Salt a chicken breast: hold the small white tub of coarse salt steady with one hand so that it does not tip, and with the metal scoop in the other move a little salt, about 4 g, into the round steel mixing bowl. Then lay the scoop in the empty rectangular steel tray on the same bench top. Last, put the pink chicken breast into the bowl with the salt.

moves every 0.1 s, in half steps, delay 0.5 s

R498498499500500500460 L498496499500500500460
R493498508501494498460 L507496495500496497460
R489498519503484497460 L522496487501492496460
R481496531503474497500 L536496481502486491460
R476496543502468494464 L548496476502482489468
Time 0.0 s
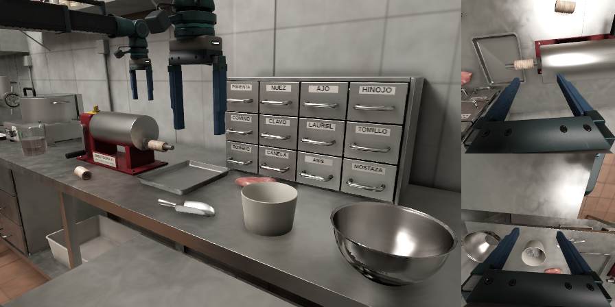C515 R486526377499600500419499558080e462463370 L414526543501600500418501558080e400463522

R473496549502464494500 L555496474502480489500
R473496549502462494500 L556494472501478487500
R473496549504462493500 L555494474501478487500
R473496549504464493500 L555492474499480486500
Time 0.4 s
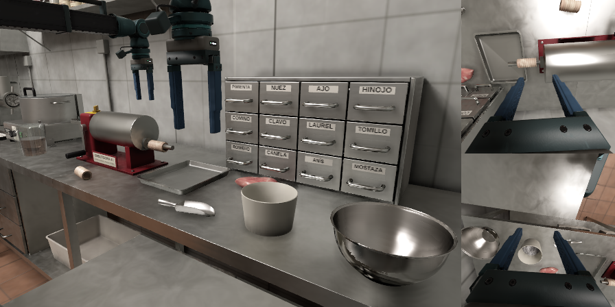C515 R485526380501600501414500551060e461463371 L418526541503600500416502554053e401463520

R473496549501464493500 L555492474499480486500
R473496549501462493500 L556492472498478487500
R473496549502462491500 L556492472498478487500
R473496549502464491500 L555490474499480486500
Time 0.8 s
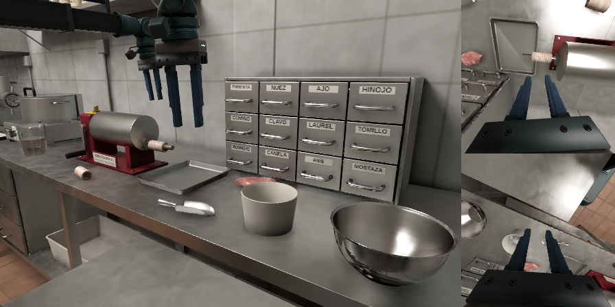C515 R479526391504600503403504526031e454463378 L430526536512599502409510540028e406463515

R473494549501464493500 L553490472499480486500
R473494549499464492500 L555488474498480487500
R473494549499462492500 L556488472496480486500
R473494549499462492500 L555488474496480486500
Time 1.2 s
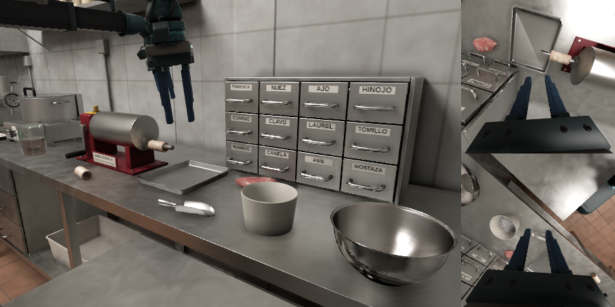C515 R474526402509599506400509497031e447463384 L443525530520598504405519524028e413463509

R473494549499464492500 L555488474496480486500
R473494549499464489500 L555486474495480485500
R473494549499464489500 L553486472495480485500
R473494549498464490500 L553486472493482486500
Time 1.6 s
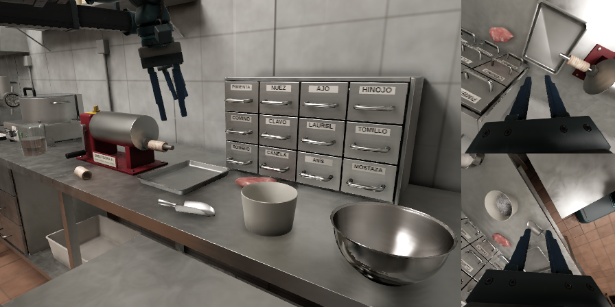C515 R469525413513599509406515470031e441463391 L456523524529595506405528509028e419463502

R473494549498464490500 L555486474493482486500
R473494549498464490500 L556484472495480485500
R473494549496464489500 L555484471495480485500
R473492549496464489500 L555484471492482485500
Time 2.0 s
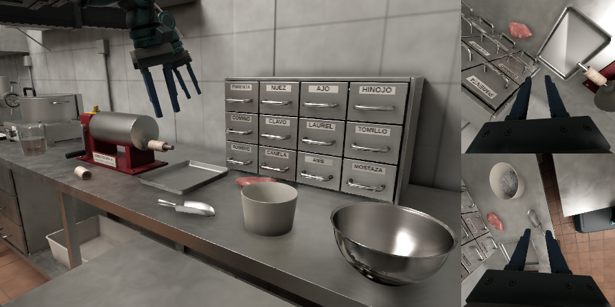C515 R463525424518598512420521444031e435463398 L468521519538592508408538493028e425463497

R473492549496464489500 L555482474492482485500
R473492549495464488500 L555482474492482485500
R477492541496470489500 L547484477493486486500
R481494531497478492500 L534486482495490490500
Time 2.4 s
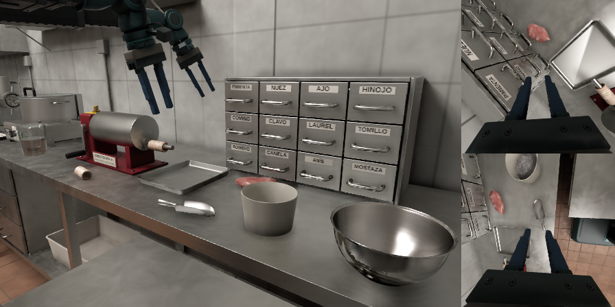C515 R458524435521597515440525424031e429463406 L481519513546588510415547477028e432463491

R487496518498486496500 L519490487495494493500
R495496506 L505494494
hold
hold
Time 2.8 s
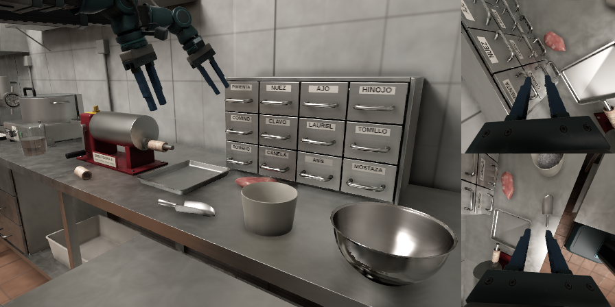C515 R453523446526595518465526410031e423463413 L493516507553584511424554463028e439463485

hold
L498496499
L497496497
L496496499501498498500
L496496499
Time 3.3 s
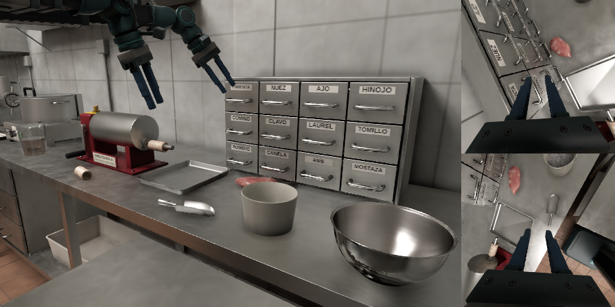C515 R451523449527595519474526407031e421463417 L497515505556582511428555459028e442463483

hold
hold
hold
R498502499 L498502499
R498510499e500514500 L498510499e502514501
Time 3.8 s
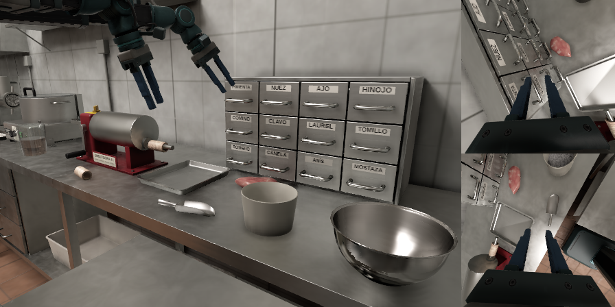C515 R451523449527595519473526407031e421463416 L497515505556582512428556458028e441463483

R498520499e499524502 L498520499e502524501
R497530500e499534502 L498530499e502534501
R497540500e500540503 L498540499e502540501
R498548499e503544503 L498546499e506544502
R498554499e506544505 L497554497e507544504
R497552497e505544504 L497552497e507544504
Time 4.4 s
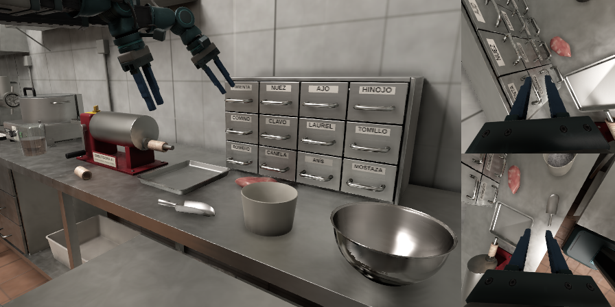C515 R451524449527594519473526407031e421465416 L497516505556582512428556459028e441465482

R497552497e502542501 L498550499e505542504
R497550497e502542501 L497548500e503542503
R498550499e502542501 L497546500e502542501
R498550499e502542501 L498546499e502542501
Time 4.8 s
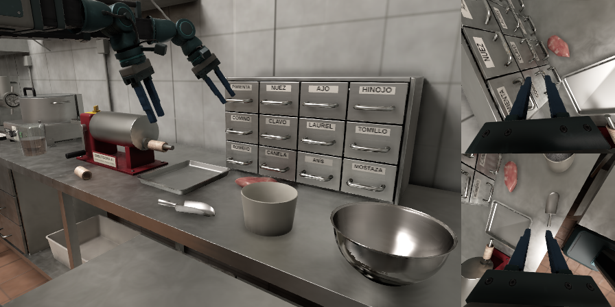C515 R451533449526595519473526407031e421473417 L497525505556582512428555458028e441473482

R498552499e503542503 L497550497e503542503
R498552499e503544503 L498550499e503544503
R498552499e502544501 L498548499e503544503
R498550499e500544503 L498546499e502544501
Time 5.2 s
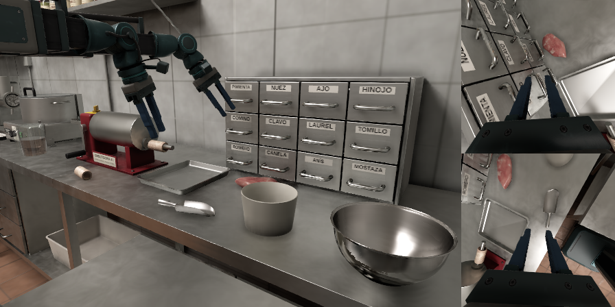C515 R451543449525595518473525407031e421483417 L497535505555583512427554458028e442483483

R498550499e499542502 L498546499e502542501
R497550500e500542503 L498548499e503542503
R497552500e500544503 L497550500e503544503
R498550499e502542501 L497548500e502542501
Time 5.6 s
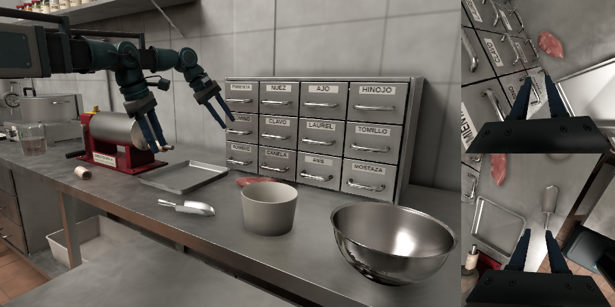C515 R451553449525595518473525407031e421493417 L497546505555583512427554458028e442493483

R498552499e502544501 L498548499e502544501
R498550499e502542501 L497546497e502542501
R498550499e500542500 L497548497e502542501
R498546499e498544499 L498544499e502544501
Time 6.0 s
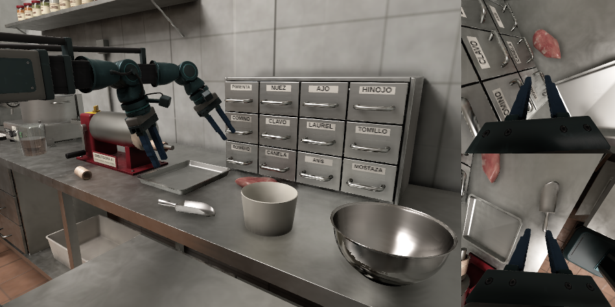C515 R451563449526595518473525407031e421503417 L497555505555583512427554458028e442503483

R498540499e495544496 L500538500e497544500
R498528499e495534496 L498526499e494534500
R498514499e498518499 L498512499e499518502
hold
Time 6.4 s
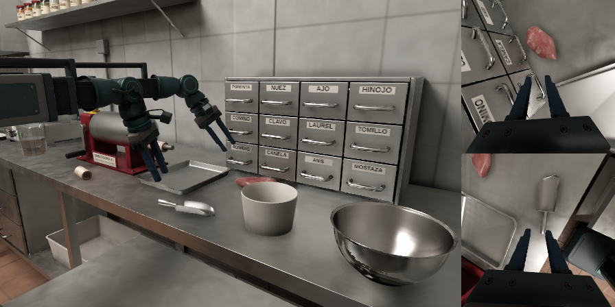C515 R451573449525595518473525407031e421513417 L497565505555583512427554458028e442513483

hold
L497496500
R500496503500504500500
R505498507498508499500
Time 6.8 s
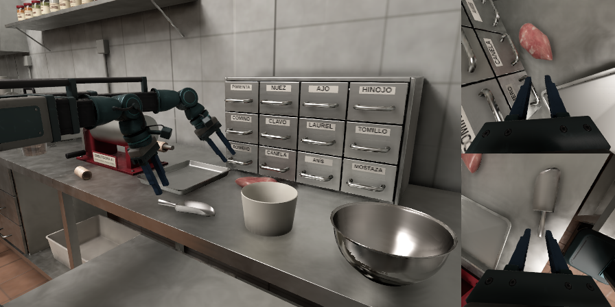C515 R451582449527595519473526407031e421522416 L497574505556582512428556459028e441522482

R505498504498506499500
hold
hold
hold
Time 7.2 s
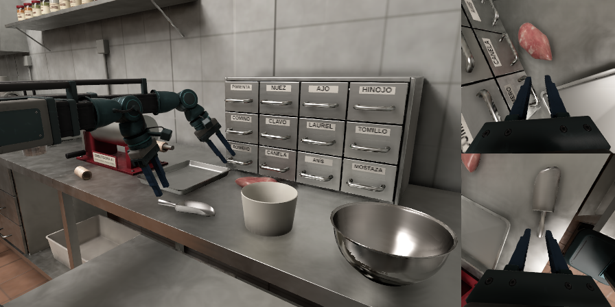C515 R451582449527595519473526407031e421523416 L497574505556582512428556459028e441523482

L498498499
R497508500e498510499 L498508499e502510501
R497524500e500526500 L498524499e502526501
R498538499e500538500 L498538499e502538501
R498542499e500544500 L498542499e502544501
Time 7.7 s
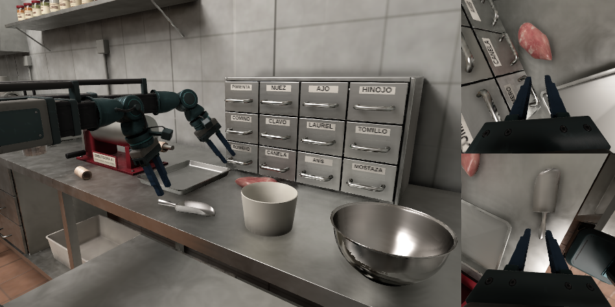C515 R452582450528595517470525408031e421523418 L497575505556582512428556459028e441523482

R498536499e500540500 L498536499e502540501
R498522499e500526500 L498522499e502526501
R498506499
hold
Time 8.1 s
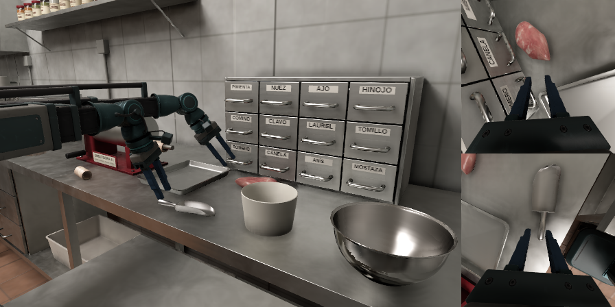C515 R452586450528594517470526408031e421526418 L497579505556582512428556459028e441526482

hold
hold
R498498499500500500469
hold
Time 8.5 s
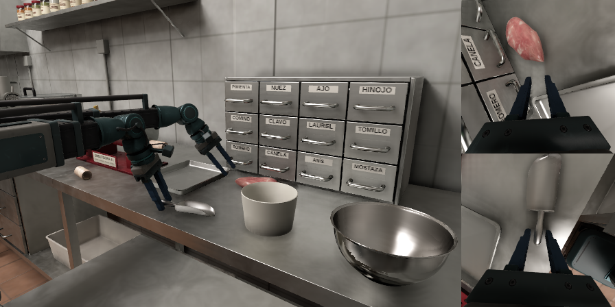C515 R452594450528594517470526408031e421534418 L497586505556582512428556459028e441534482

hold
hold
hold
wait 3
R498494499 L498494499
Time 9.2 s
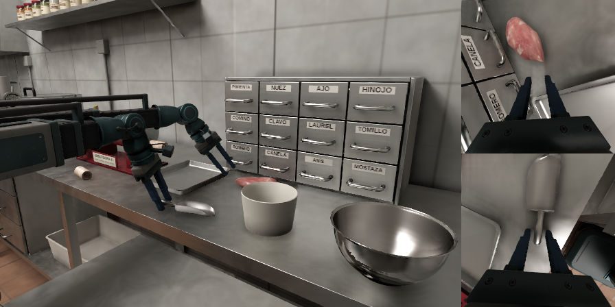C515 R452594450528595517470525408031e421534418 L497586505556582512428556459028e441534482

R498482499e500486500 L498484499e502486501
R498466499e500470500 L498466499e502470501
R498450499e497460497 L498450499e497460500
R497442500e495456496 L498442499e494456500
R497440500e493456496 L498442499e494456500
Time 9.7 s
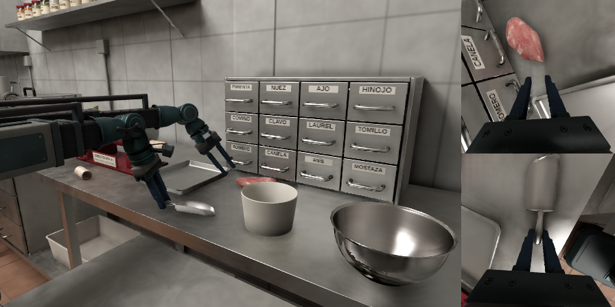C515 R452594450528595517470525408017e421534418 L497586505556582512428556459028e441534482

R498440499e495458496 L498444499e497458500
R498446499e500458500 L498450499e502458501
R498460499e506460505 L497462500e507460504
R500478500 L498480499
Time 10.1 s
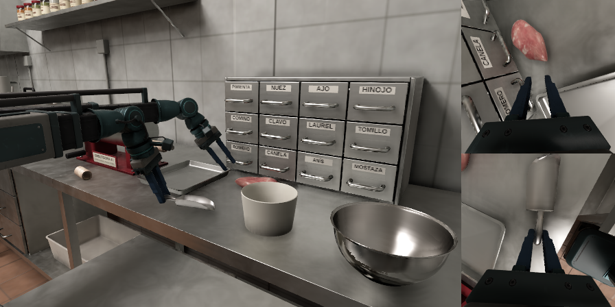C515 R452588450528594517470526408017e421528418 L497580505557581512428556459028e441528482

hold
hold
hold
R500496497503502500500 L498496496
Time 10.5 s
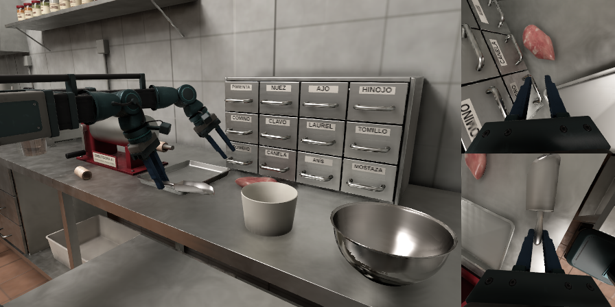C515 R452577450529594518470527408017e420518418 L497569505558581512429557459028e440518482

R508494499509504502500 L505498483493494499500
R520492502514506505500 L513498464486486498500
R530490499522506506500 L521498446479480497500
R534486498524506505500 L524498436474476496500
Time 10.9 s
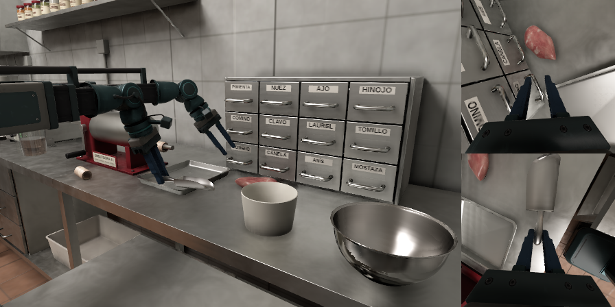C515 R452575450528595517470525408017e421516418 L497567505556582512428556459028e441516482

R532482496523504499500 L525498435473476498500
R528478495519502493500 L525498435472476499500
R526476488515498486500 L524498436472474499500
R531474482510492479500 L525498435472474499500
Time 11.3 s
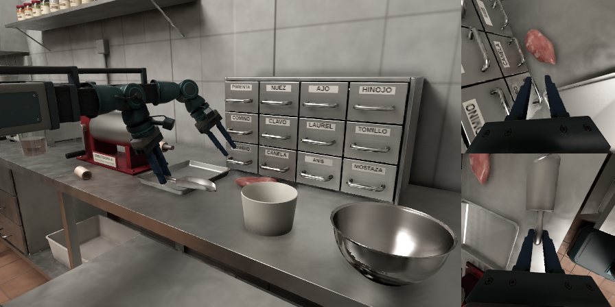C515 R454575451526594522467530411017e424516416 L498567502556582511431554452028e443516480

R542474476507488477500 L530498433473474500500
R553478470504488480500 L532498430473474500500
R560482462505486486500 L532498427475474502500
R561486455505484494500 L531498426473474503500
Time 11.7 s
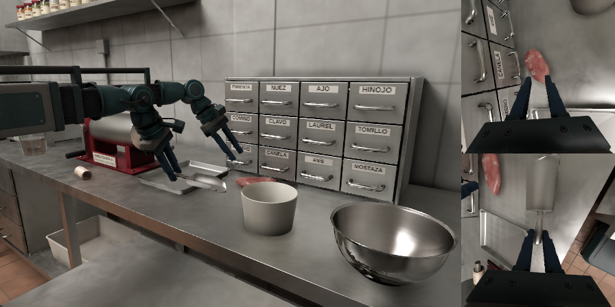C515 R462572450527589537464545418017e428516408 L504568488556583504442542430028e448516471

R559488451510482504500 L529496427473474503500
R556486454515480508500 L529496430473474503500
R554480457519480511500 L527496430473474503500
R550476461521480513500 L524494433473474503500
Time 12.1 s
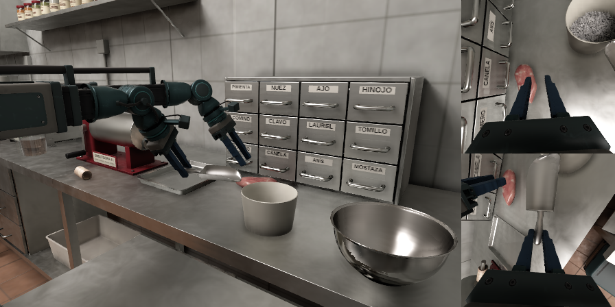C515 R471567445536582544478554419017e431516400 L511568473555583498458525413028e454516462

R539474470519482511500 L516494445479480503500
R527478481515488508500 L509496463487486502500
R514486491507494504500 L503496481493492502500
L500496494
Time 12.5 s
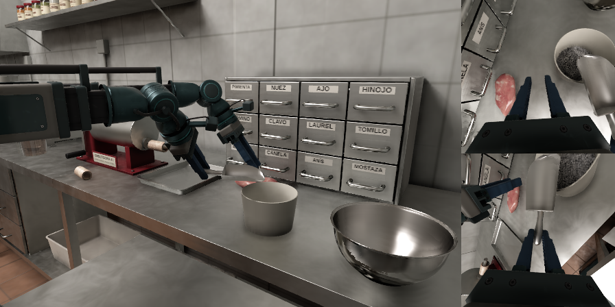C515 R485565435529578556489560421017e445516387 L518568457554584492477506403028e461516451

hold
hold
hold
hold
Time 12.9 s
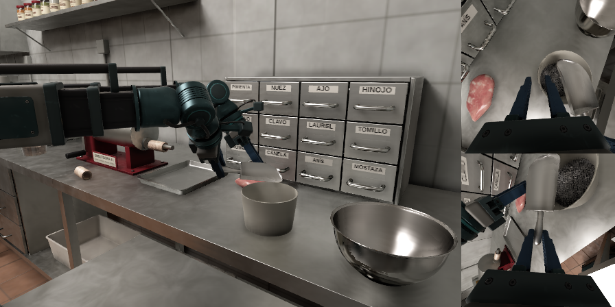C515 R494560428514571569493571429017e461516376 L523568445554583487493490401028e465516444

R496496499
R493496499 L496496502
hold
hold
hold
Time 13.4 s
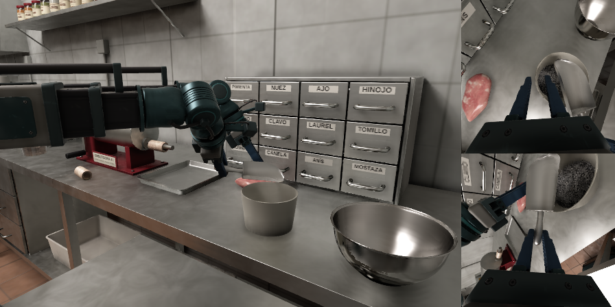C515 R495560428513570570493571430017e463516376 L523568444553583487494489401028e466516443

L500504500500502506500
L503512503501502514500
L505518504501502520500
L500520503501502523500
L499518502502502525500
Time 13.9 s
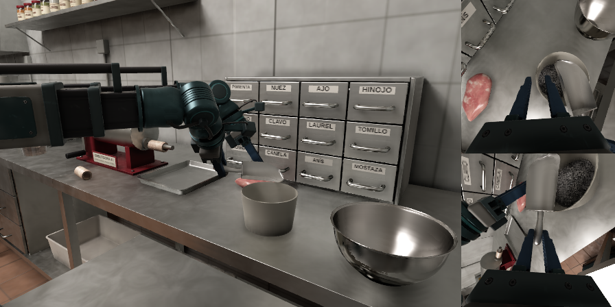C515 R494560428513570570493571430017e462516376 L523568444553583487494489401028e466516443

L497518500503502527500
L496514499503504527500
L496510499502504525500
L496506499501502520500
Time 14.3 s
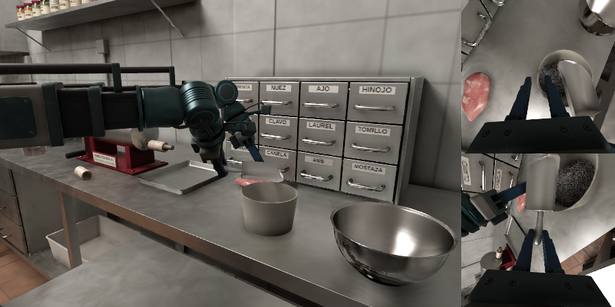C515 R494560428513570570493571430017e462516376 L524571445545588487493489401028e472516444

L497502500502500515500
hold
L497496500
hold
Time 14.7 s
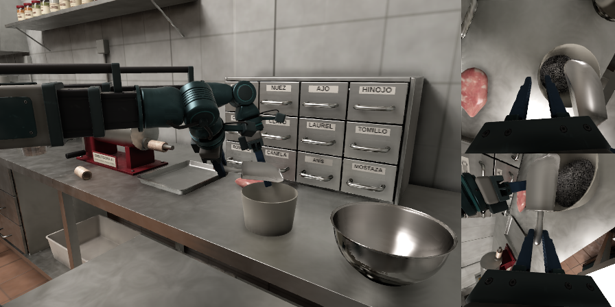C515 R494560428513570570493571430017e462516376 L524576445527596488493489401028e483516444

hold
hold
hold
L497496500500500500472
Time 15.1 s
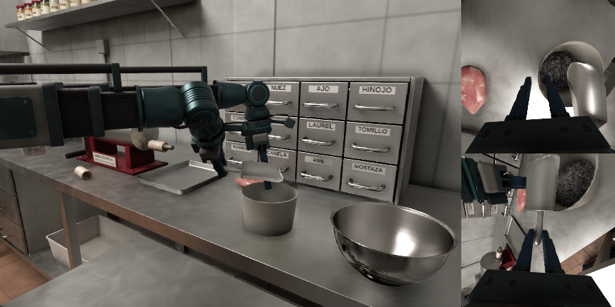C515 R494560428513570570493571430017e462516376 L524578445515598489494489401028e490516444

hold
hold
hold
hold
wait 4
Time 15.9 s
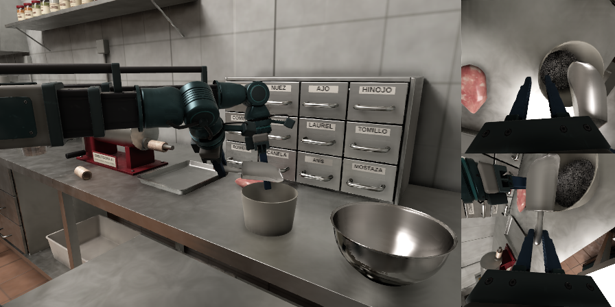C515 R494560428513570570493571430017e462516376 L524578445515598489494489401022e490516444

hold
hold
R497494500502500501500
R495492503503500508500
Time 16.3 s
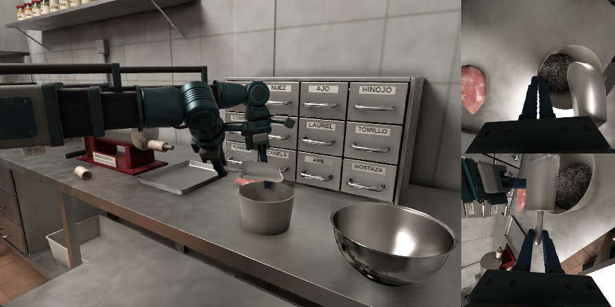C515 R494560428513570570493571430017e462516376 L524578445515598488494489401002e490516444

R492492506505500518500
R492490509508502528500
R494488510507502535500
R496488507505500537500
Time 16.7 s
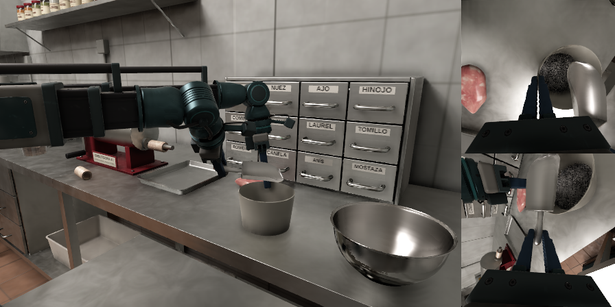C515 R494560428513570570493571430017e462516376 L524578445515598488494489401002e490516444

R499490504502498537500
R503490503497498537500
R507492498494498537500
R511496496489494533500
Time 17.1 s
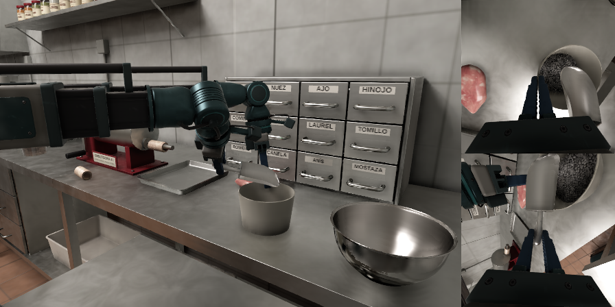C515 R493559430502568573480572434017e466516376 L524578445515598488494489401002e490516444

R513500498486488531500
R513502498482482527500
R513504498480480523500
R511508496481482515500
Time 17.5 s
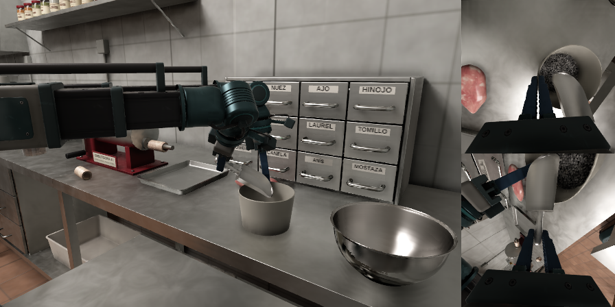C515 R494557430482566573461564433017e479516377 L524578445515598488494489401002e490516444

R510510495482484508500
R507512495483484501500
R505514497484484497500
R507514498488486492500
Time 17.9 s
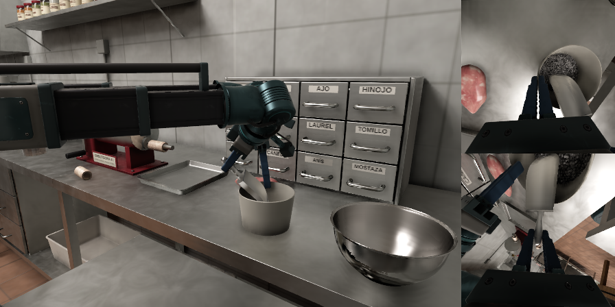C515 R497558430460567563456546423017e496516382 L524578445515598488494489401002e490516444

R508512497492490491500
R507510498496496489500
R506510500498500487500
R504508501501500487500
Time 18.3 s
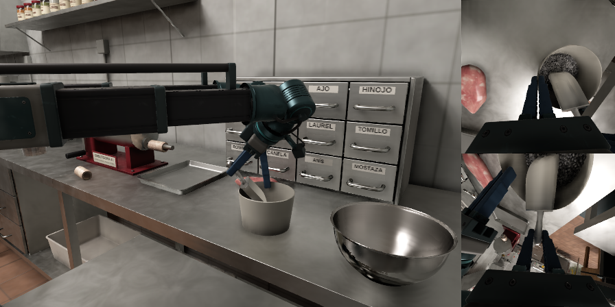C515 R500561429449572548464533413017e507516390 L524578445515598488494489401002e490516444

R504508501501500487500
R503508500501500487500
R502506501502502486500
R497506500503504484500
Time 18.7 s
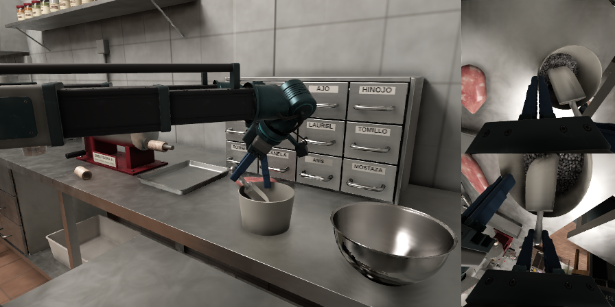C515 R502564428451577541471530409017e508516395 L524578445515598488494489401002e490516444

R492504501505504483500
R489502501507506483500
R486500501509506481500
R486498501510506479500
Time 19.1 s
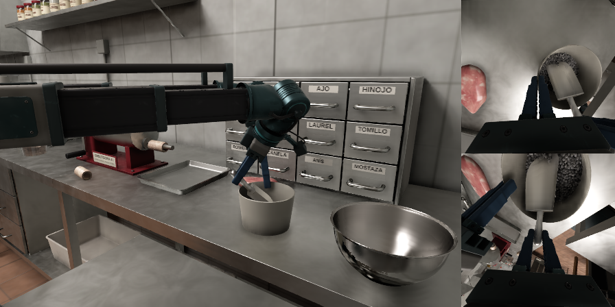C515 R502567429458581541474533409017e505516394 L524578445515598488494489401002e490516444

R486496501510504477500
R486496501510504477500
R486494501510504477500
R484490500511504475500
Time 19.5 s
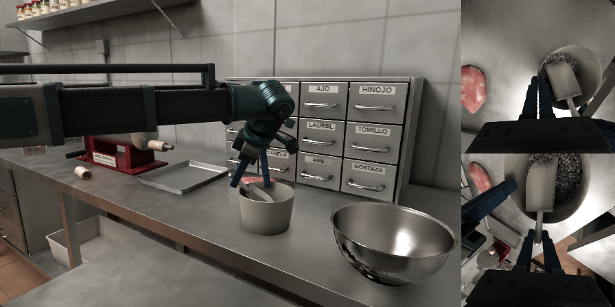C515 R501568429470583546475540412017e497516392 L524578445515598488494489401002e490516444

R483488501511504475500
R486488501507502480500
R489490501505502486500
hold
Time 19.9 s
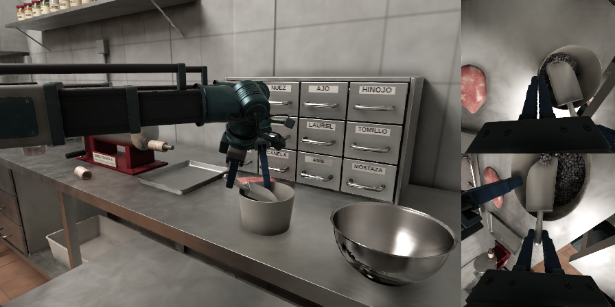C515 R498568429486584553479550416016e485516388 L524578445515598488494489401002e490516444

hold
hold
hold
hold
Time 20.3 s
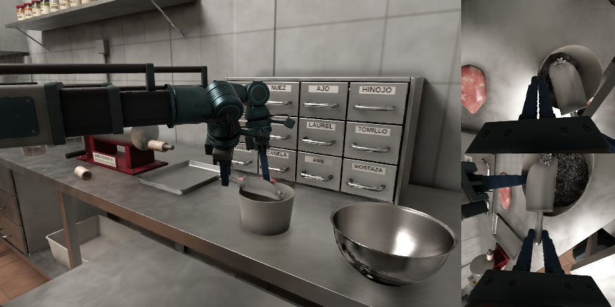C515 R496567429500581558486558420016e473516384 L524578445515598488494489401002e490516444

hold
hold
hold
hold
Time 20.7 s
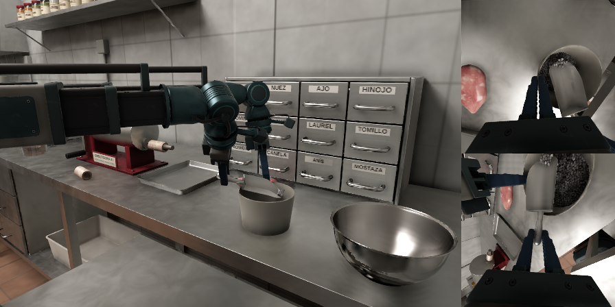C515 R495567430502581559487558420016e471516384 L524578445515598488494489401002e490516444

hold
R494492500505502507500
R494486500508504515500
R496480502510508525500
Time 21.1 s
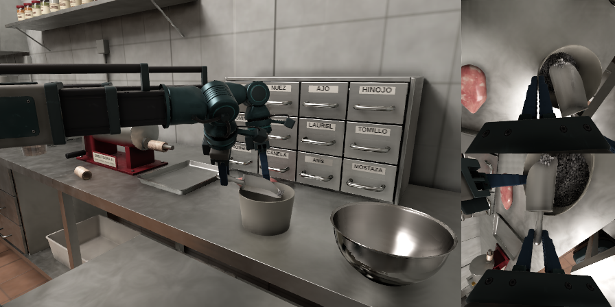C515 R495567429502581559487558420016e471516384 L524578445515598488494489401002e490516444

R496476502512508532500
R496472502514506533500
R496470502511506533500
R500470500509502535500
R503472500505496534500
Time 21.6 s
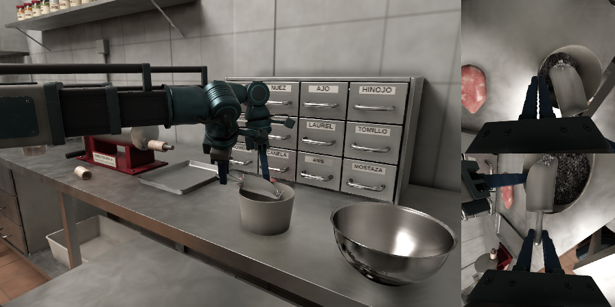C515 R495566430498579561482560422016e472516383 L524578445515598488494489401002e490516444

R508484497495490530500
R511498496486484525500
R513506498480482520500
R510510498480482514500
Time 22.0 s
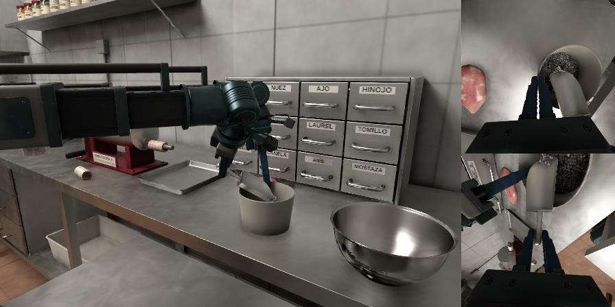C515 R495561430483571568463560429016e481516380 L524578445515598488494489401002e490516444

R507510495481484507500
R504512495485484502500
R503514497486484498500
R505514497487484494500
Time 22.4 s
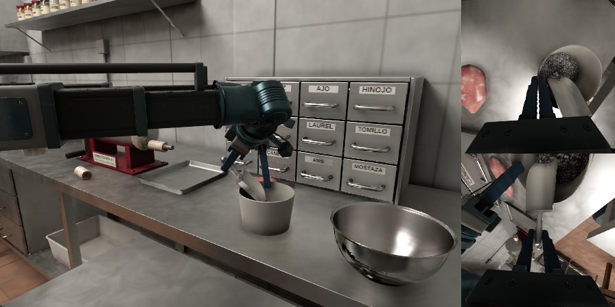C515 R497558430462566565455548425016e496516382 L524578445515598488494489401002e490516444

R505512497491490492500
R507510498495496490500
R508510499498498487500
R508508499499498489500
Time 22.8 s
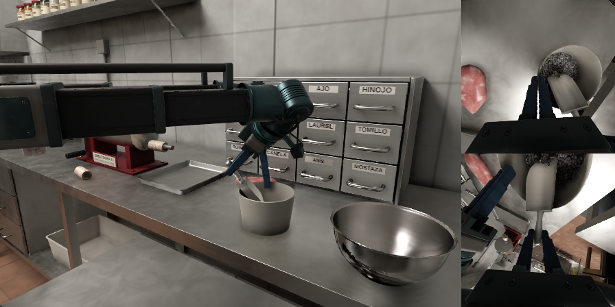C515 R499561429450571549462533414016e506516390 L524578445515598488494489401002e490516444

R506508500499500489500
R507508501501502487500
R504508501502502486500
R500506500502502486500
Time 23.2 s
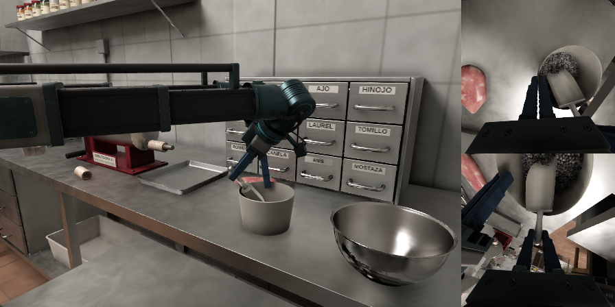C515 R501564428450577540471529409016e508516395 L524578445515598488494489401002e490516444

R494504500505504486500
R490502502507506483500
R487500502509506481500
R486498501509506481500
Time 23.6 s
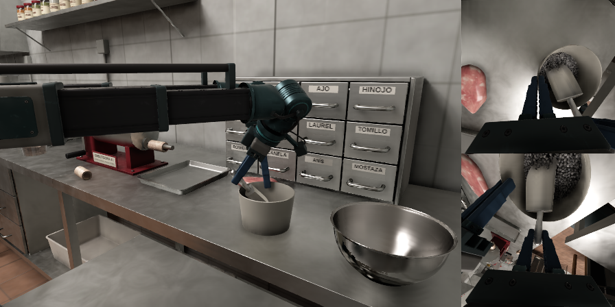C515 R502567428456581540474531409016e506516395 L524578445515598488494489401002e490516444

R486498501509504481500
R486496501511504478500
R486494501511504475500
R486492501511504475500
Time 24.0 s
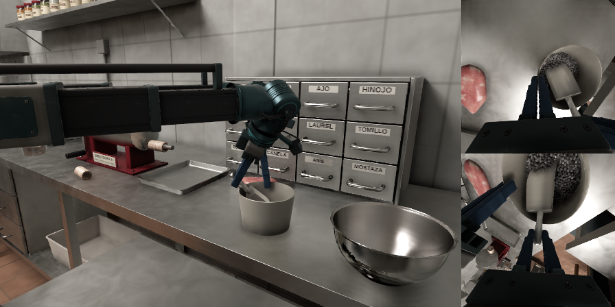C515 R502568429466583543475536410016e499516393 L524578445515598488494489401002e490516444

R486490501510504477500
R484488500510504477500
R484488500509502481500
R486490501505500488500
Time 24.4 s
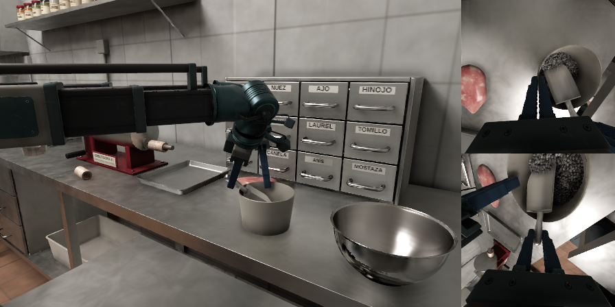C515 R499569429480584550478546414016e488516389 L524578445515598488494489401002e490516444

R492494501502500494500 L498496499
hold
R497496500
hold
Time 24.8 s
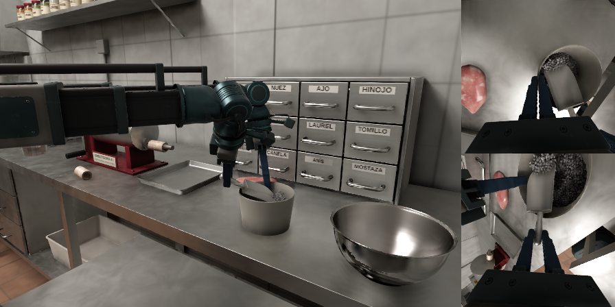C515 R497568429497582557484556418016e475516385 L524578445515598488494489401002e490516444

hold
hold
hold
hold
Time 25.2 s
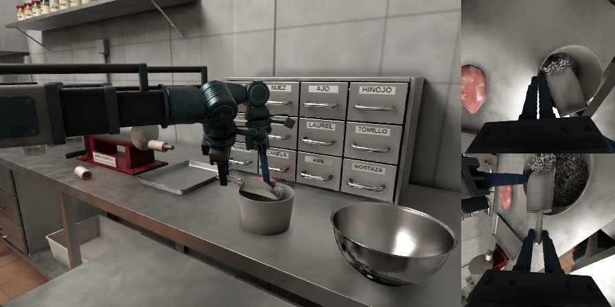C515 R495567429502581559488558420016e470516383 L524578445515598488494489401002e490516444

hold
hold
hold
hold
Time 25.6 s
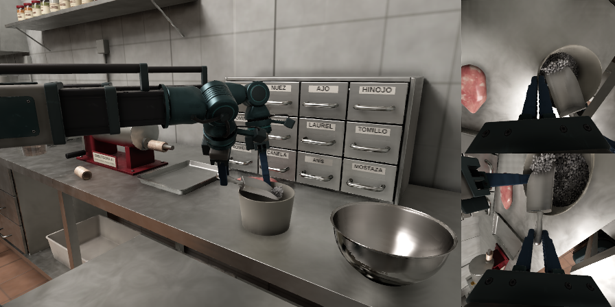C515 R495567429502581559487558420016e470516383 L524578445515598488494489401002e490516444

R497492495503502505500
R498488490507502514500
R501482487510504522500
R502478486510504528500
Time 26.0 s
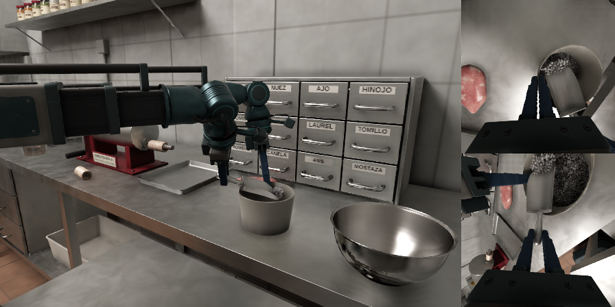C515 R495567429502581559487558420016e470516383 L524578445515598488494489401002e490516444

R502476489512504529500
R505472494510506528500
R507472498509506529500
R508470499509504529500
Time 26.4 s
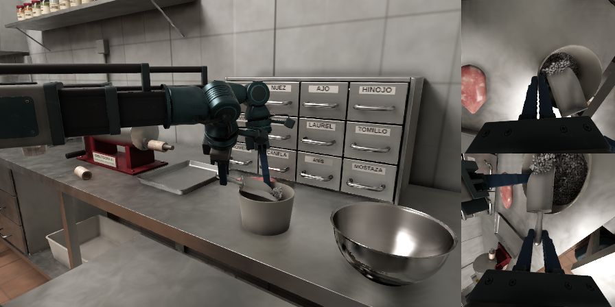C515 R495566428498580561484560421016e472516382 L524578445515598488494489401002e490516444

R510470501509504529500
R513470501506506529500
R514470502505504531500
R516472503502502531500
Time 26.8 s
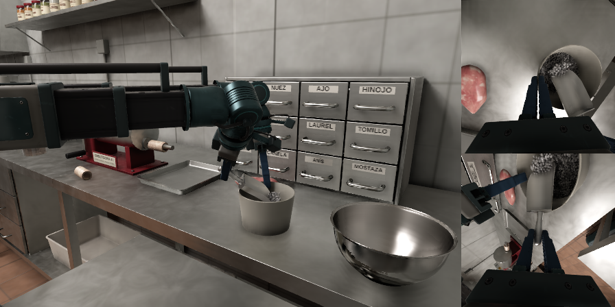C515 R496561426485572567468561427016e482516377 L524578445515598488494489401002e490516444

R514478502500502524500
R510484501500500516500
R503490500501500508500
hold
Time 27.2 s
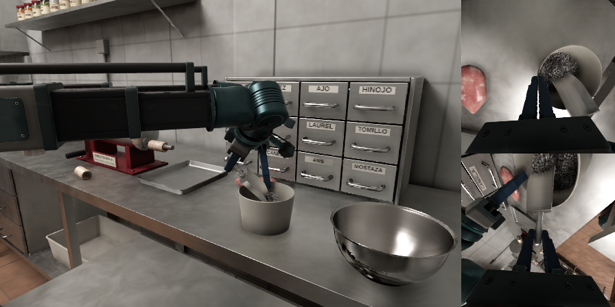C515 R499556426472563572451555432016e492516375 L524578445515598488494489401002e490516444

hold
hold
hold
hold
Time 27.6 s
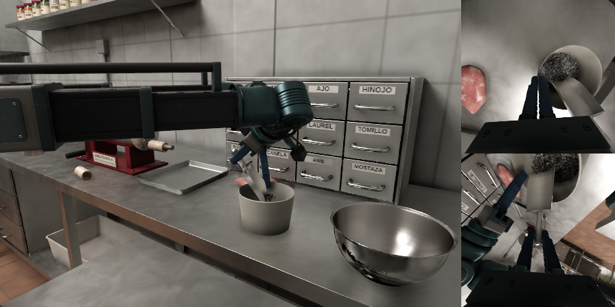C515 R503551427461556573441546433016e502516375 L524578445515598488494489401002e490516444

hold
hold
hold
R507484501501504511500
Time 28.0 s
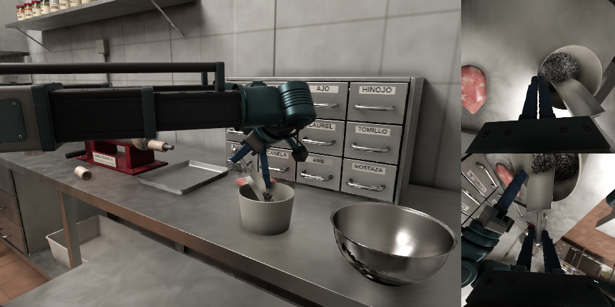C515 R503551426461556573440545433016e503516375 L524578445515598488494489401002e490516444

R517472502503506524500
R521468503502506528500
R519472503499504526500
R509482502500502516500
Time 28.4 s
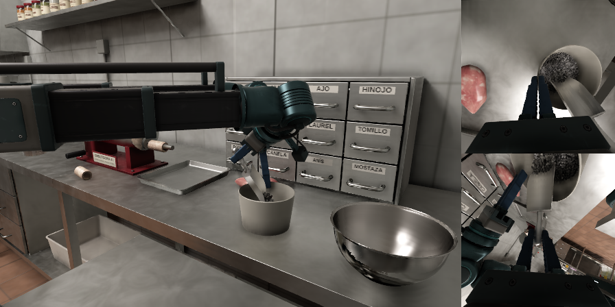C515 R503551427461556573441545433016e503516376 L524578445515598488494489401002e490516444

R500490500
hold
R498496499500500500500
hold
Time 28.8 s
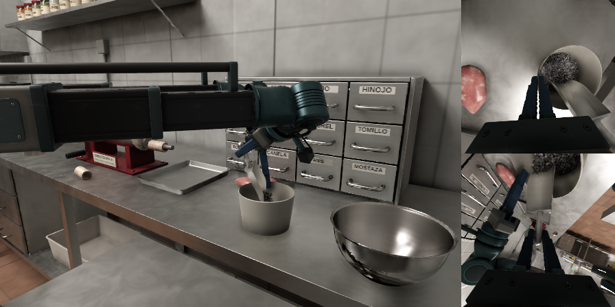C515 R506547427456550575432536436016e509516375 L524578445515598488494489401002e490516444

hold
hold
R506494502499504504500
R516490503496508510500
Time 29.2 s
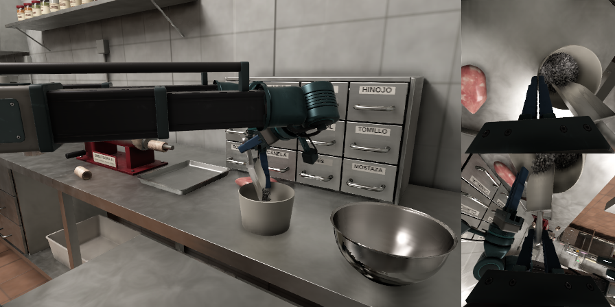C515 R508545427453547575429531436016e512516375 L524578445515598488494489401002e490516444

R523486504497510513500
R527484505497512516500
R527484505497514516500
R526484504497514516500
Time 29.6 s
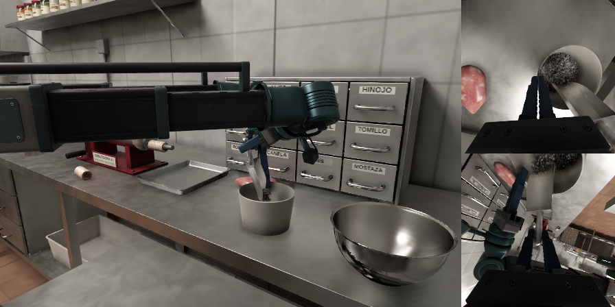C515 R508545427453547575429531436016e512516375 L524578445515598488494489401002e490516444

R519486503498512514500
R511488502499508510500
hold
hold
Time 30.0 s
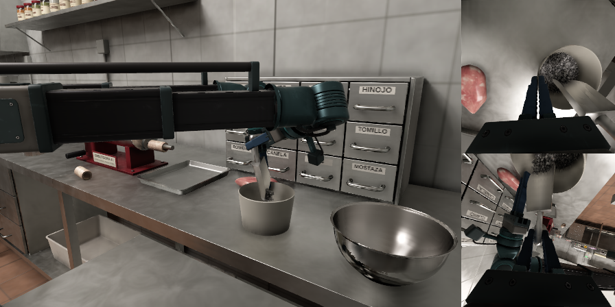C515 R513544428454544577422522441016e517516375 L524578445515598488494489401002e490516444

hold
R498496499
hold
hold
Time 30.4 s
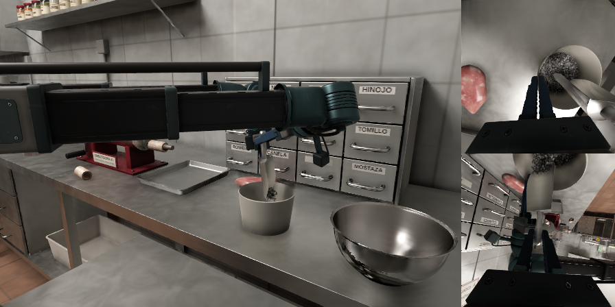C515 R518542429456540580416512448016e520516374 L524578445515598488494489401002e490516444

R495486488501502508500
R494476476502504515500
R497474479503506518500
R501474487503504518500
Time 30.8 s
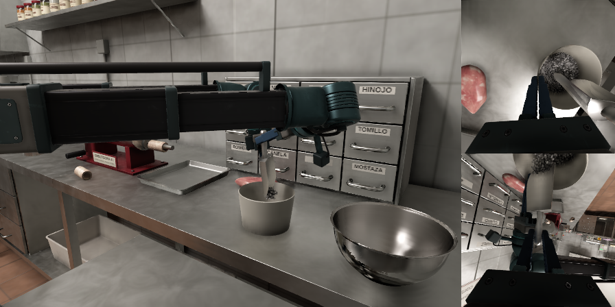C515 R518541429456540581415512448016e520516374 L524578445515598488494489401002e490516444

R500482494
R498492499500500503500
hold
hold
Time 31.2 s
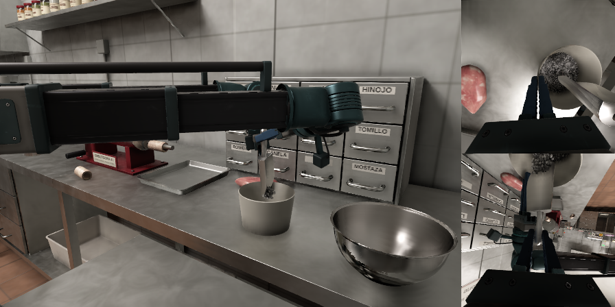C515 R518539426456537582414508450016e521516371 L524578445515598488494489401002e490516444

hold
hold
hold
hold
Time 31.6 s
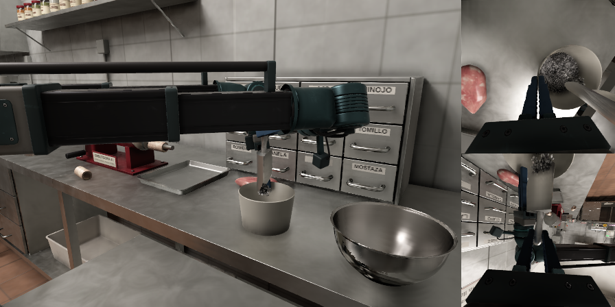C515 R518537425454533583413501451016e522516369 L524578445515598488494489401002e490516444

hold
hold
hold
hold
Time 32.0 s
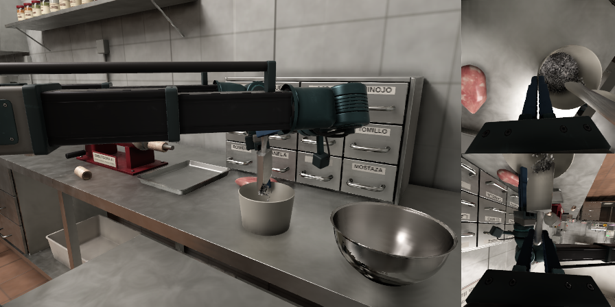C515 R518537425454533583413501451016e522516369 L524578445515598488494489401002e490516444

hold
hold
hold
R496506510499498492500
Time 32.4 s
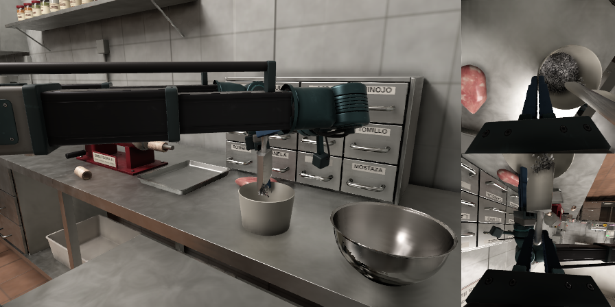C515 R518537425454533583413501451016e522516369 L524578445515598488494489401002e490516444

R494518519497496482500
R487524518498494475500
R475524510501490469500
R462520498505486467500
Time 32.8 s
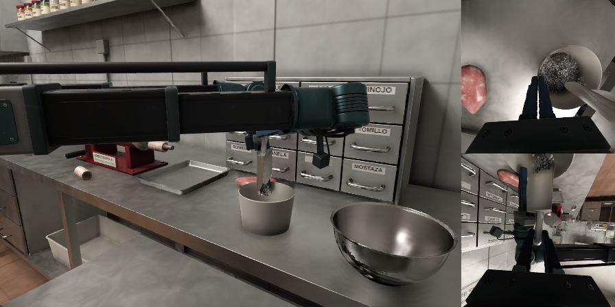C515 R518537425454533583413501451016e522516369 L524578445515598488494489401002e490516444

R452516488505486467500
R450518488505490467500
R453518493506492466500
R459516498505496464500
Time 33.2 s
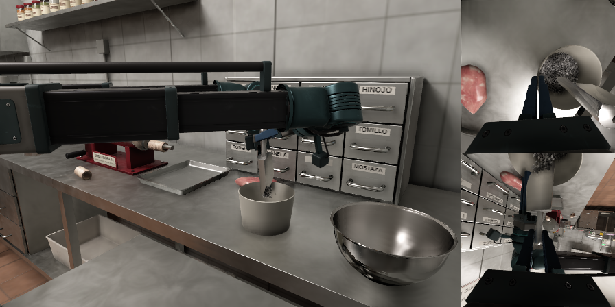C515 R517540428456539581415511449016e520516373 L524578445515598488494489401002e490516444

R465514501505502464500
R469514502503502466500
R473516503501502466500
R479516503499500465500
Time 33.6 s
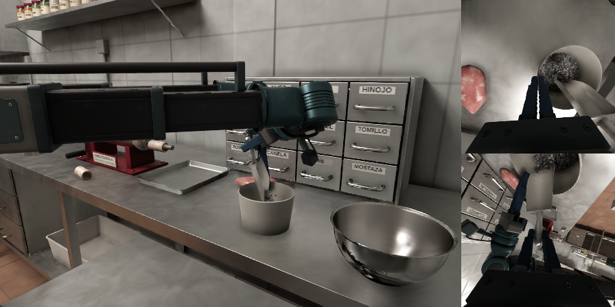C515 R508545427459547579426533442016e509516373 L524578445515598488494489401002e490516444

R480518501496500462500
R483520501492500464500
R486522504489500467500
R488522505488500465500
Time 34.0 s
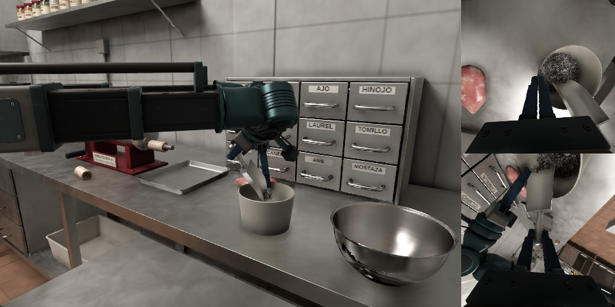C515 R500550427472554580438553443016e493516372 L524578445515598488494489401002e490516444

R490520505486500467500
R492520503485500468500
R494520500482500469500
R494520500480500469500
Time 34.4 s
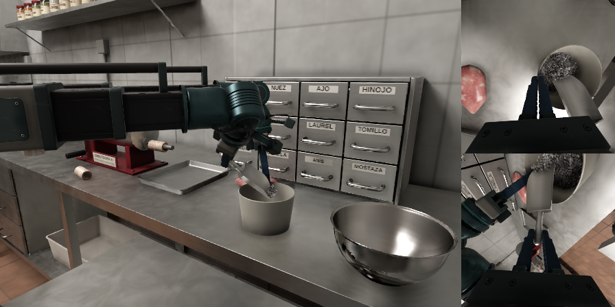C515 R497555427488561578454566441016e479516372 L524578445515598488494489401002e490516444

R494518500478498470500
R496518499476498473500
R496516499476500476500
R496512499479500482500
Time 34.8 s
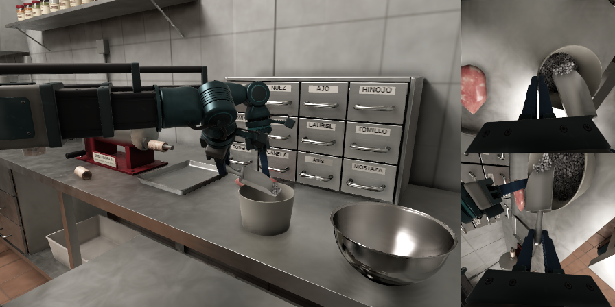C515 R495560429504570571471569433016e468516376 L524578445515598488494489401002e490516444

R497506497485498487500
R498500499492500493500
R497498500497500497500
hold
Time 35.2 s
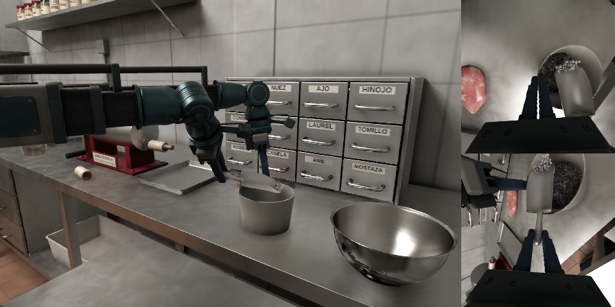C515 R494565429520579558487561422016e459516382 L524578445515598488494489401002e490516444

hold
hold
hold
R497492500509500505500
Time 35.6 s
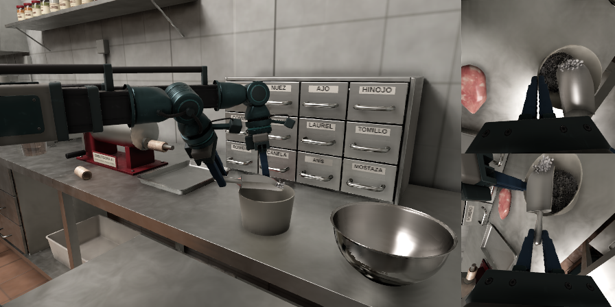C515 R494568429528582549493553415016e454516386 L524578445515598488494489401002e490516444

R497486500516500512500
R498482499521500518500
R500476500524502521500
R500474500524502524500
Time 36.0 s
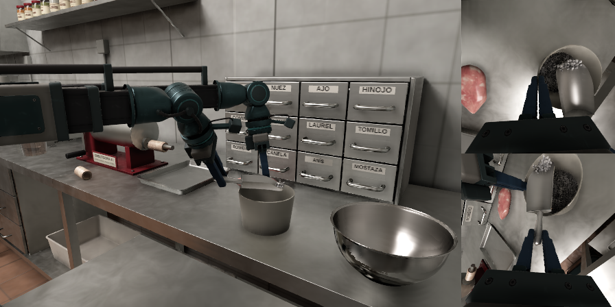C515 R494568429528583549493553415016e454516386 L524578445515598488494489401002e490516444

R498474499522500527500
R500474497520500528500
R503472497518502531500
R504472495516500533500
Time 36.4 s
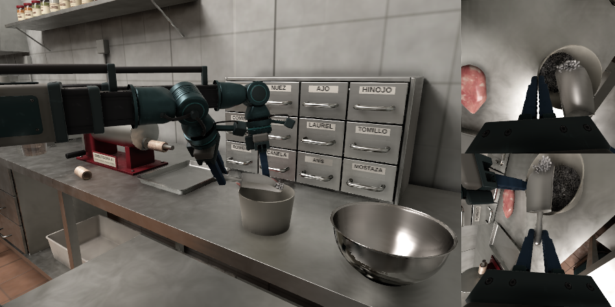C515 R494566429521579557488560421016e458516383 L524578445515598488494489401002e490516444

R504470495515500532500
R505470494512500532500
R507470495511500533500
R511472496508500533500
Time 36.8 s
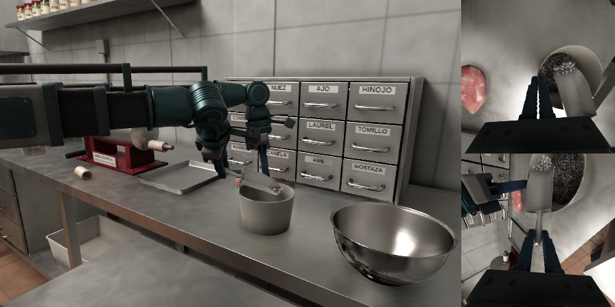C515 R495561428507571570474569432016e467516377 L524578445515598488494489401002e490516444

R514474499504500535500
R518476497501500535500
R521476497501498535500
R524476497498498536500
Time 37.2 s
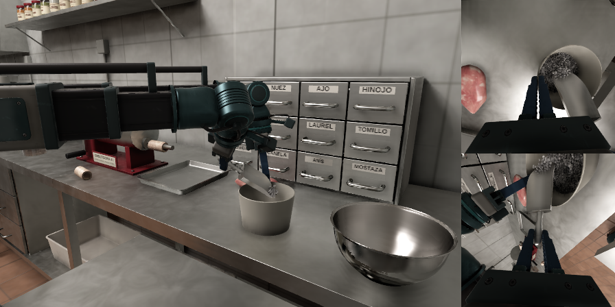C515 R496555427490562577456567440016e478516373 L524578445515598488494489401002e490516444

R530478497497498534500
R535478499495502533500
R537476503495506533500
R540476509495508530500
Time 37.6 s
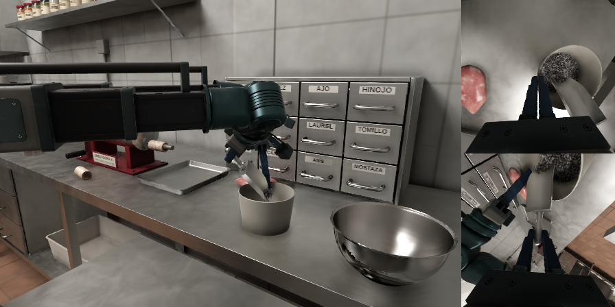C515 R500550427474555580440555443016e491516372 L524578445515598488494489401002e490516444

R540478511496512529500
R533476508496514529500
R526474501498512527500
R518472492500510524500
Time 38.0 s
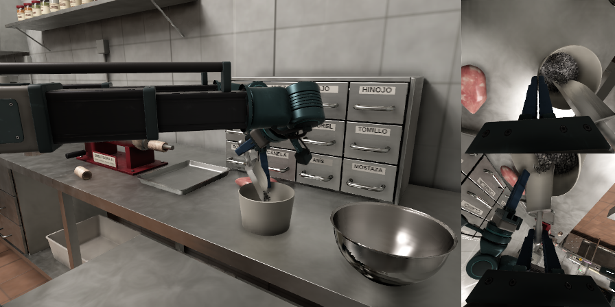C515 R507546426460548578427536441016e507516373 L524578445515598488494489401002e490516444

R509468484504508522500
R502470480505506518500
R496476483505504512500
R495484490
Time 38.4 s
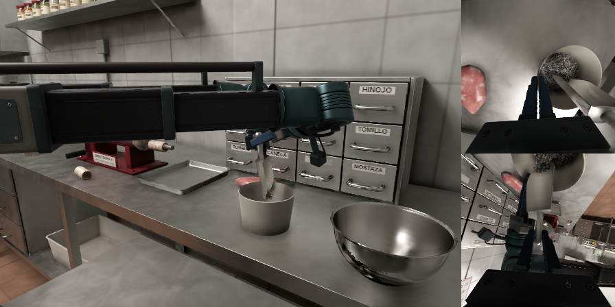C515 R516542428456541580417516447016e518516373 L524578445515598488494489401002e490516444

hold
R498496499500500500500
R497496500
hold
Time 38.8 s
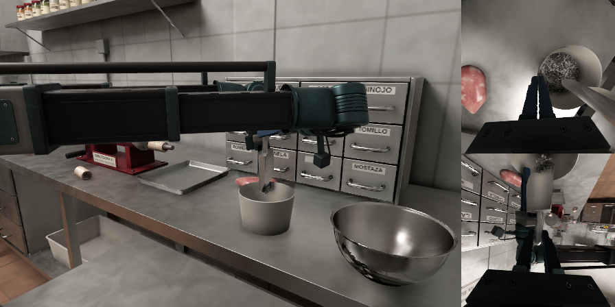C515 R519536425455532583412502452016e522516369 L524578445515598488494489401002e490516444

hold
hold
R496508510497498492500
R496522520495494482500
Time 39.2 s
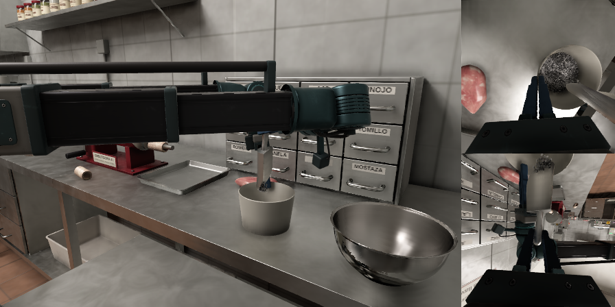C515 R519535424455530584412500453016e522516368 L524578445515598488494489401002e490516444

R489530522495490475500
R477530517498488469500
R463526502502486467500
R453520490505486467500
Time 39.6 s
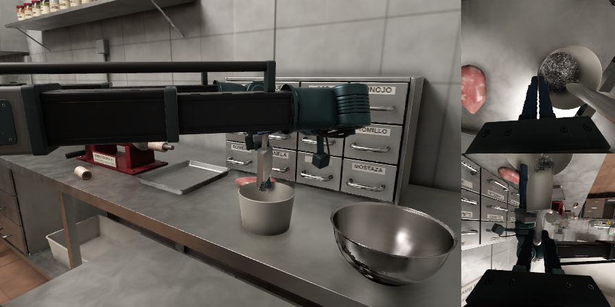C515 R519535424455530584412500453016e522516368 L524578445515598488494489401002e490516444

R450518488506488466500
R450518491506490466500
R456516496506496466500
R462514501505500464500
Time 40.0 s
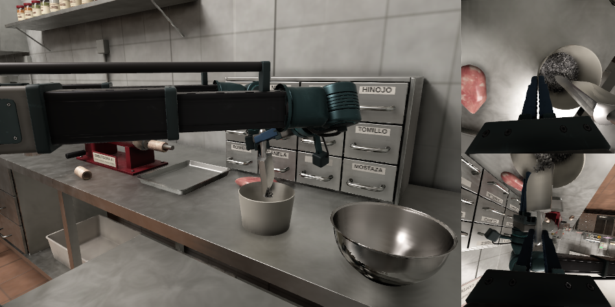C515 R517541428456540580416514447016e519516374 L524578445515598488494489401002e490516444

R468516504503502463500
R473516503502502464500
R476516500499502465500
R479518500496500465500
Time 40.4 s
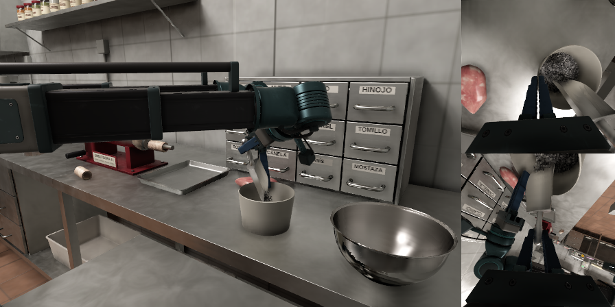C515 R506546426460548578428537441016e506516373 L524578445515598488494489401002e490516444

R482520503493500465500
R486522504491500465500
R489522504488500465500
R490522505486500464500
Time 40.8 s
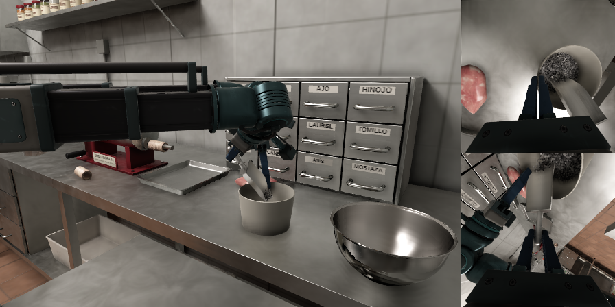C515 R500551427475555580441556443016e491516372 L524578445515598488494489401002e490516444

R492520503485498466500
R493520502482498469500
R494520500481500470500
R494518500478500470500
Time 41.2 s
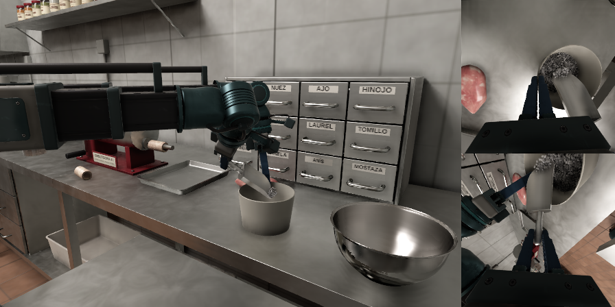C515 R496556428491564577457567439016e477516373 L524578445515598488494489401002e490516444

R494518500477498472500
R496518499474498475500
R497512497477500480500
R497506497485500487500
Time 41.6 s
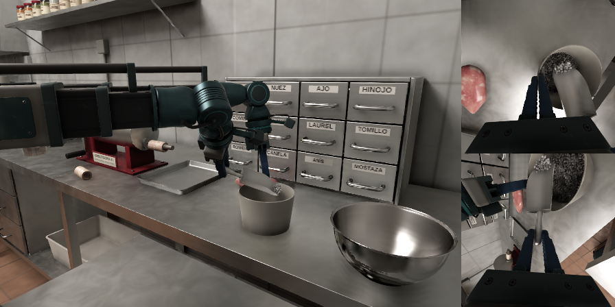C515 R495561429508572569475568431016e466516377 L524578445515598488494489401002e490516444

R498502499492500493500
R497498500
hold
hold
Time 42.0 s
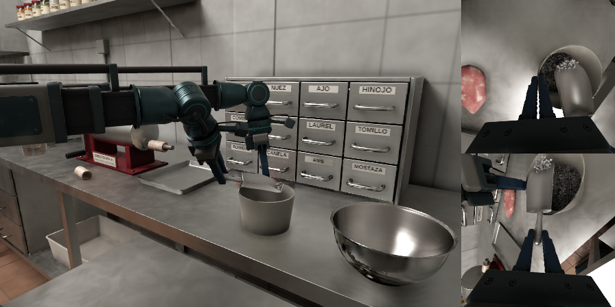C515 R494566429523580555489558419016e457516384 L524578445515598488494489401002e490516444

hold
hold
hold
R498496499495504493500
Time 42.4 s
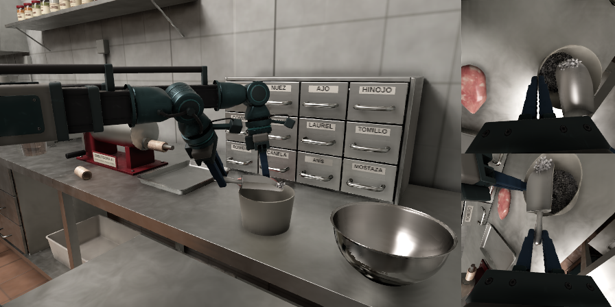C515 R495568428528583549493552415016e455516386 L524578445515598488494489401002e490516444

R497496497492506488500
R496496499487504481500
R497494497484502478500
R506492487487500481500
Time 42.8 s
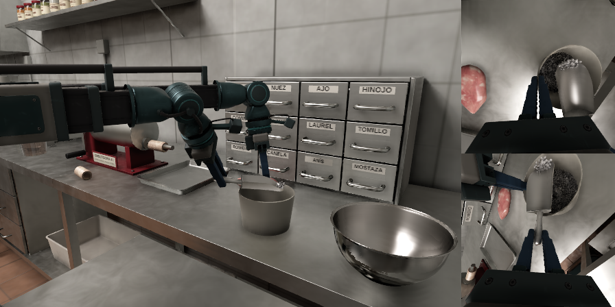C515 R494568428528583549493553415016e455516386 L524578445515598488494489401002e490516444

R519490472492502485500
R538488454501504490500
R554486441507506495500
R561486436510506498500
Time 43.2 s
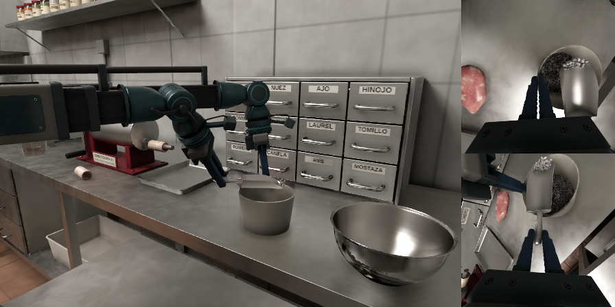C515 R494568428536583543494548412016e450516389 L524578445515598488494489401002e490516444

R560486438510506498500
R560486438511506499500
R560488438511508499500
R560488438510508501500
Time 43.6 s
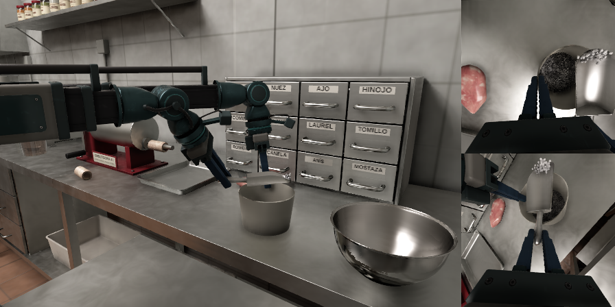C515 R499567422546581537498543410016e449516386 L524578445515598488494489401002e490516444

R560488438510506501500 L497496500
R558490437512506505500
R557492438512508508500
R546494450509506508500
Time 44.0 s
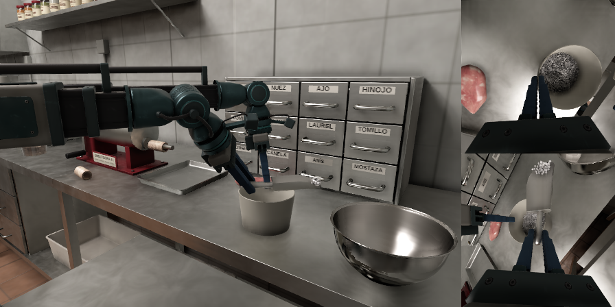C515 R513564408548577542494550414016e459516374 L524578445515598488494489401002e490516444

R530496465506504505500
R513494482503504503500
R502496494
hold
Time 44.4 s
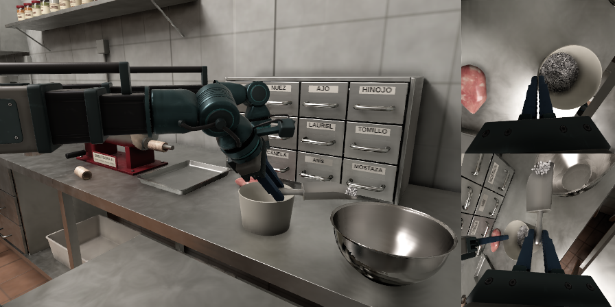C515 R526563395548575546489557419016e472516361 L524578445515598488494489401002e490516444

hold
hold
hold
R499492502509498505500
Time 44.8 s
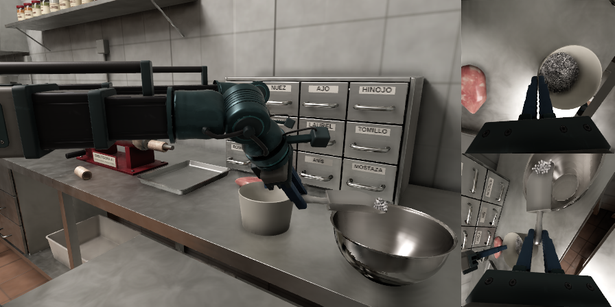C515 R534563386546574549483561423016e480516354 L524578445515598488494489401002e490516444

R499488502516498512500
R502484501524500515500
R502478504527500518500
R503472503530500521500
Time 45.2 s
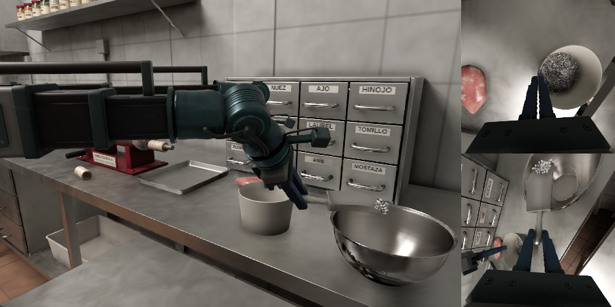C515 R534563386546574548483561423016e480516354 L524578445515598488494489401002e490516444

R506468502531502519500
R507464501531506519500
R509462502530508518500
R513460501530510518500
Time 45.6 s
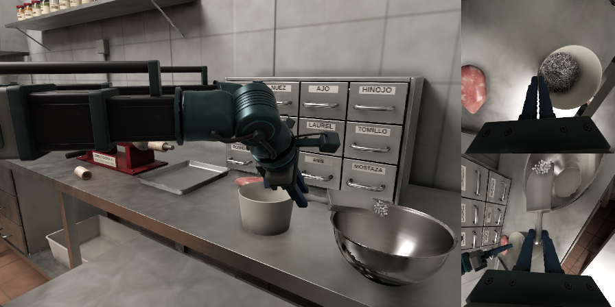C515 R535561387540572557478568429016e484516350 L524578445515598488494489401002e490516444

R514458499529512515500
R518456497529514515500
R518454497529516515500
R520456499528516517500
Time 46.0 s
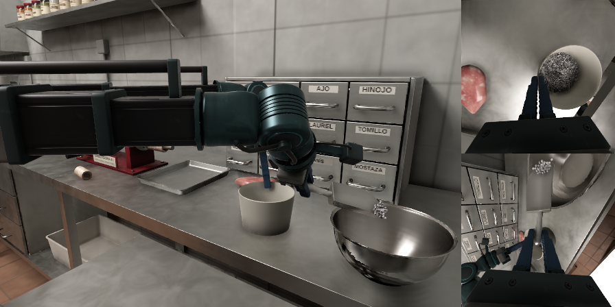C515 R536555387531563571466578447016e491516343 L524578445515598488494489401002e490516444

R520456499528514517500
R518456497528514517500
R518456497528514519500
R517458499528512519500
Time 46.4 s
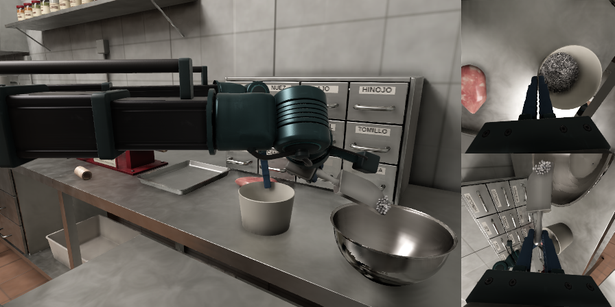C515 R540547387531550581452582469016e496516338 L524578445515598488494489401002e490516444

R517458499528512519500
R517458499527516518500
R518458497527520515500
R520458496525522511500
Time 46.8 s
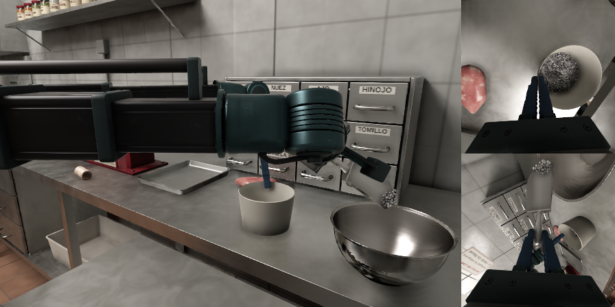C515 R545539387535536587439579492016e498516335 L524578445515598488494489401002e490516444

R520460496523524510500
R518462497523528507500
R514464496523528507500
R510466495523528507500
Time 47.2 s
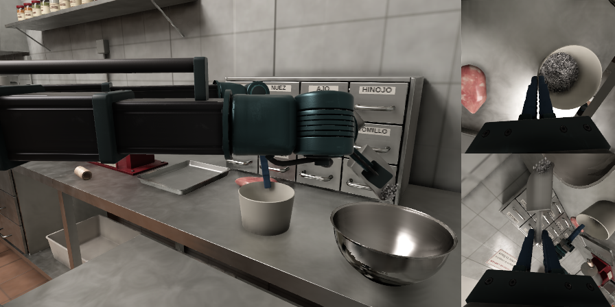C515 R550531386540523589428567515016e500516334 L524578445515598488494489401002e490516444

R507468495522528506500
R503466497520530502500
R500462497520530499500
R500458497522530496500
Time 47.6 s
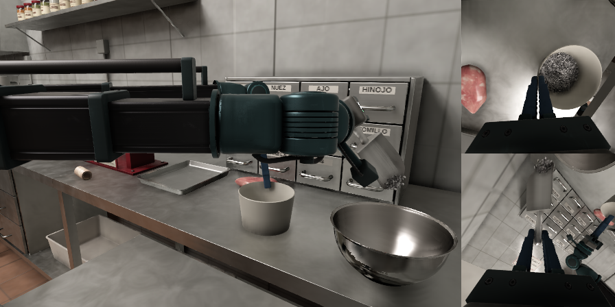C515 R555523386554511583428557540016e495516336 L524578445515598488494489401002e490516444

R500456497522528493500
R497462497517520493500
R495472496511514494500
R497482497
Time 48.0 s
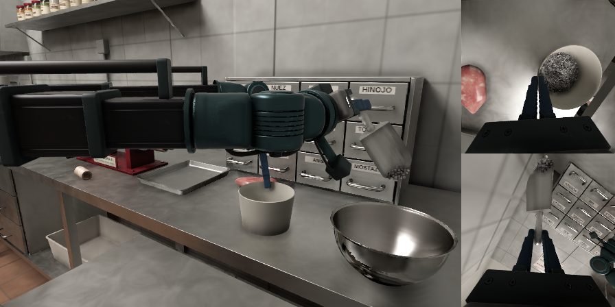C515 R557517385571501570437545563016e487516342 L524578445515598488494489401002e490516444

R497490500503502497500
hold
hold
hold
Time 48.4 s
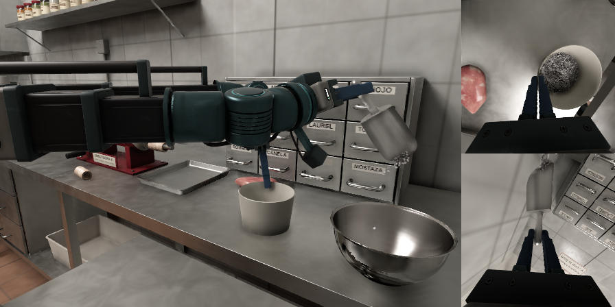C515 R557509384583489554452536580016e480516349 L524578445515598488494489401002e490516444

hold
hold
hold
hold
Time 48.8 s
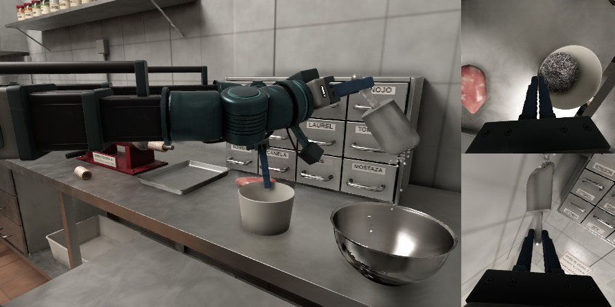C515 R557508384585486551456535582016e479516351 L524578445515598488494489401002e490516444

hold
hold
hold
hold
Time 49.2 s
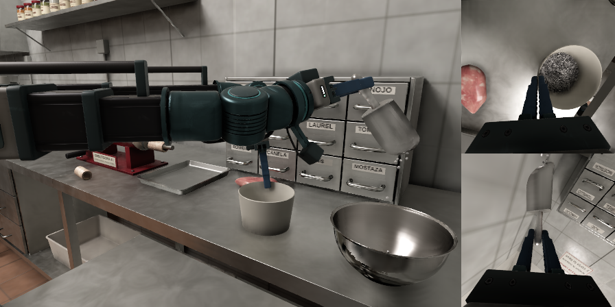C515 R557508384585486551456535582016e479516351 L524578445515598488494489401002e490516444

hold
hold
hold
R488502508491500498500 L497496500500502500525
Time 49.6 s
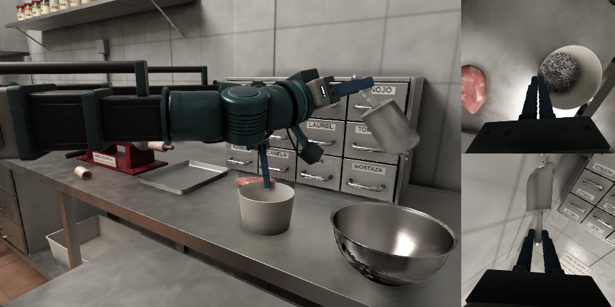C515 R557508384585486551456535582016e479516351 L524578445515598488494489401002e490516444

R477510520483500498500
R467518529477502496500
R461522535471500496500
R459524538469500496500
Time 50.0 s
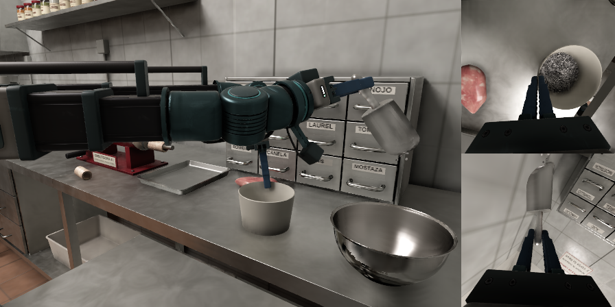C515 R557508384585486551456535582016e479516351 L524578445515598488494489401002e490516444

R460524539469498496500
R460524539470498495500
R460524542470496495500
R460524542470496495500
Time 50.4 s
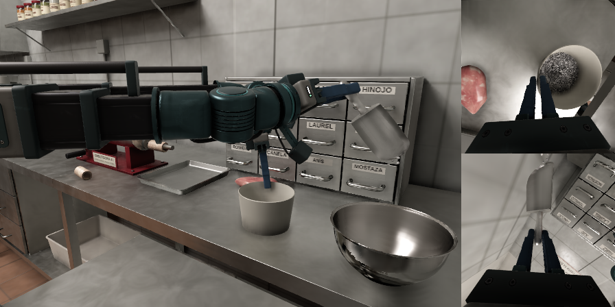C515 R553511389585492552457547577016e475516354 L524578445515598488493489401015e490516444

R460526542470494495500
R459526544470494495500 L498494499500498494500
R459524547470494495500 L498492499499498489500
R459522547471492493500 L497486500499498477500
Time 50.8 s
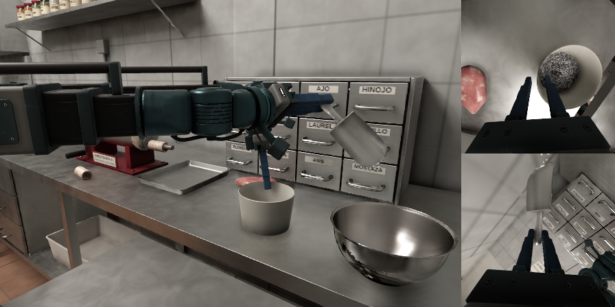C515 R544518398584502554458565563016e468516360 L524578445515598488493489401027e490516444

R462520544473492495500 L498478499496496468500
R462520546474492496500 L498470499498496463500
R459520549473490495500 L498466499498496463500
R457520555473488495500 L496462502498496463500
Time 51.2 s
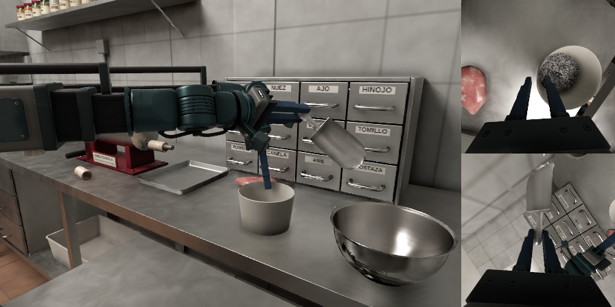C515 R536524408582512555458579544016e461516366 L524577445517598488494489401027e489516444

R453520560471488493500 L489460512501496466500
R448522569470486492500 L463466536504496474500
R443522575470484492500 L436474561506496481500
R441522576471484493500 L423482573509494487500
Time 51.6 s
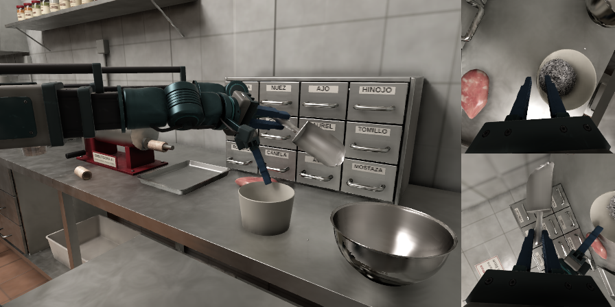C515 R528529419580521557459588524016e456516373 L524573445540591487494489401027e477516444

R441524573471486493500 L420488573511494494500
R442524569473486495500 L420494573511494496500
R445524566473484495500 L420496573511494499500
R445524563473482495500 L417496571511494499500
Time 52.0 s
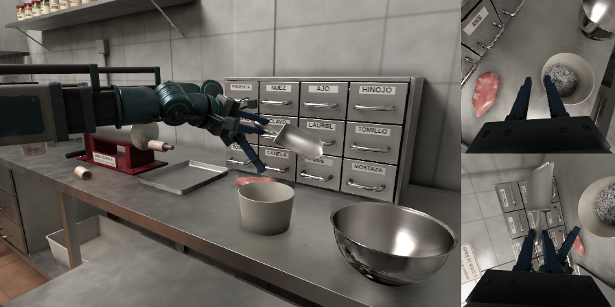C515 R518535433575530559463593500016e450516383 L519566451559580490495492401027e461516446

R443526562473482495500 L415496569511494499500
R443530559471482496500 L417496568511492499500
R446532556470482498500 L415496567511492502500
R448532550469482496500 L415496561511494502500
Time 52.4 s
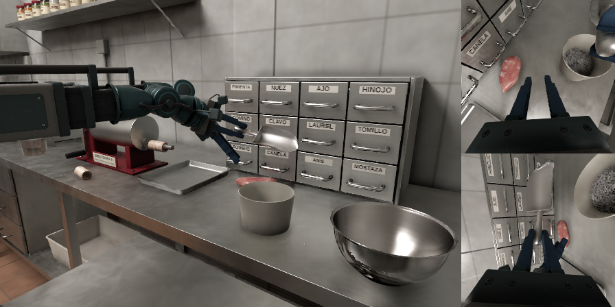C515 R506541449570540559468592476016e443516395 L502565467563577499499499400027e442516455

R448532547469480496500 L417494555510494501500
R449534543469478499500 L420494549510494501500
R449534540470478501500 L423494542510494501500
R450530539473478500500 L423496533511494502500
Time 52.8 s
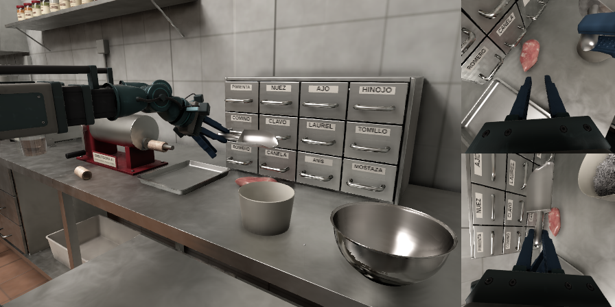C515 R495548463564550558476585453016e438516407 L483564483563577509504508400027e425516463

R451528537473476500500 L422496528511496502500
R451528534473474500500 L426496520509496502500
R451528534473474500500 L426496515509496502500
R453526533475474502500 L425496509509498502500
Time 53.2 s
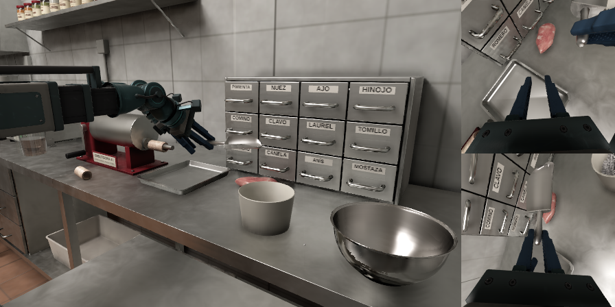C515 R484555473556563554486571431016e434516419 L465564495562576517508515402027e409516468

R454524531477472501500 L424496505507498504500
R452520530479470503500 L425498501507498504500
R454518529479470503500 L425498495507500504500
R452518530482468503500 L424498489507500504500
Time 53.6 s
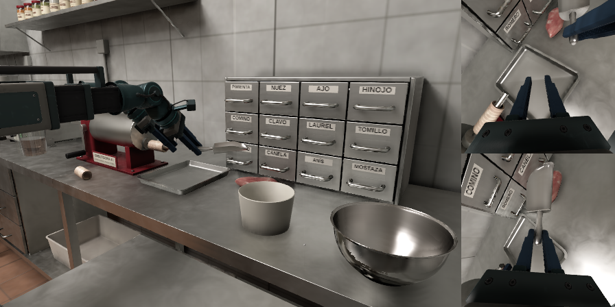C515 R473562482546574549500555417016e431516429 L449563501560576525511523403027e395516468

R451516532482468503500 L425498485507502504500
R450514530483468504500 L427498484506502505500
R451510532486468504500 L428498482506502505500
R460506524490474502500 L441498483505502504500
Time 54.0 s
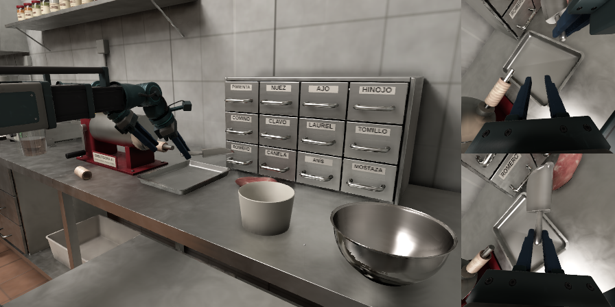C515 R463568489534583544518540410016e429516439 L433563502558576530512529405027e380516465

R471504517493482502500 L459498486503500503500
R485500508496490502500 L480498493
L493498496502500501500
hold
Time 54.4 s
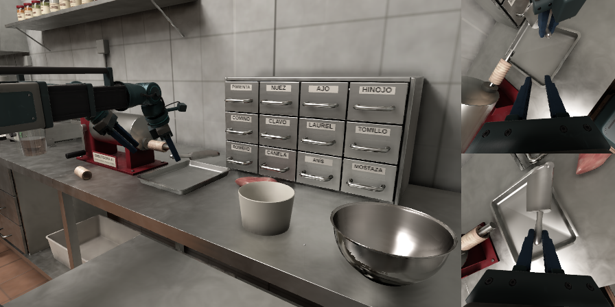C515 R453572497522589539540529413016e427516449 L416563499556576533509534406027e366516459

R500496497
hold
hold
R500496497
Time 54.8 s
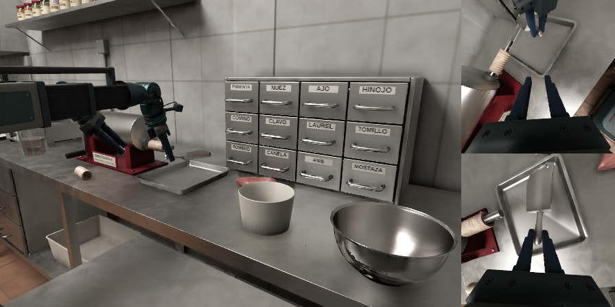C515 R448573500516591537550525417016e426516454 L409563497555576534509536407027e359516455

R501496496
hold
hold
hold
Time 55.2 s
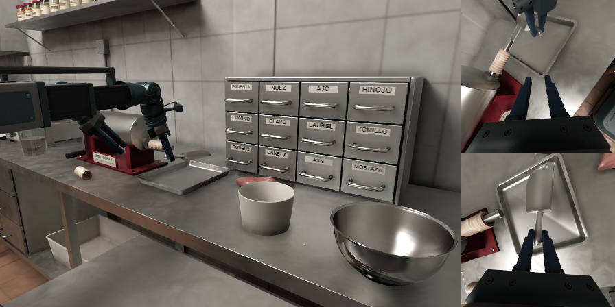C515 R448573500516591537550525417016e426516454 L409564497555576534508536407027e359516455

R498500499 L498500499
R498510499e500514500 L498512499e500514500
R498526499e498530499 L498528499e500530500
R500542497e502540501 L500542497e503540503
R500550497e503544505 L500552497e505544504
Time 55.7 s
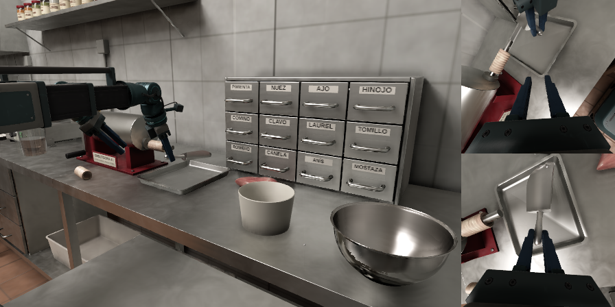C515 R448573500516591537549525417016e427516454 L409564497555576534508536407027e359516455

R498552499e503544505 L498552499e506544505
R498550499e502542504 L498550499e503542503
R498544499e498542499 L498544499e500542500
R500532497e497540492 L500530497e495540496
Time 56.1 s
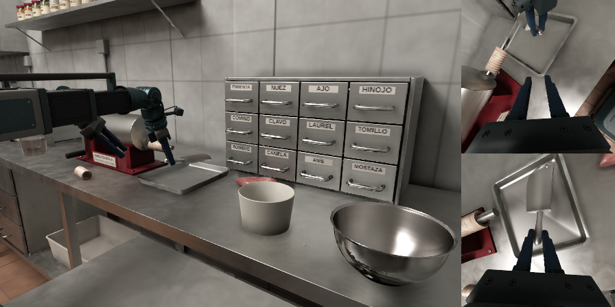C515 R448578500516591537549525417016e427519454 L409568497555576534508536407027e359519455

R500514497e498520493 L500512497e495520496
L498500499
hold
hold
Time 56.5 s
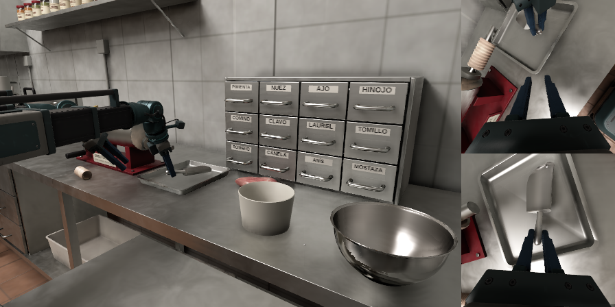C515 R448588500515592536549525417016e427529455 L409579497554577534508535407027e359529456

hold
R498496499500500500515
hold
hold
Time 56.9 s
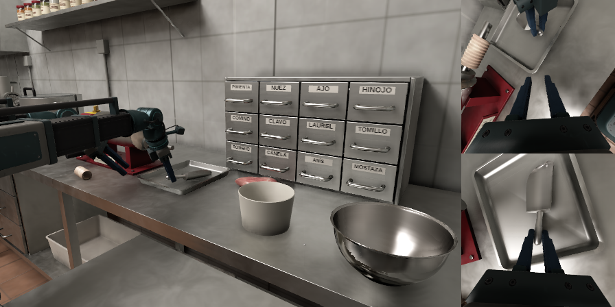C515 R448592500516591537549525417016e427534454 L409582497555576534508536407027e359534455

hold
hold
hold
hold
hold
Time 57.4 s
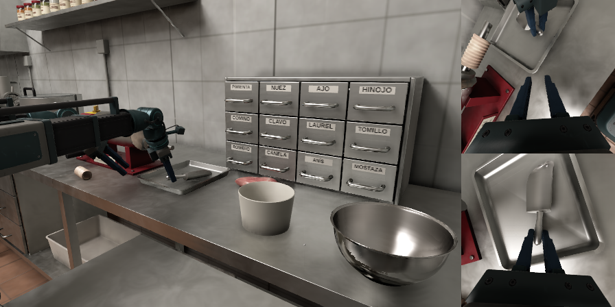C515 R448592500516591537549525417024e427534454 L409582497555576534508536407027e359534455

L498496499
R498486499e498488499 L498486499e500488500
R498468499e498472499 L500468497e500472500
R500452497e500460497 L500454497e498460499
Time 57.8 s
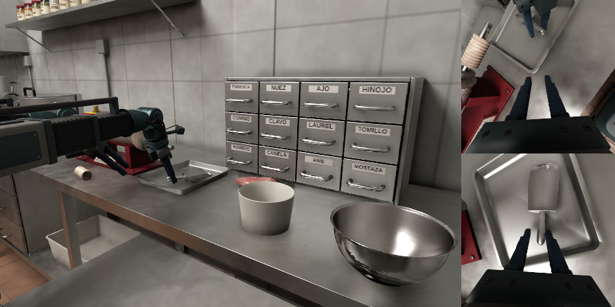C515 R448592500516591537549525417031e427534454 L409582497555576534508536407027e359534455

R500450497e498456496 L498450499e498456499
R498456499e500458500 L498456499e500458500
R498470499e500472500 L498470499e500472500
hold
hold
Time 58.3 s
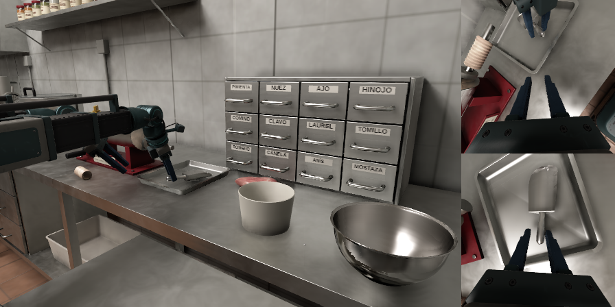C515 R448589500516591537549525417031e427531454 L409579497555576534508536407027e359531455

hold
hold
R504496498501500498540
R525494495500508494540
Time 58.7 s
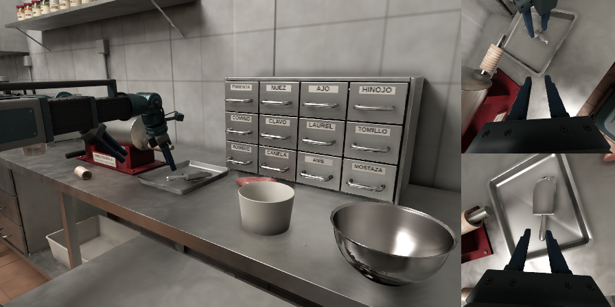C515 R448580500516591537549525417031e427523454 L409570497555576534508536407027e359523455

R549494492498518490540
R573498489494526492540
R590500488491532495540
R597502486488536495535 L500498497
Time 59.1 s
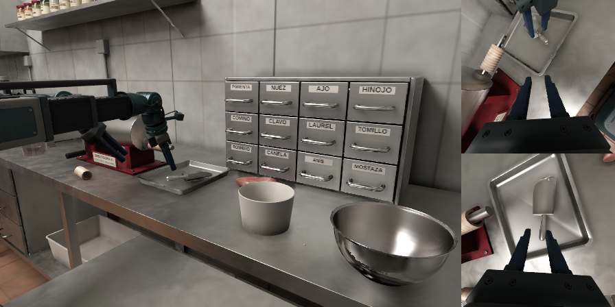C515 R448580500516591537549525417031e427523454 L409570497555576534508536407027e359523455

R595500485488536495500
R594500484488536495500
R591498484488536495500
R591496484488536495500
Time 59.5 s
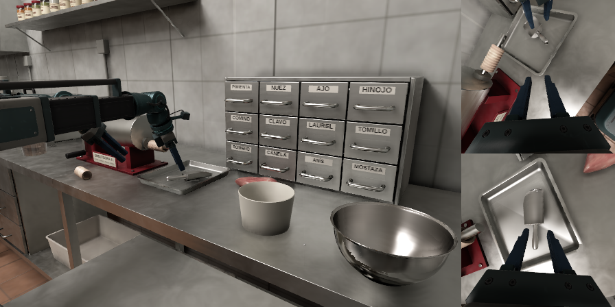C515 R458580498525591533540521411045e431523456 L409570497555576534508536407027e359523455

R591492484490536494500
R593490485489536491500
R587488486491534489500
R571488488492528491500
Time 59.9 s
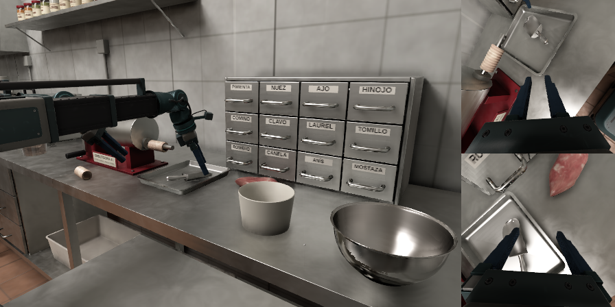C515 R480581495534593516515512402080e445523464 L409570497555576534508536407027e359523455

R550488491494520492500
R525490495
R505494497
hold
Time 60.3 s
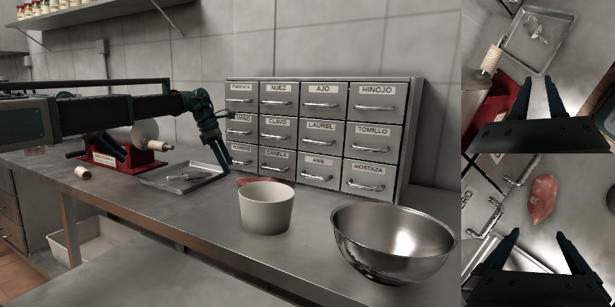C515 R500580492540592498488504401080e460523473 L409570497555576534508536407027e359523455

hold
hold
hold
R521496500
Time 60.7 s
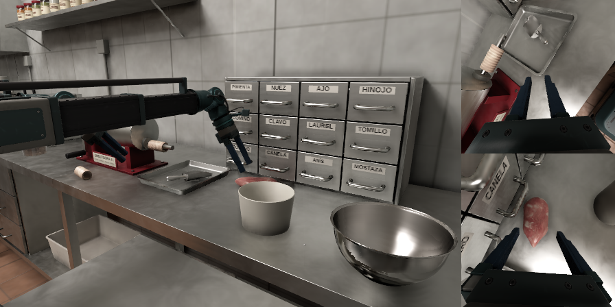C515 R512579490544589488473500404080e469523478 L409570497555576534508536407027e359523455

R540498500500498500500
R531498501
hold
hold
hold
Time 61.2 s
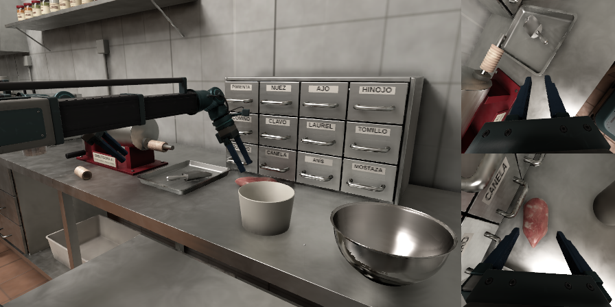C515 R512579490544589488473500404080e469523478 L409570497555576534508536407027e359523455

R498498499
R498506499e502510501 L498506499e502510501
R498522499e502526501 L498524499e502526501
R498540499e503538500 L498540499e503538503
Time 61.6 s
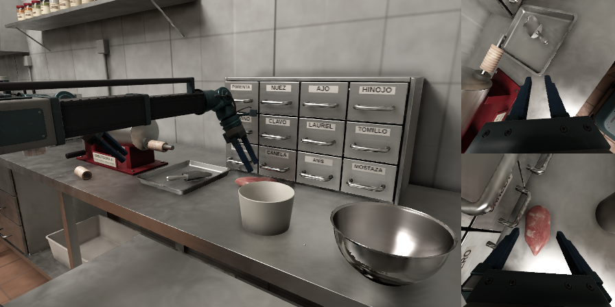C515 R518579490544589488474500404080e474523478 L409570497555576534508536407027e359523455

R498548499e506544500 L500548500e505544504
R500550497e506544500 L498550499e505544504
R498544499e503544500 L498544499e502544501
R498534499e497540503 L498534499e497540497
R498516499e499522502 L498516499e498522499
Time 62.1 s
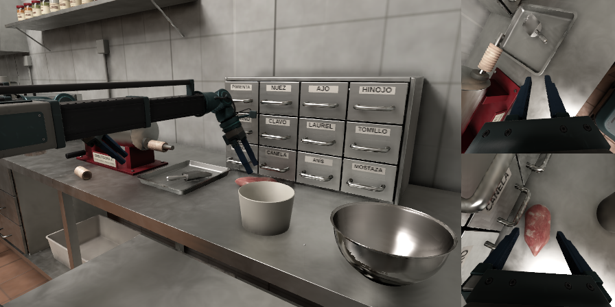C515 R518581490544589488474500404080e474525478 L409573497555576534508536407027e359525455

hold
R498494499
hold
hold
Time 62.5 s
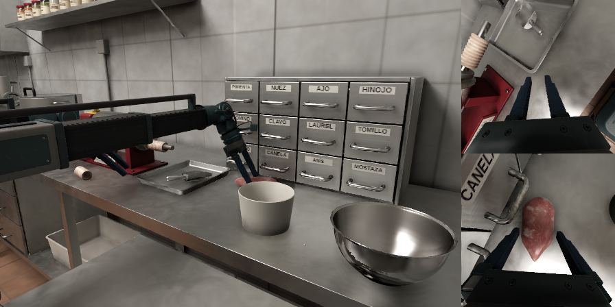C515 R518592490543589488474500404080e475535478 L409584497555577534508536407027e359535455

R498496499500500500460
R498496499500500500460
R498496499500500500460
hold
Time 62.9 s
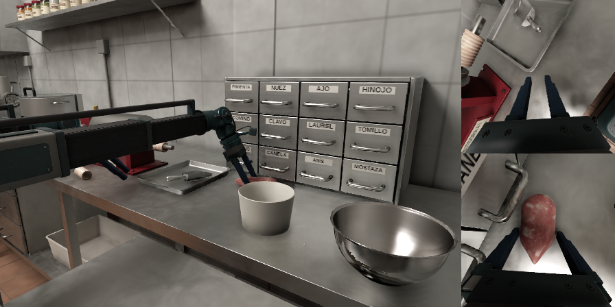C515 R518594490544589488474500404080e474538478 L409586497555576534508536407027e359538455

R498496499500500500460
R498496499500500500490
R498496499500500500490
R498496499500500500490
R498496499500500500490
hold
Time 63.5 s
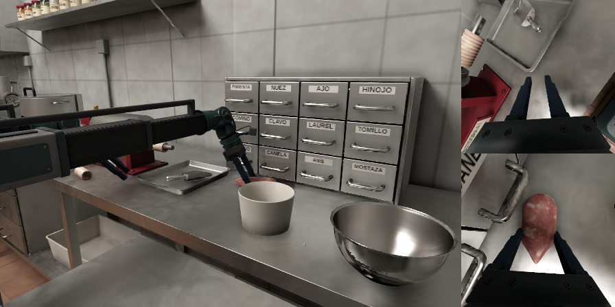C515 R518594490544589488474500404061e474538478 L409586497555576534508536407027e359538455

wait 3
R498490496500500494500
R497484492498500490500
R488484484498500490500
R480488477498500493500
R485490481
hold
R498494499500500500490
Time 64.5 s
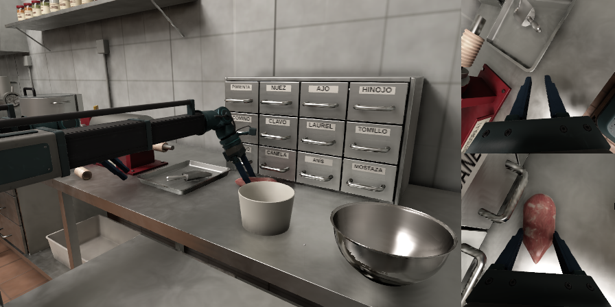C515 R518594490545588488474500404058e473538478 L409586497555576534508536407027e359538455

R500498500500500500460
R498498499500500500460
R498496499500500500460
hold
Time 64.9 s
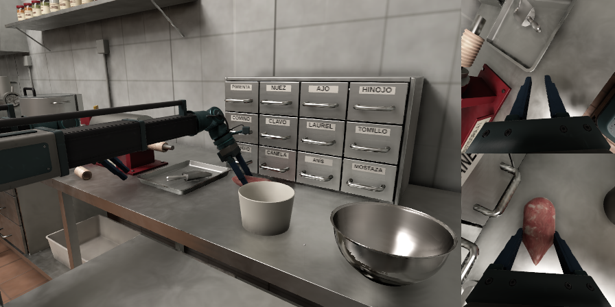C515 R515592487550586487474500404061e468538475 L409586497555576534508536407027e359538455

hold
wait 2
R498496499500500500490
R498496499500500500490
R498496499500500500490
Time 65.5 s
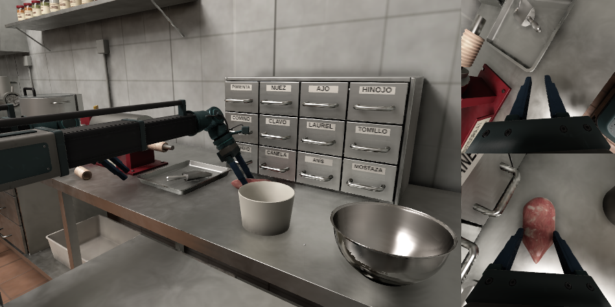C515 R515592487550586487474500404061e468538475 L409586497555576534508536407027e359538455

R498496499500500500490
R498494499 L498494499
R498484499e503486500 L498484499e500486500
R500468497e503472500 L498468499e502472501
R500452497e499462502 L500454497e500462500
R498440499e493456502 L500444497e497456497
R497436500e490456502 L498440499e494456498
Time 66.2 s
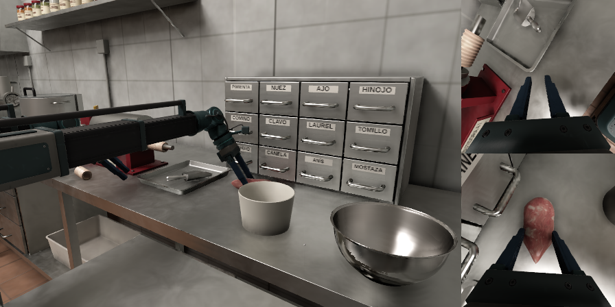C515 R515592487550586487474500404056e468538475 L409586497555576534508536407027e359538455

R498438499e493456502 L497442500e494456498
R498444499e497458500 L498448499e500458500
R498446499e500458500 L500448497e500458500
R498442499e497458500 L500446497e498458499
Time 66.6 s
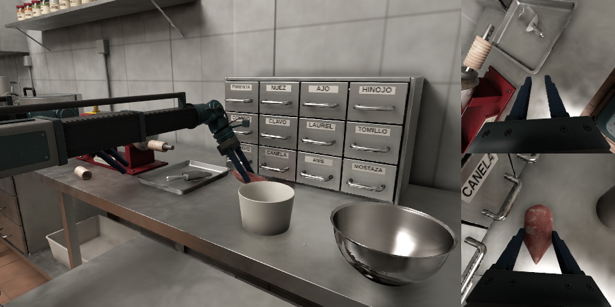C515 R515585487550586486474500404056e468533475 L409579497555576535508536407027e359533455

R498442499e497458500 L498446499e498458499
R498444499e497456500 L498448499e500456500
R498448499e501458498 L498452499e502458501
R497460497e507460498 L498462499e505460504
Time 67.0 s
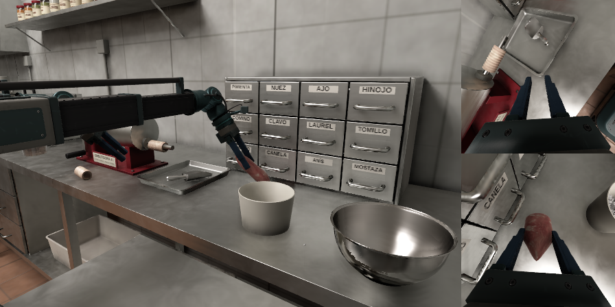C515 R515575487551585486474500404055e467522475 L409568497556575535509537407027e358522455

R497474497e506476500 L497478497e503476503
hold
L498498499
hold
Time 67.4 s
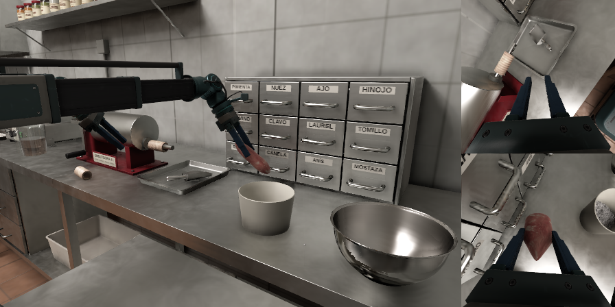C515 R515565487551585486474500404055e467512475 L409558497556575535509537407027e358512455

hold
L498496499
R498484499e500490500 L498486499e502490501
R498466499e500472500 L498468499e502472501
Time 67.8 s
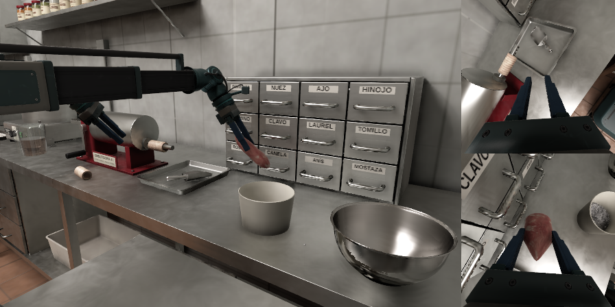C515 R514561487550586487474500404055e468507475 L409555497555576534508536407027e359507455

R498450499e499460502 L498452499e500460500
R498444499e496456502 L498446499e498456499
R498446499e497456500 L498450499e498456499
R498454499e501460498 L498458499e502460501
R498470499e503474500 L498472499e502474501
Re503492500 Le500492500
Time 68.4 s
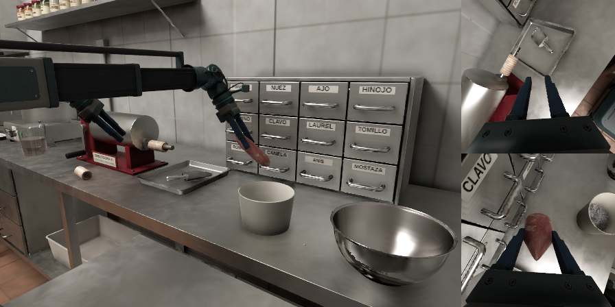C515 R515558487550586487474500404055e468504475 L409552497555576534508536407027e359504455

hold
hold
L498498496
hold
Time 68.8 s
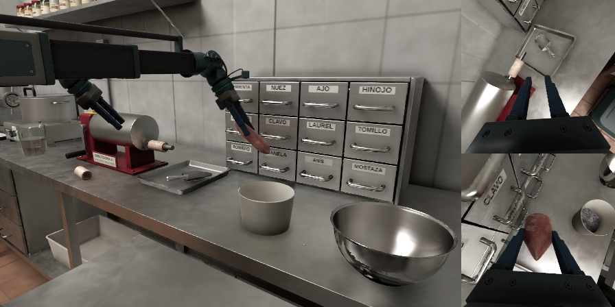C515 R515548487550586487474500404055e468494475 L409542497555576534508536407027e359494455

R505496486
R516496464500504500500
R529496440500508500500
R537496424500510500500
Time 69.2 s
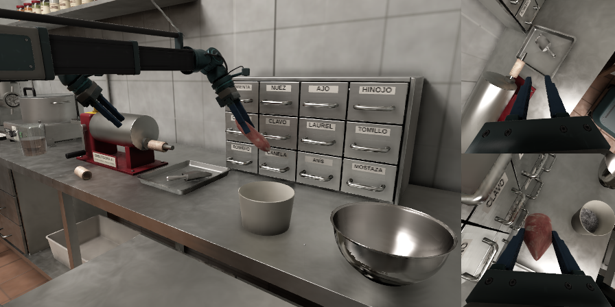C515 R515547487550586487474500404055e468493475 L409541497555576534508536407027e359493455

R544496413500510500500
R545496412500510500500
R545496412500510500500
R545496412500510500500
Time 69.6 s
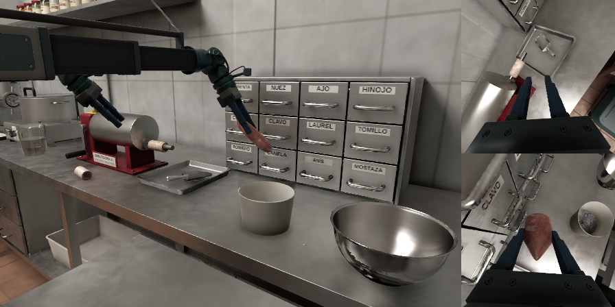C515 R516547483549586486473500404055e470493472 L409541497555576534508536407027e359493455

R545496412500510500500
R545496412500510500500
R545494412500510497500
R544494413500510497500
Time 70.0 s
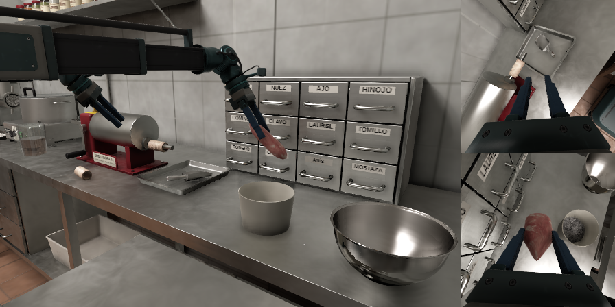C515 R526548465548586482465500406055e478493458 L409541497555576534508536407027e359493455

R545496412498510499500
R545496412498512499500
R544494413500512500500
R544494413500510500500 L497496500
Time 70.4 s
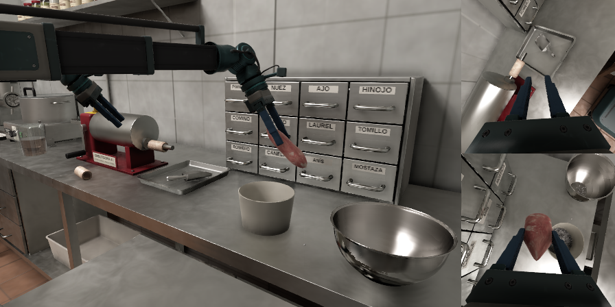C515 R536548446545587479458500409055e488493443 L409541497555576534508536407027e359493455

R545494412500510500500
R545494412498510499500
R544494413498510499500
R544494413500510497500
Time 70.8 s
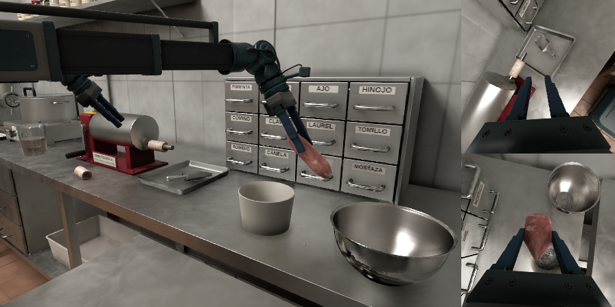C515 R546548427544586475451500413055e498493428 L409541497555576534508536407027e359493455

R544494413500510497500
R544494413498510499500
R539494422498510499500
R530494441498508499500
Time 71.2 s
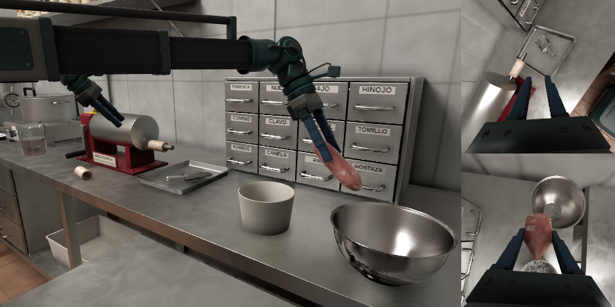C515 R557548407542586472444500417055e508493414 L409541497555576534508536407027e359493455

R516494464
R505494486
hold
hold
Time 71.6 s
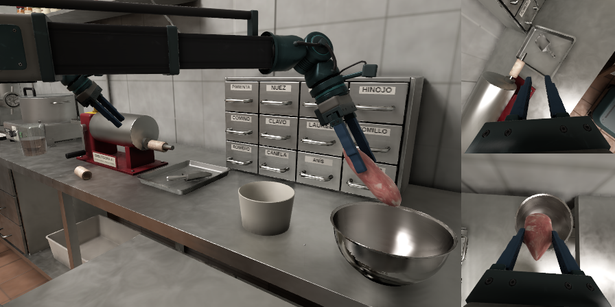C515 R567548388540586469438500421055e518493399 L409541497555576534508536407027e359493455

hold
hold
R494494500
hold
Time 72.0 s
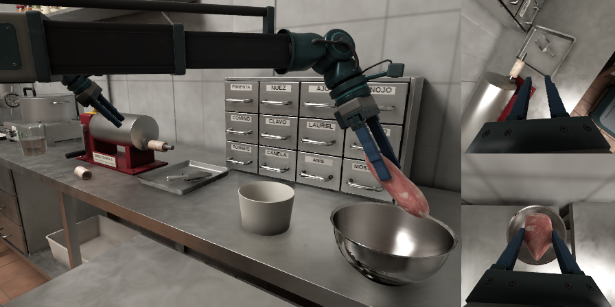C515 R572548379539586467435500424055e523493393 L409541497555576534508536407027e359493455

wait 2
R497498500 L497502500
R497508500e500514503 L497510500e500514500
R497522500e499528502 L498524499e500528500
R497536500e500538500 L497538497e502538501
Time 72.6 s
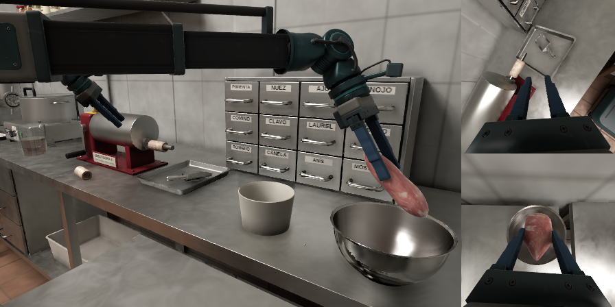C515 R571547379539586467435500424055e523493393 L409541497555576534508536407027e359493455

R496546499e504544498 L496550499e503544503
R496552499e505544497 L497554500e506544505
R496550499e505544497 L498552499e505544504
R498548499e503542500 L497550497e503542503
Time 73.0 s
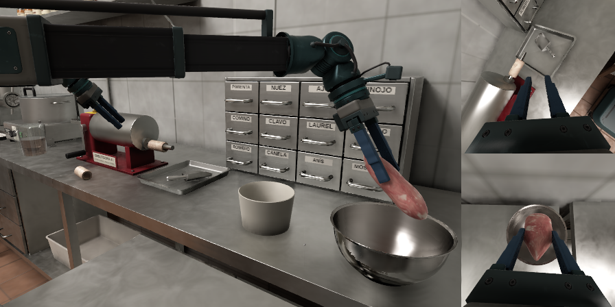C515 R571549380539586467435500424055e523494393 L409543497555576534508536407027e359494455

R498544499e502542501 L496546499e500542500
R497544500e500542503 L497546500e499542502
R497546500e500542500 L497548500e502542501
R496546499e500542500 L497548500e502542501
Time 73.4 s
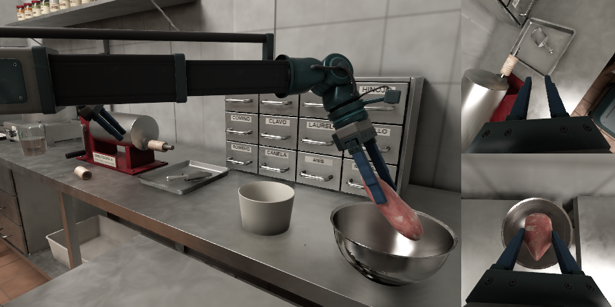C515 R571560380538587468435500424055e523504393 L409554497554577534508535407027e359504456

R496546499e500542500 L498548499e502542501
R497540500e497542503 L497542497e498542499
R497528500e495540506 L496530499e493540496
R497512500e497522503 L497514500e496522499
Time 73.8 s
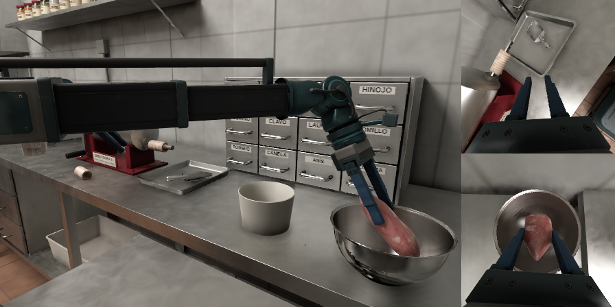C515 R571570380538587468435500424055e523514393 L409564497554577534508535407027e359514456

hold
R498494499
hold
hold
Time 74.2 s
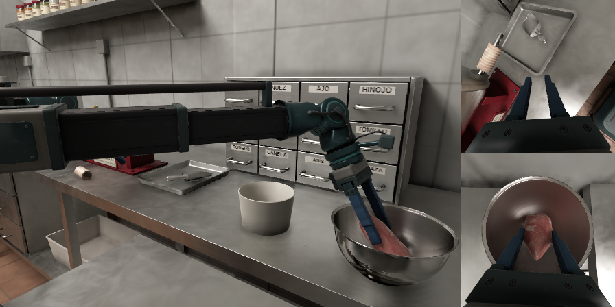C515 R571579380539586467435500424055e523524393 L409573497555577534508536407027e359524456

R497496500
R496502502505500504500
R492510503508502509500
R489516504512502516500
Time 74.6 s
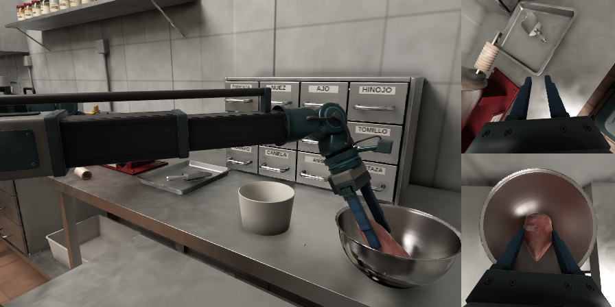C515 R571581380539586467435500424055e523526393 L409574497555576534508536407027e359526455

R489520506515500519500
R492518503517500520500
R492516503517500520500
R492512503517500520500
R492510506517500520500
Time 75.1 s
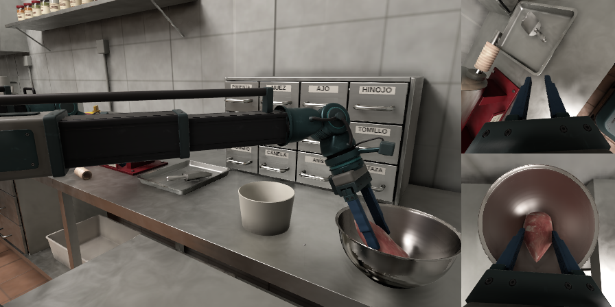C515 R571582380536588469435500424055e524526392 L409574497555576534508536407027e359526455

R493510505514500518500
R497510503511500515500
R497510503508500512500
hold
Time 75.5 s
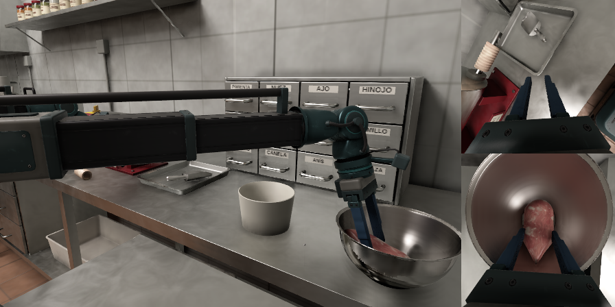C515 R569586381523595481435500424055e531526387 L409574497555576534508536407027e359526455

hold
hold
R493506508502500507524
hold
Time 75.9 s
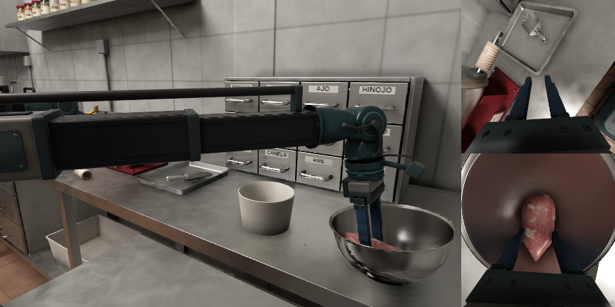C515 R568587381513599490435501424056e536526383 L408573497555576534508536407027e359526455

hold
hold
hold
R497498500
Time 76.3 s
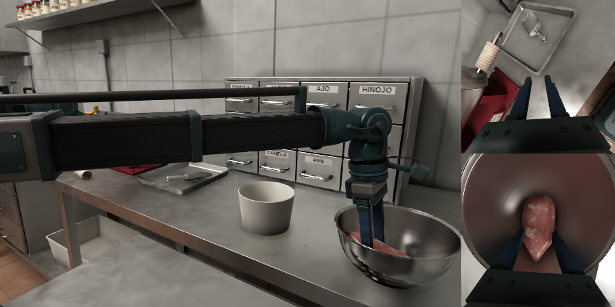C515 R569588381513599491435501424056e537526382 L408574497555576534508536407027e359526455

L496494499
hold
hold
hold
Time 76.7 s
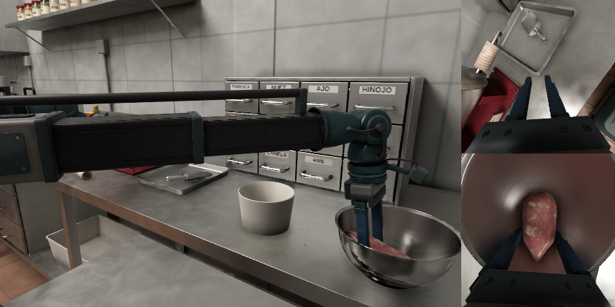C515 R568589382510599492435500424074e537527382 L409575497555576534508536407027e359527455

R498494499 L497496497
R498486499e498490499 L497488497e500490500
R497472500e498476499 L498474499e500476500
R497458500e498464499 L497460500e500464500
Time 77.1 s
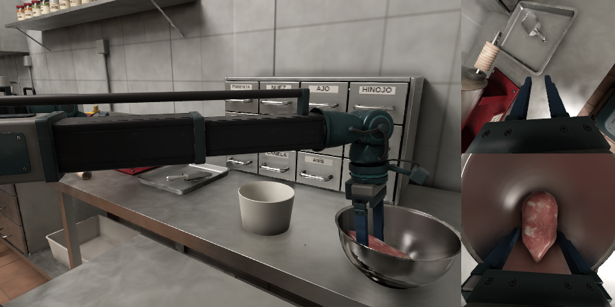C515 R568589382509599492435500424080e538526382 L409574497555576534508536407027e359526455

R497448500e497458500 L497448500e496458499
R497438497e494456500 L497440500e493456496
R497440497e494456500 L498442499e495456496
R497440500e497458500 L497446497e497458497
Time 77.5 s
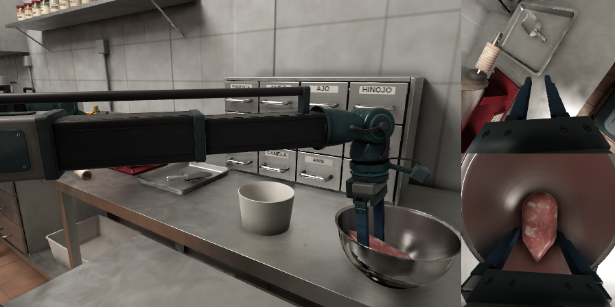C515 R568587382509599492435500424080e538526382 L409573497555576534508536407027e359526455

R497442500e500458500 L497448497e500458500
R497440500e498458499 L497448500e500458500
R498440499e498458499 L497448500e500458500
R498440499e498456499 L498446499e498456499
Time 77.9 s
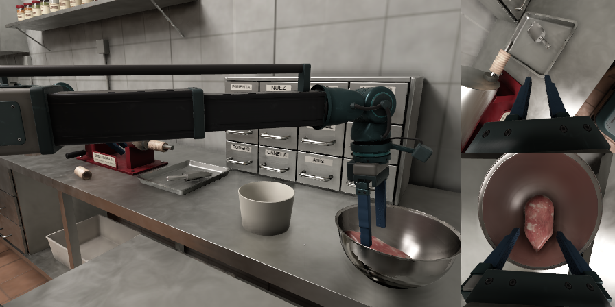C515 R568578382510599491435500424080e537517382 L409562497556575535509537407027e358517455

R498440499e498458499 L497446497e498458499
R496440499e498458499 L497448497e498458499
R496446499e500458497 L497454500e503458503
R497456500e503460497 L497464500e506460505
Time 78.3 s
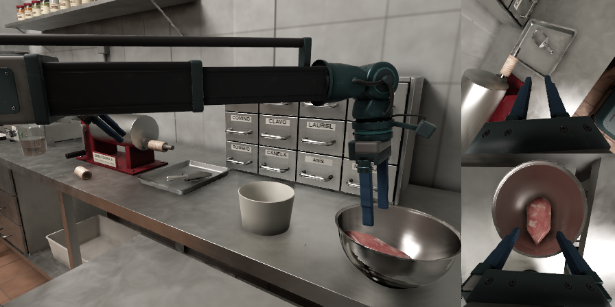C515 R568568382510599491435500424080e537507382 L409552497556575535509537407027e358507455

R498474499e503478497 L497480500e503478503
hold
hold
hold
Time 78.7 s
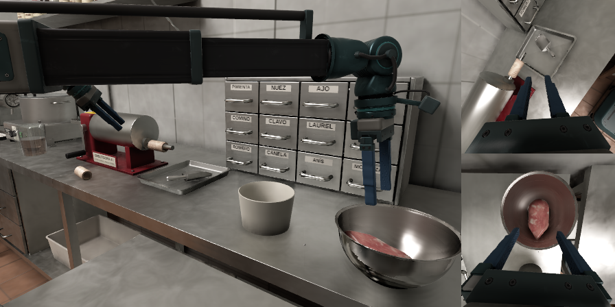C515 R568558382510599491435500424080e537497382 L409542497556575535509537407027e358497455

hold
hold
hold
hold
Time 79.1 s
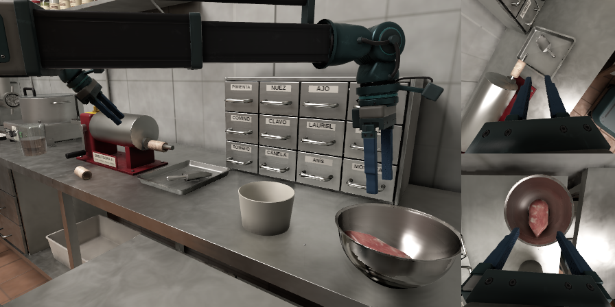C515 R568554382509599492435500424080e538491382 L409539497555576534508536407027e359491455

hold
hold
hold
hold
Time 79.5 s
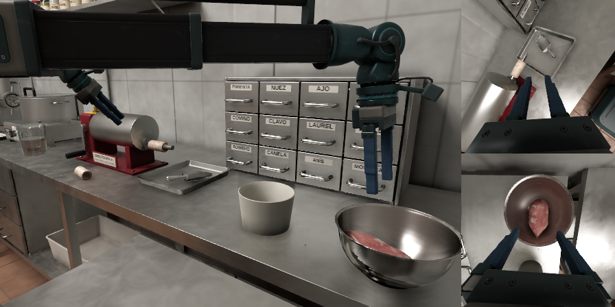C515 R568554382509599492435500424080e538491382 L409539497555576534508536407027e359491455

hold
hold
hold
hold
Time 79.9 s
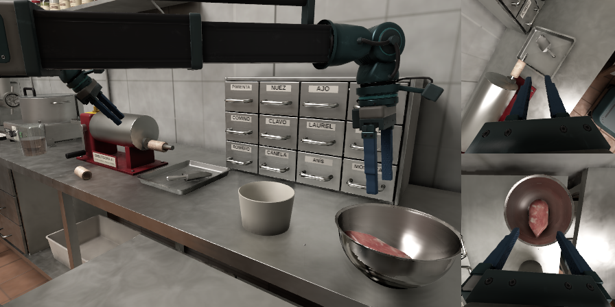C515 R568554382509599492435500424080e538491382 L409539497555576534508536407027e359491455

done
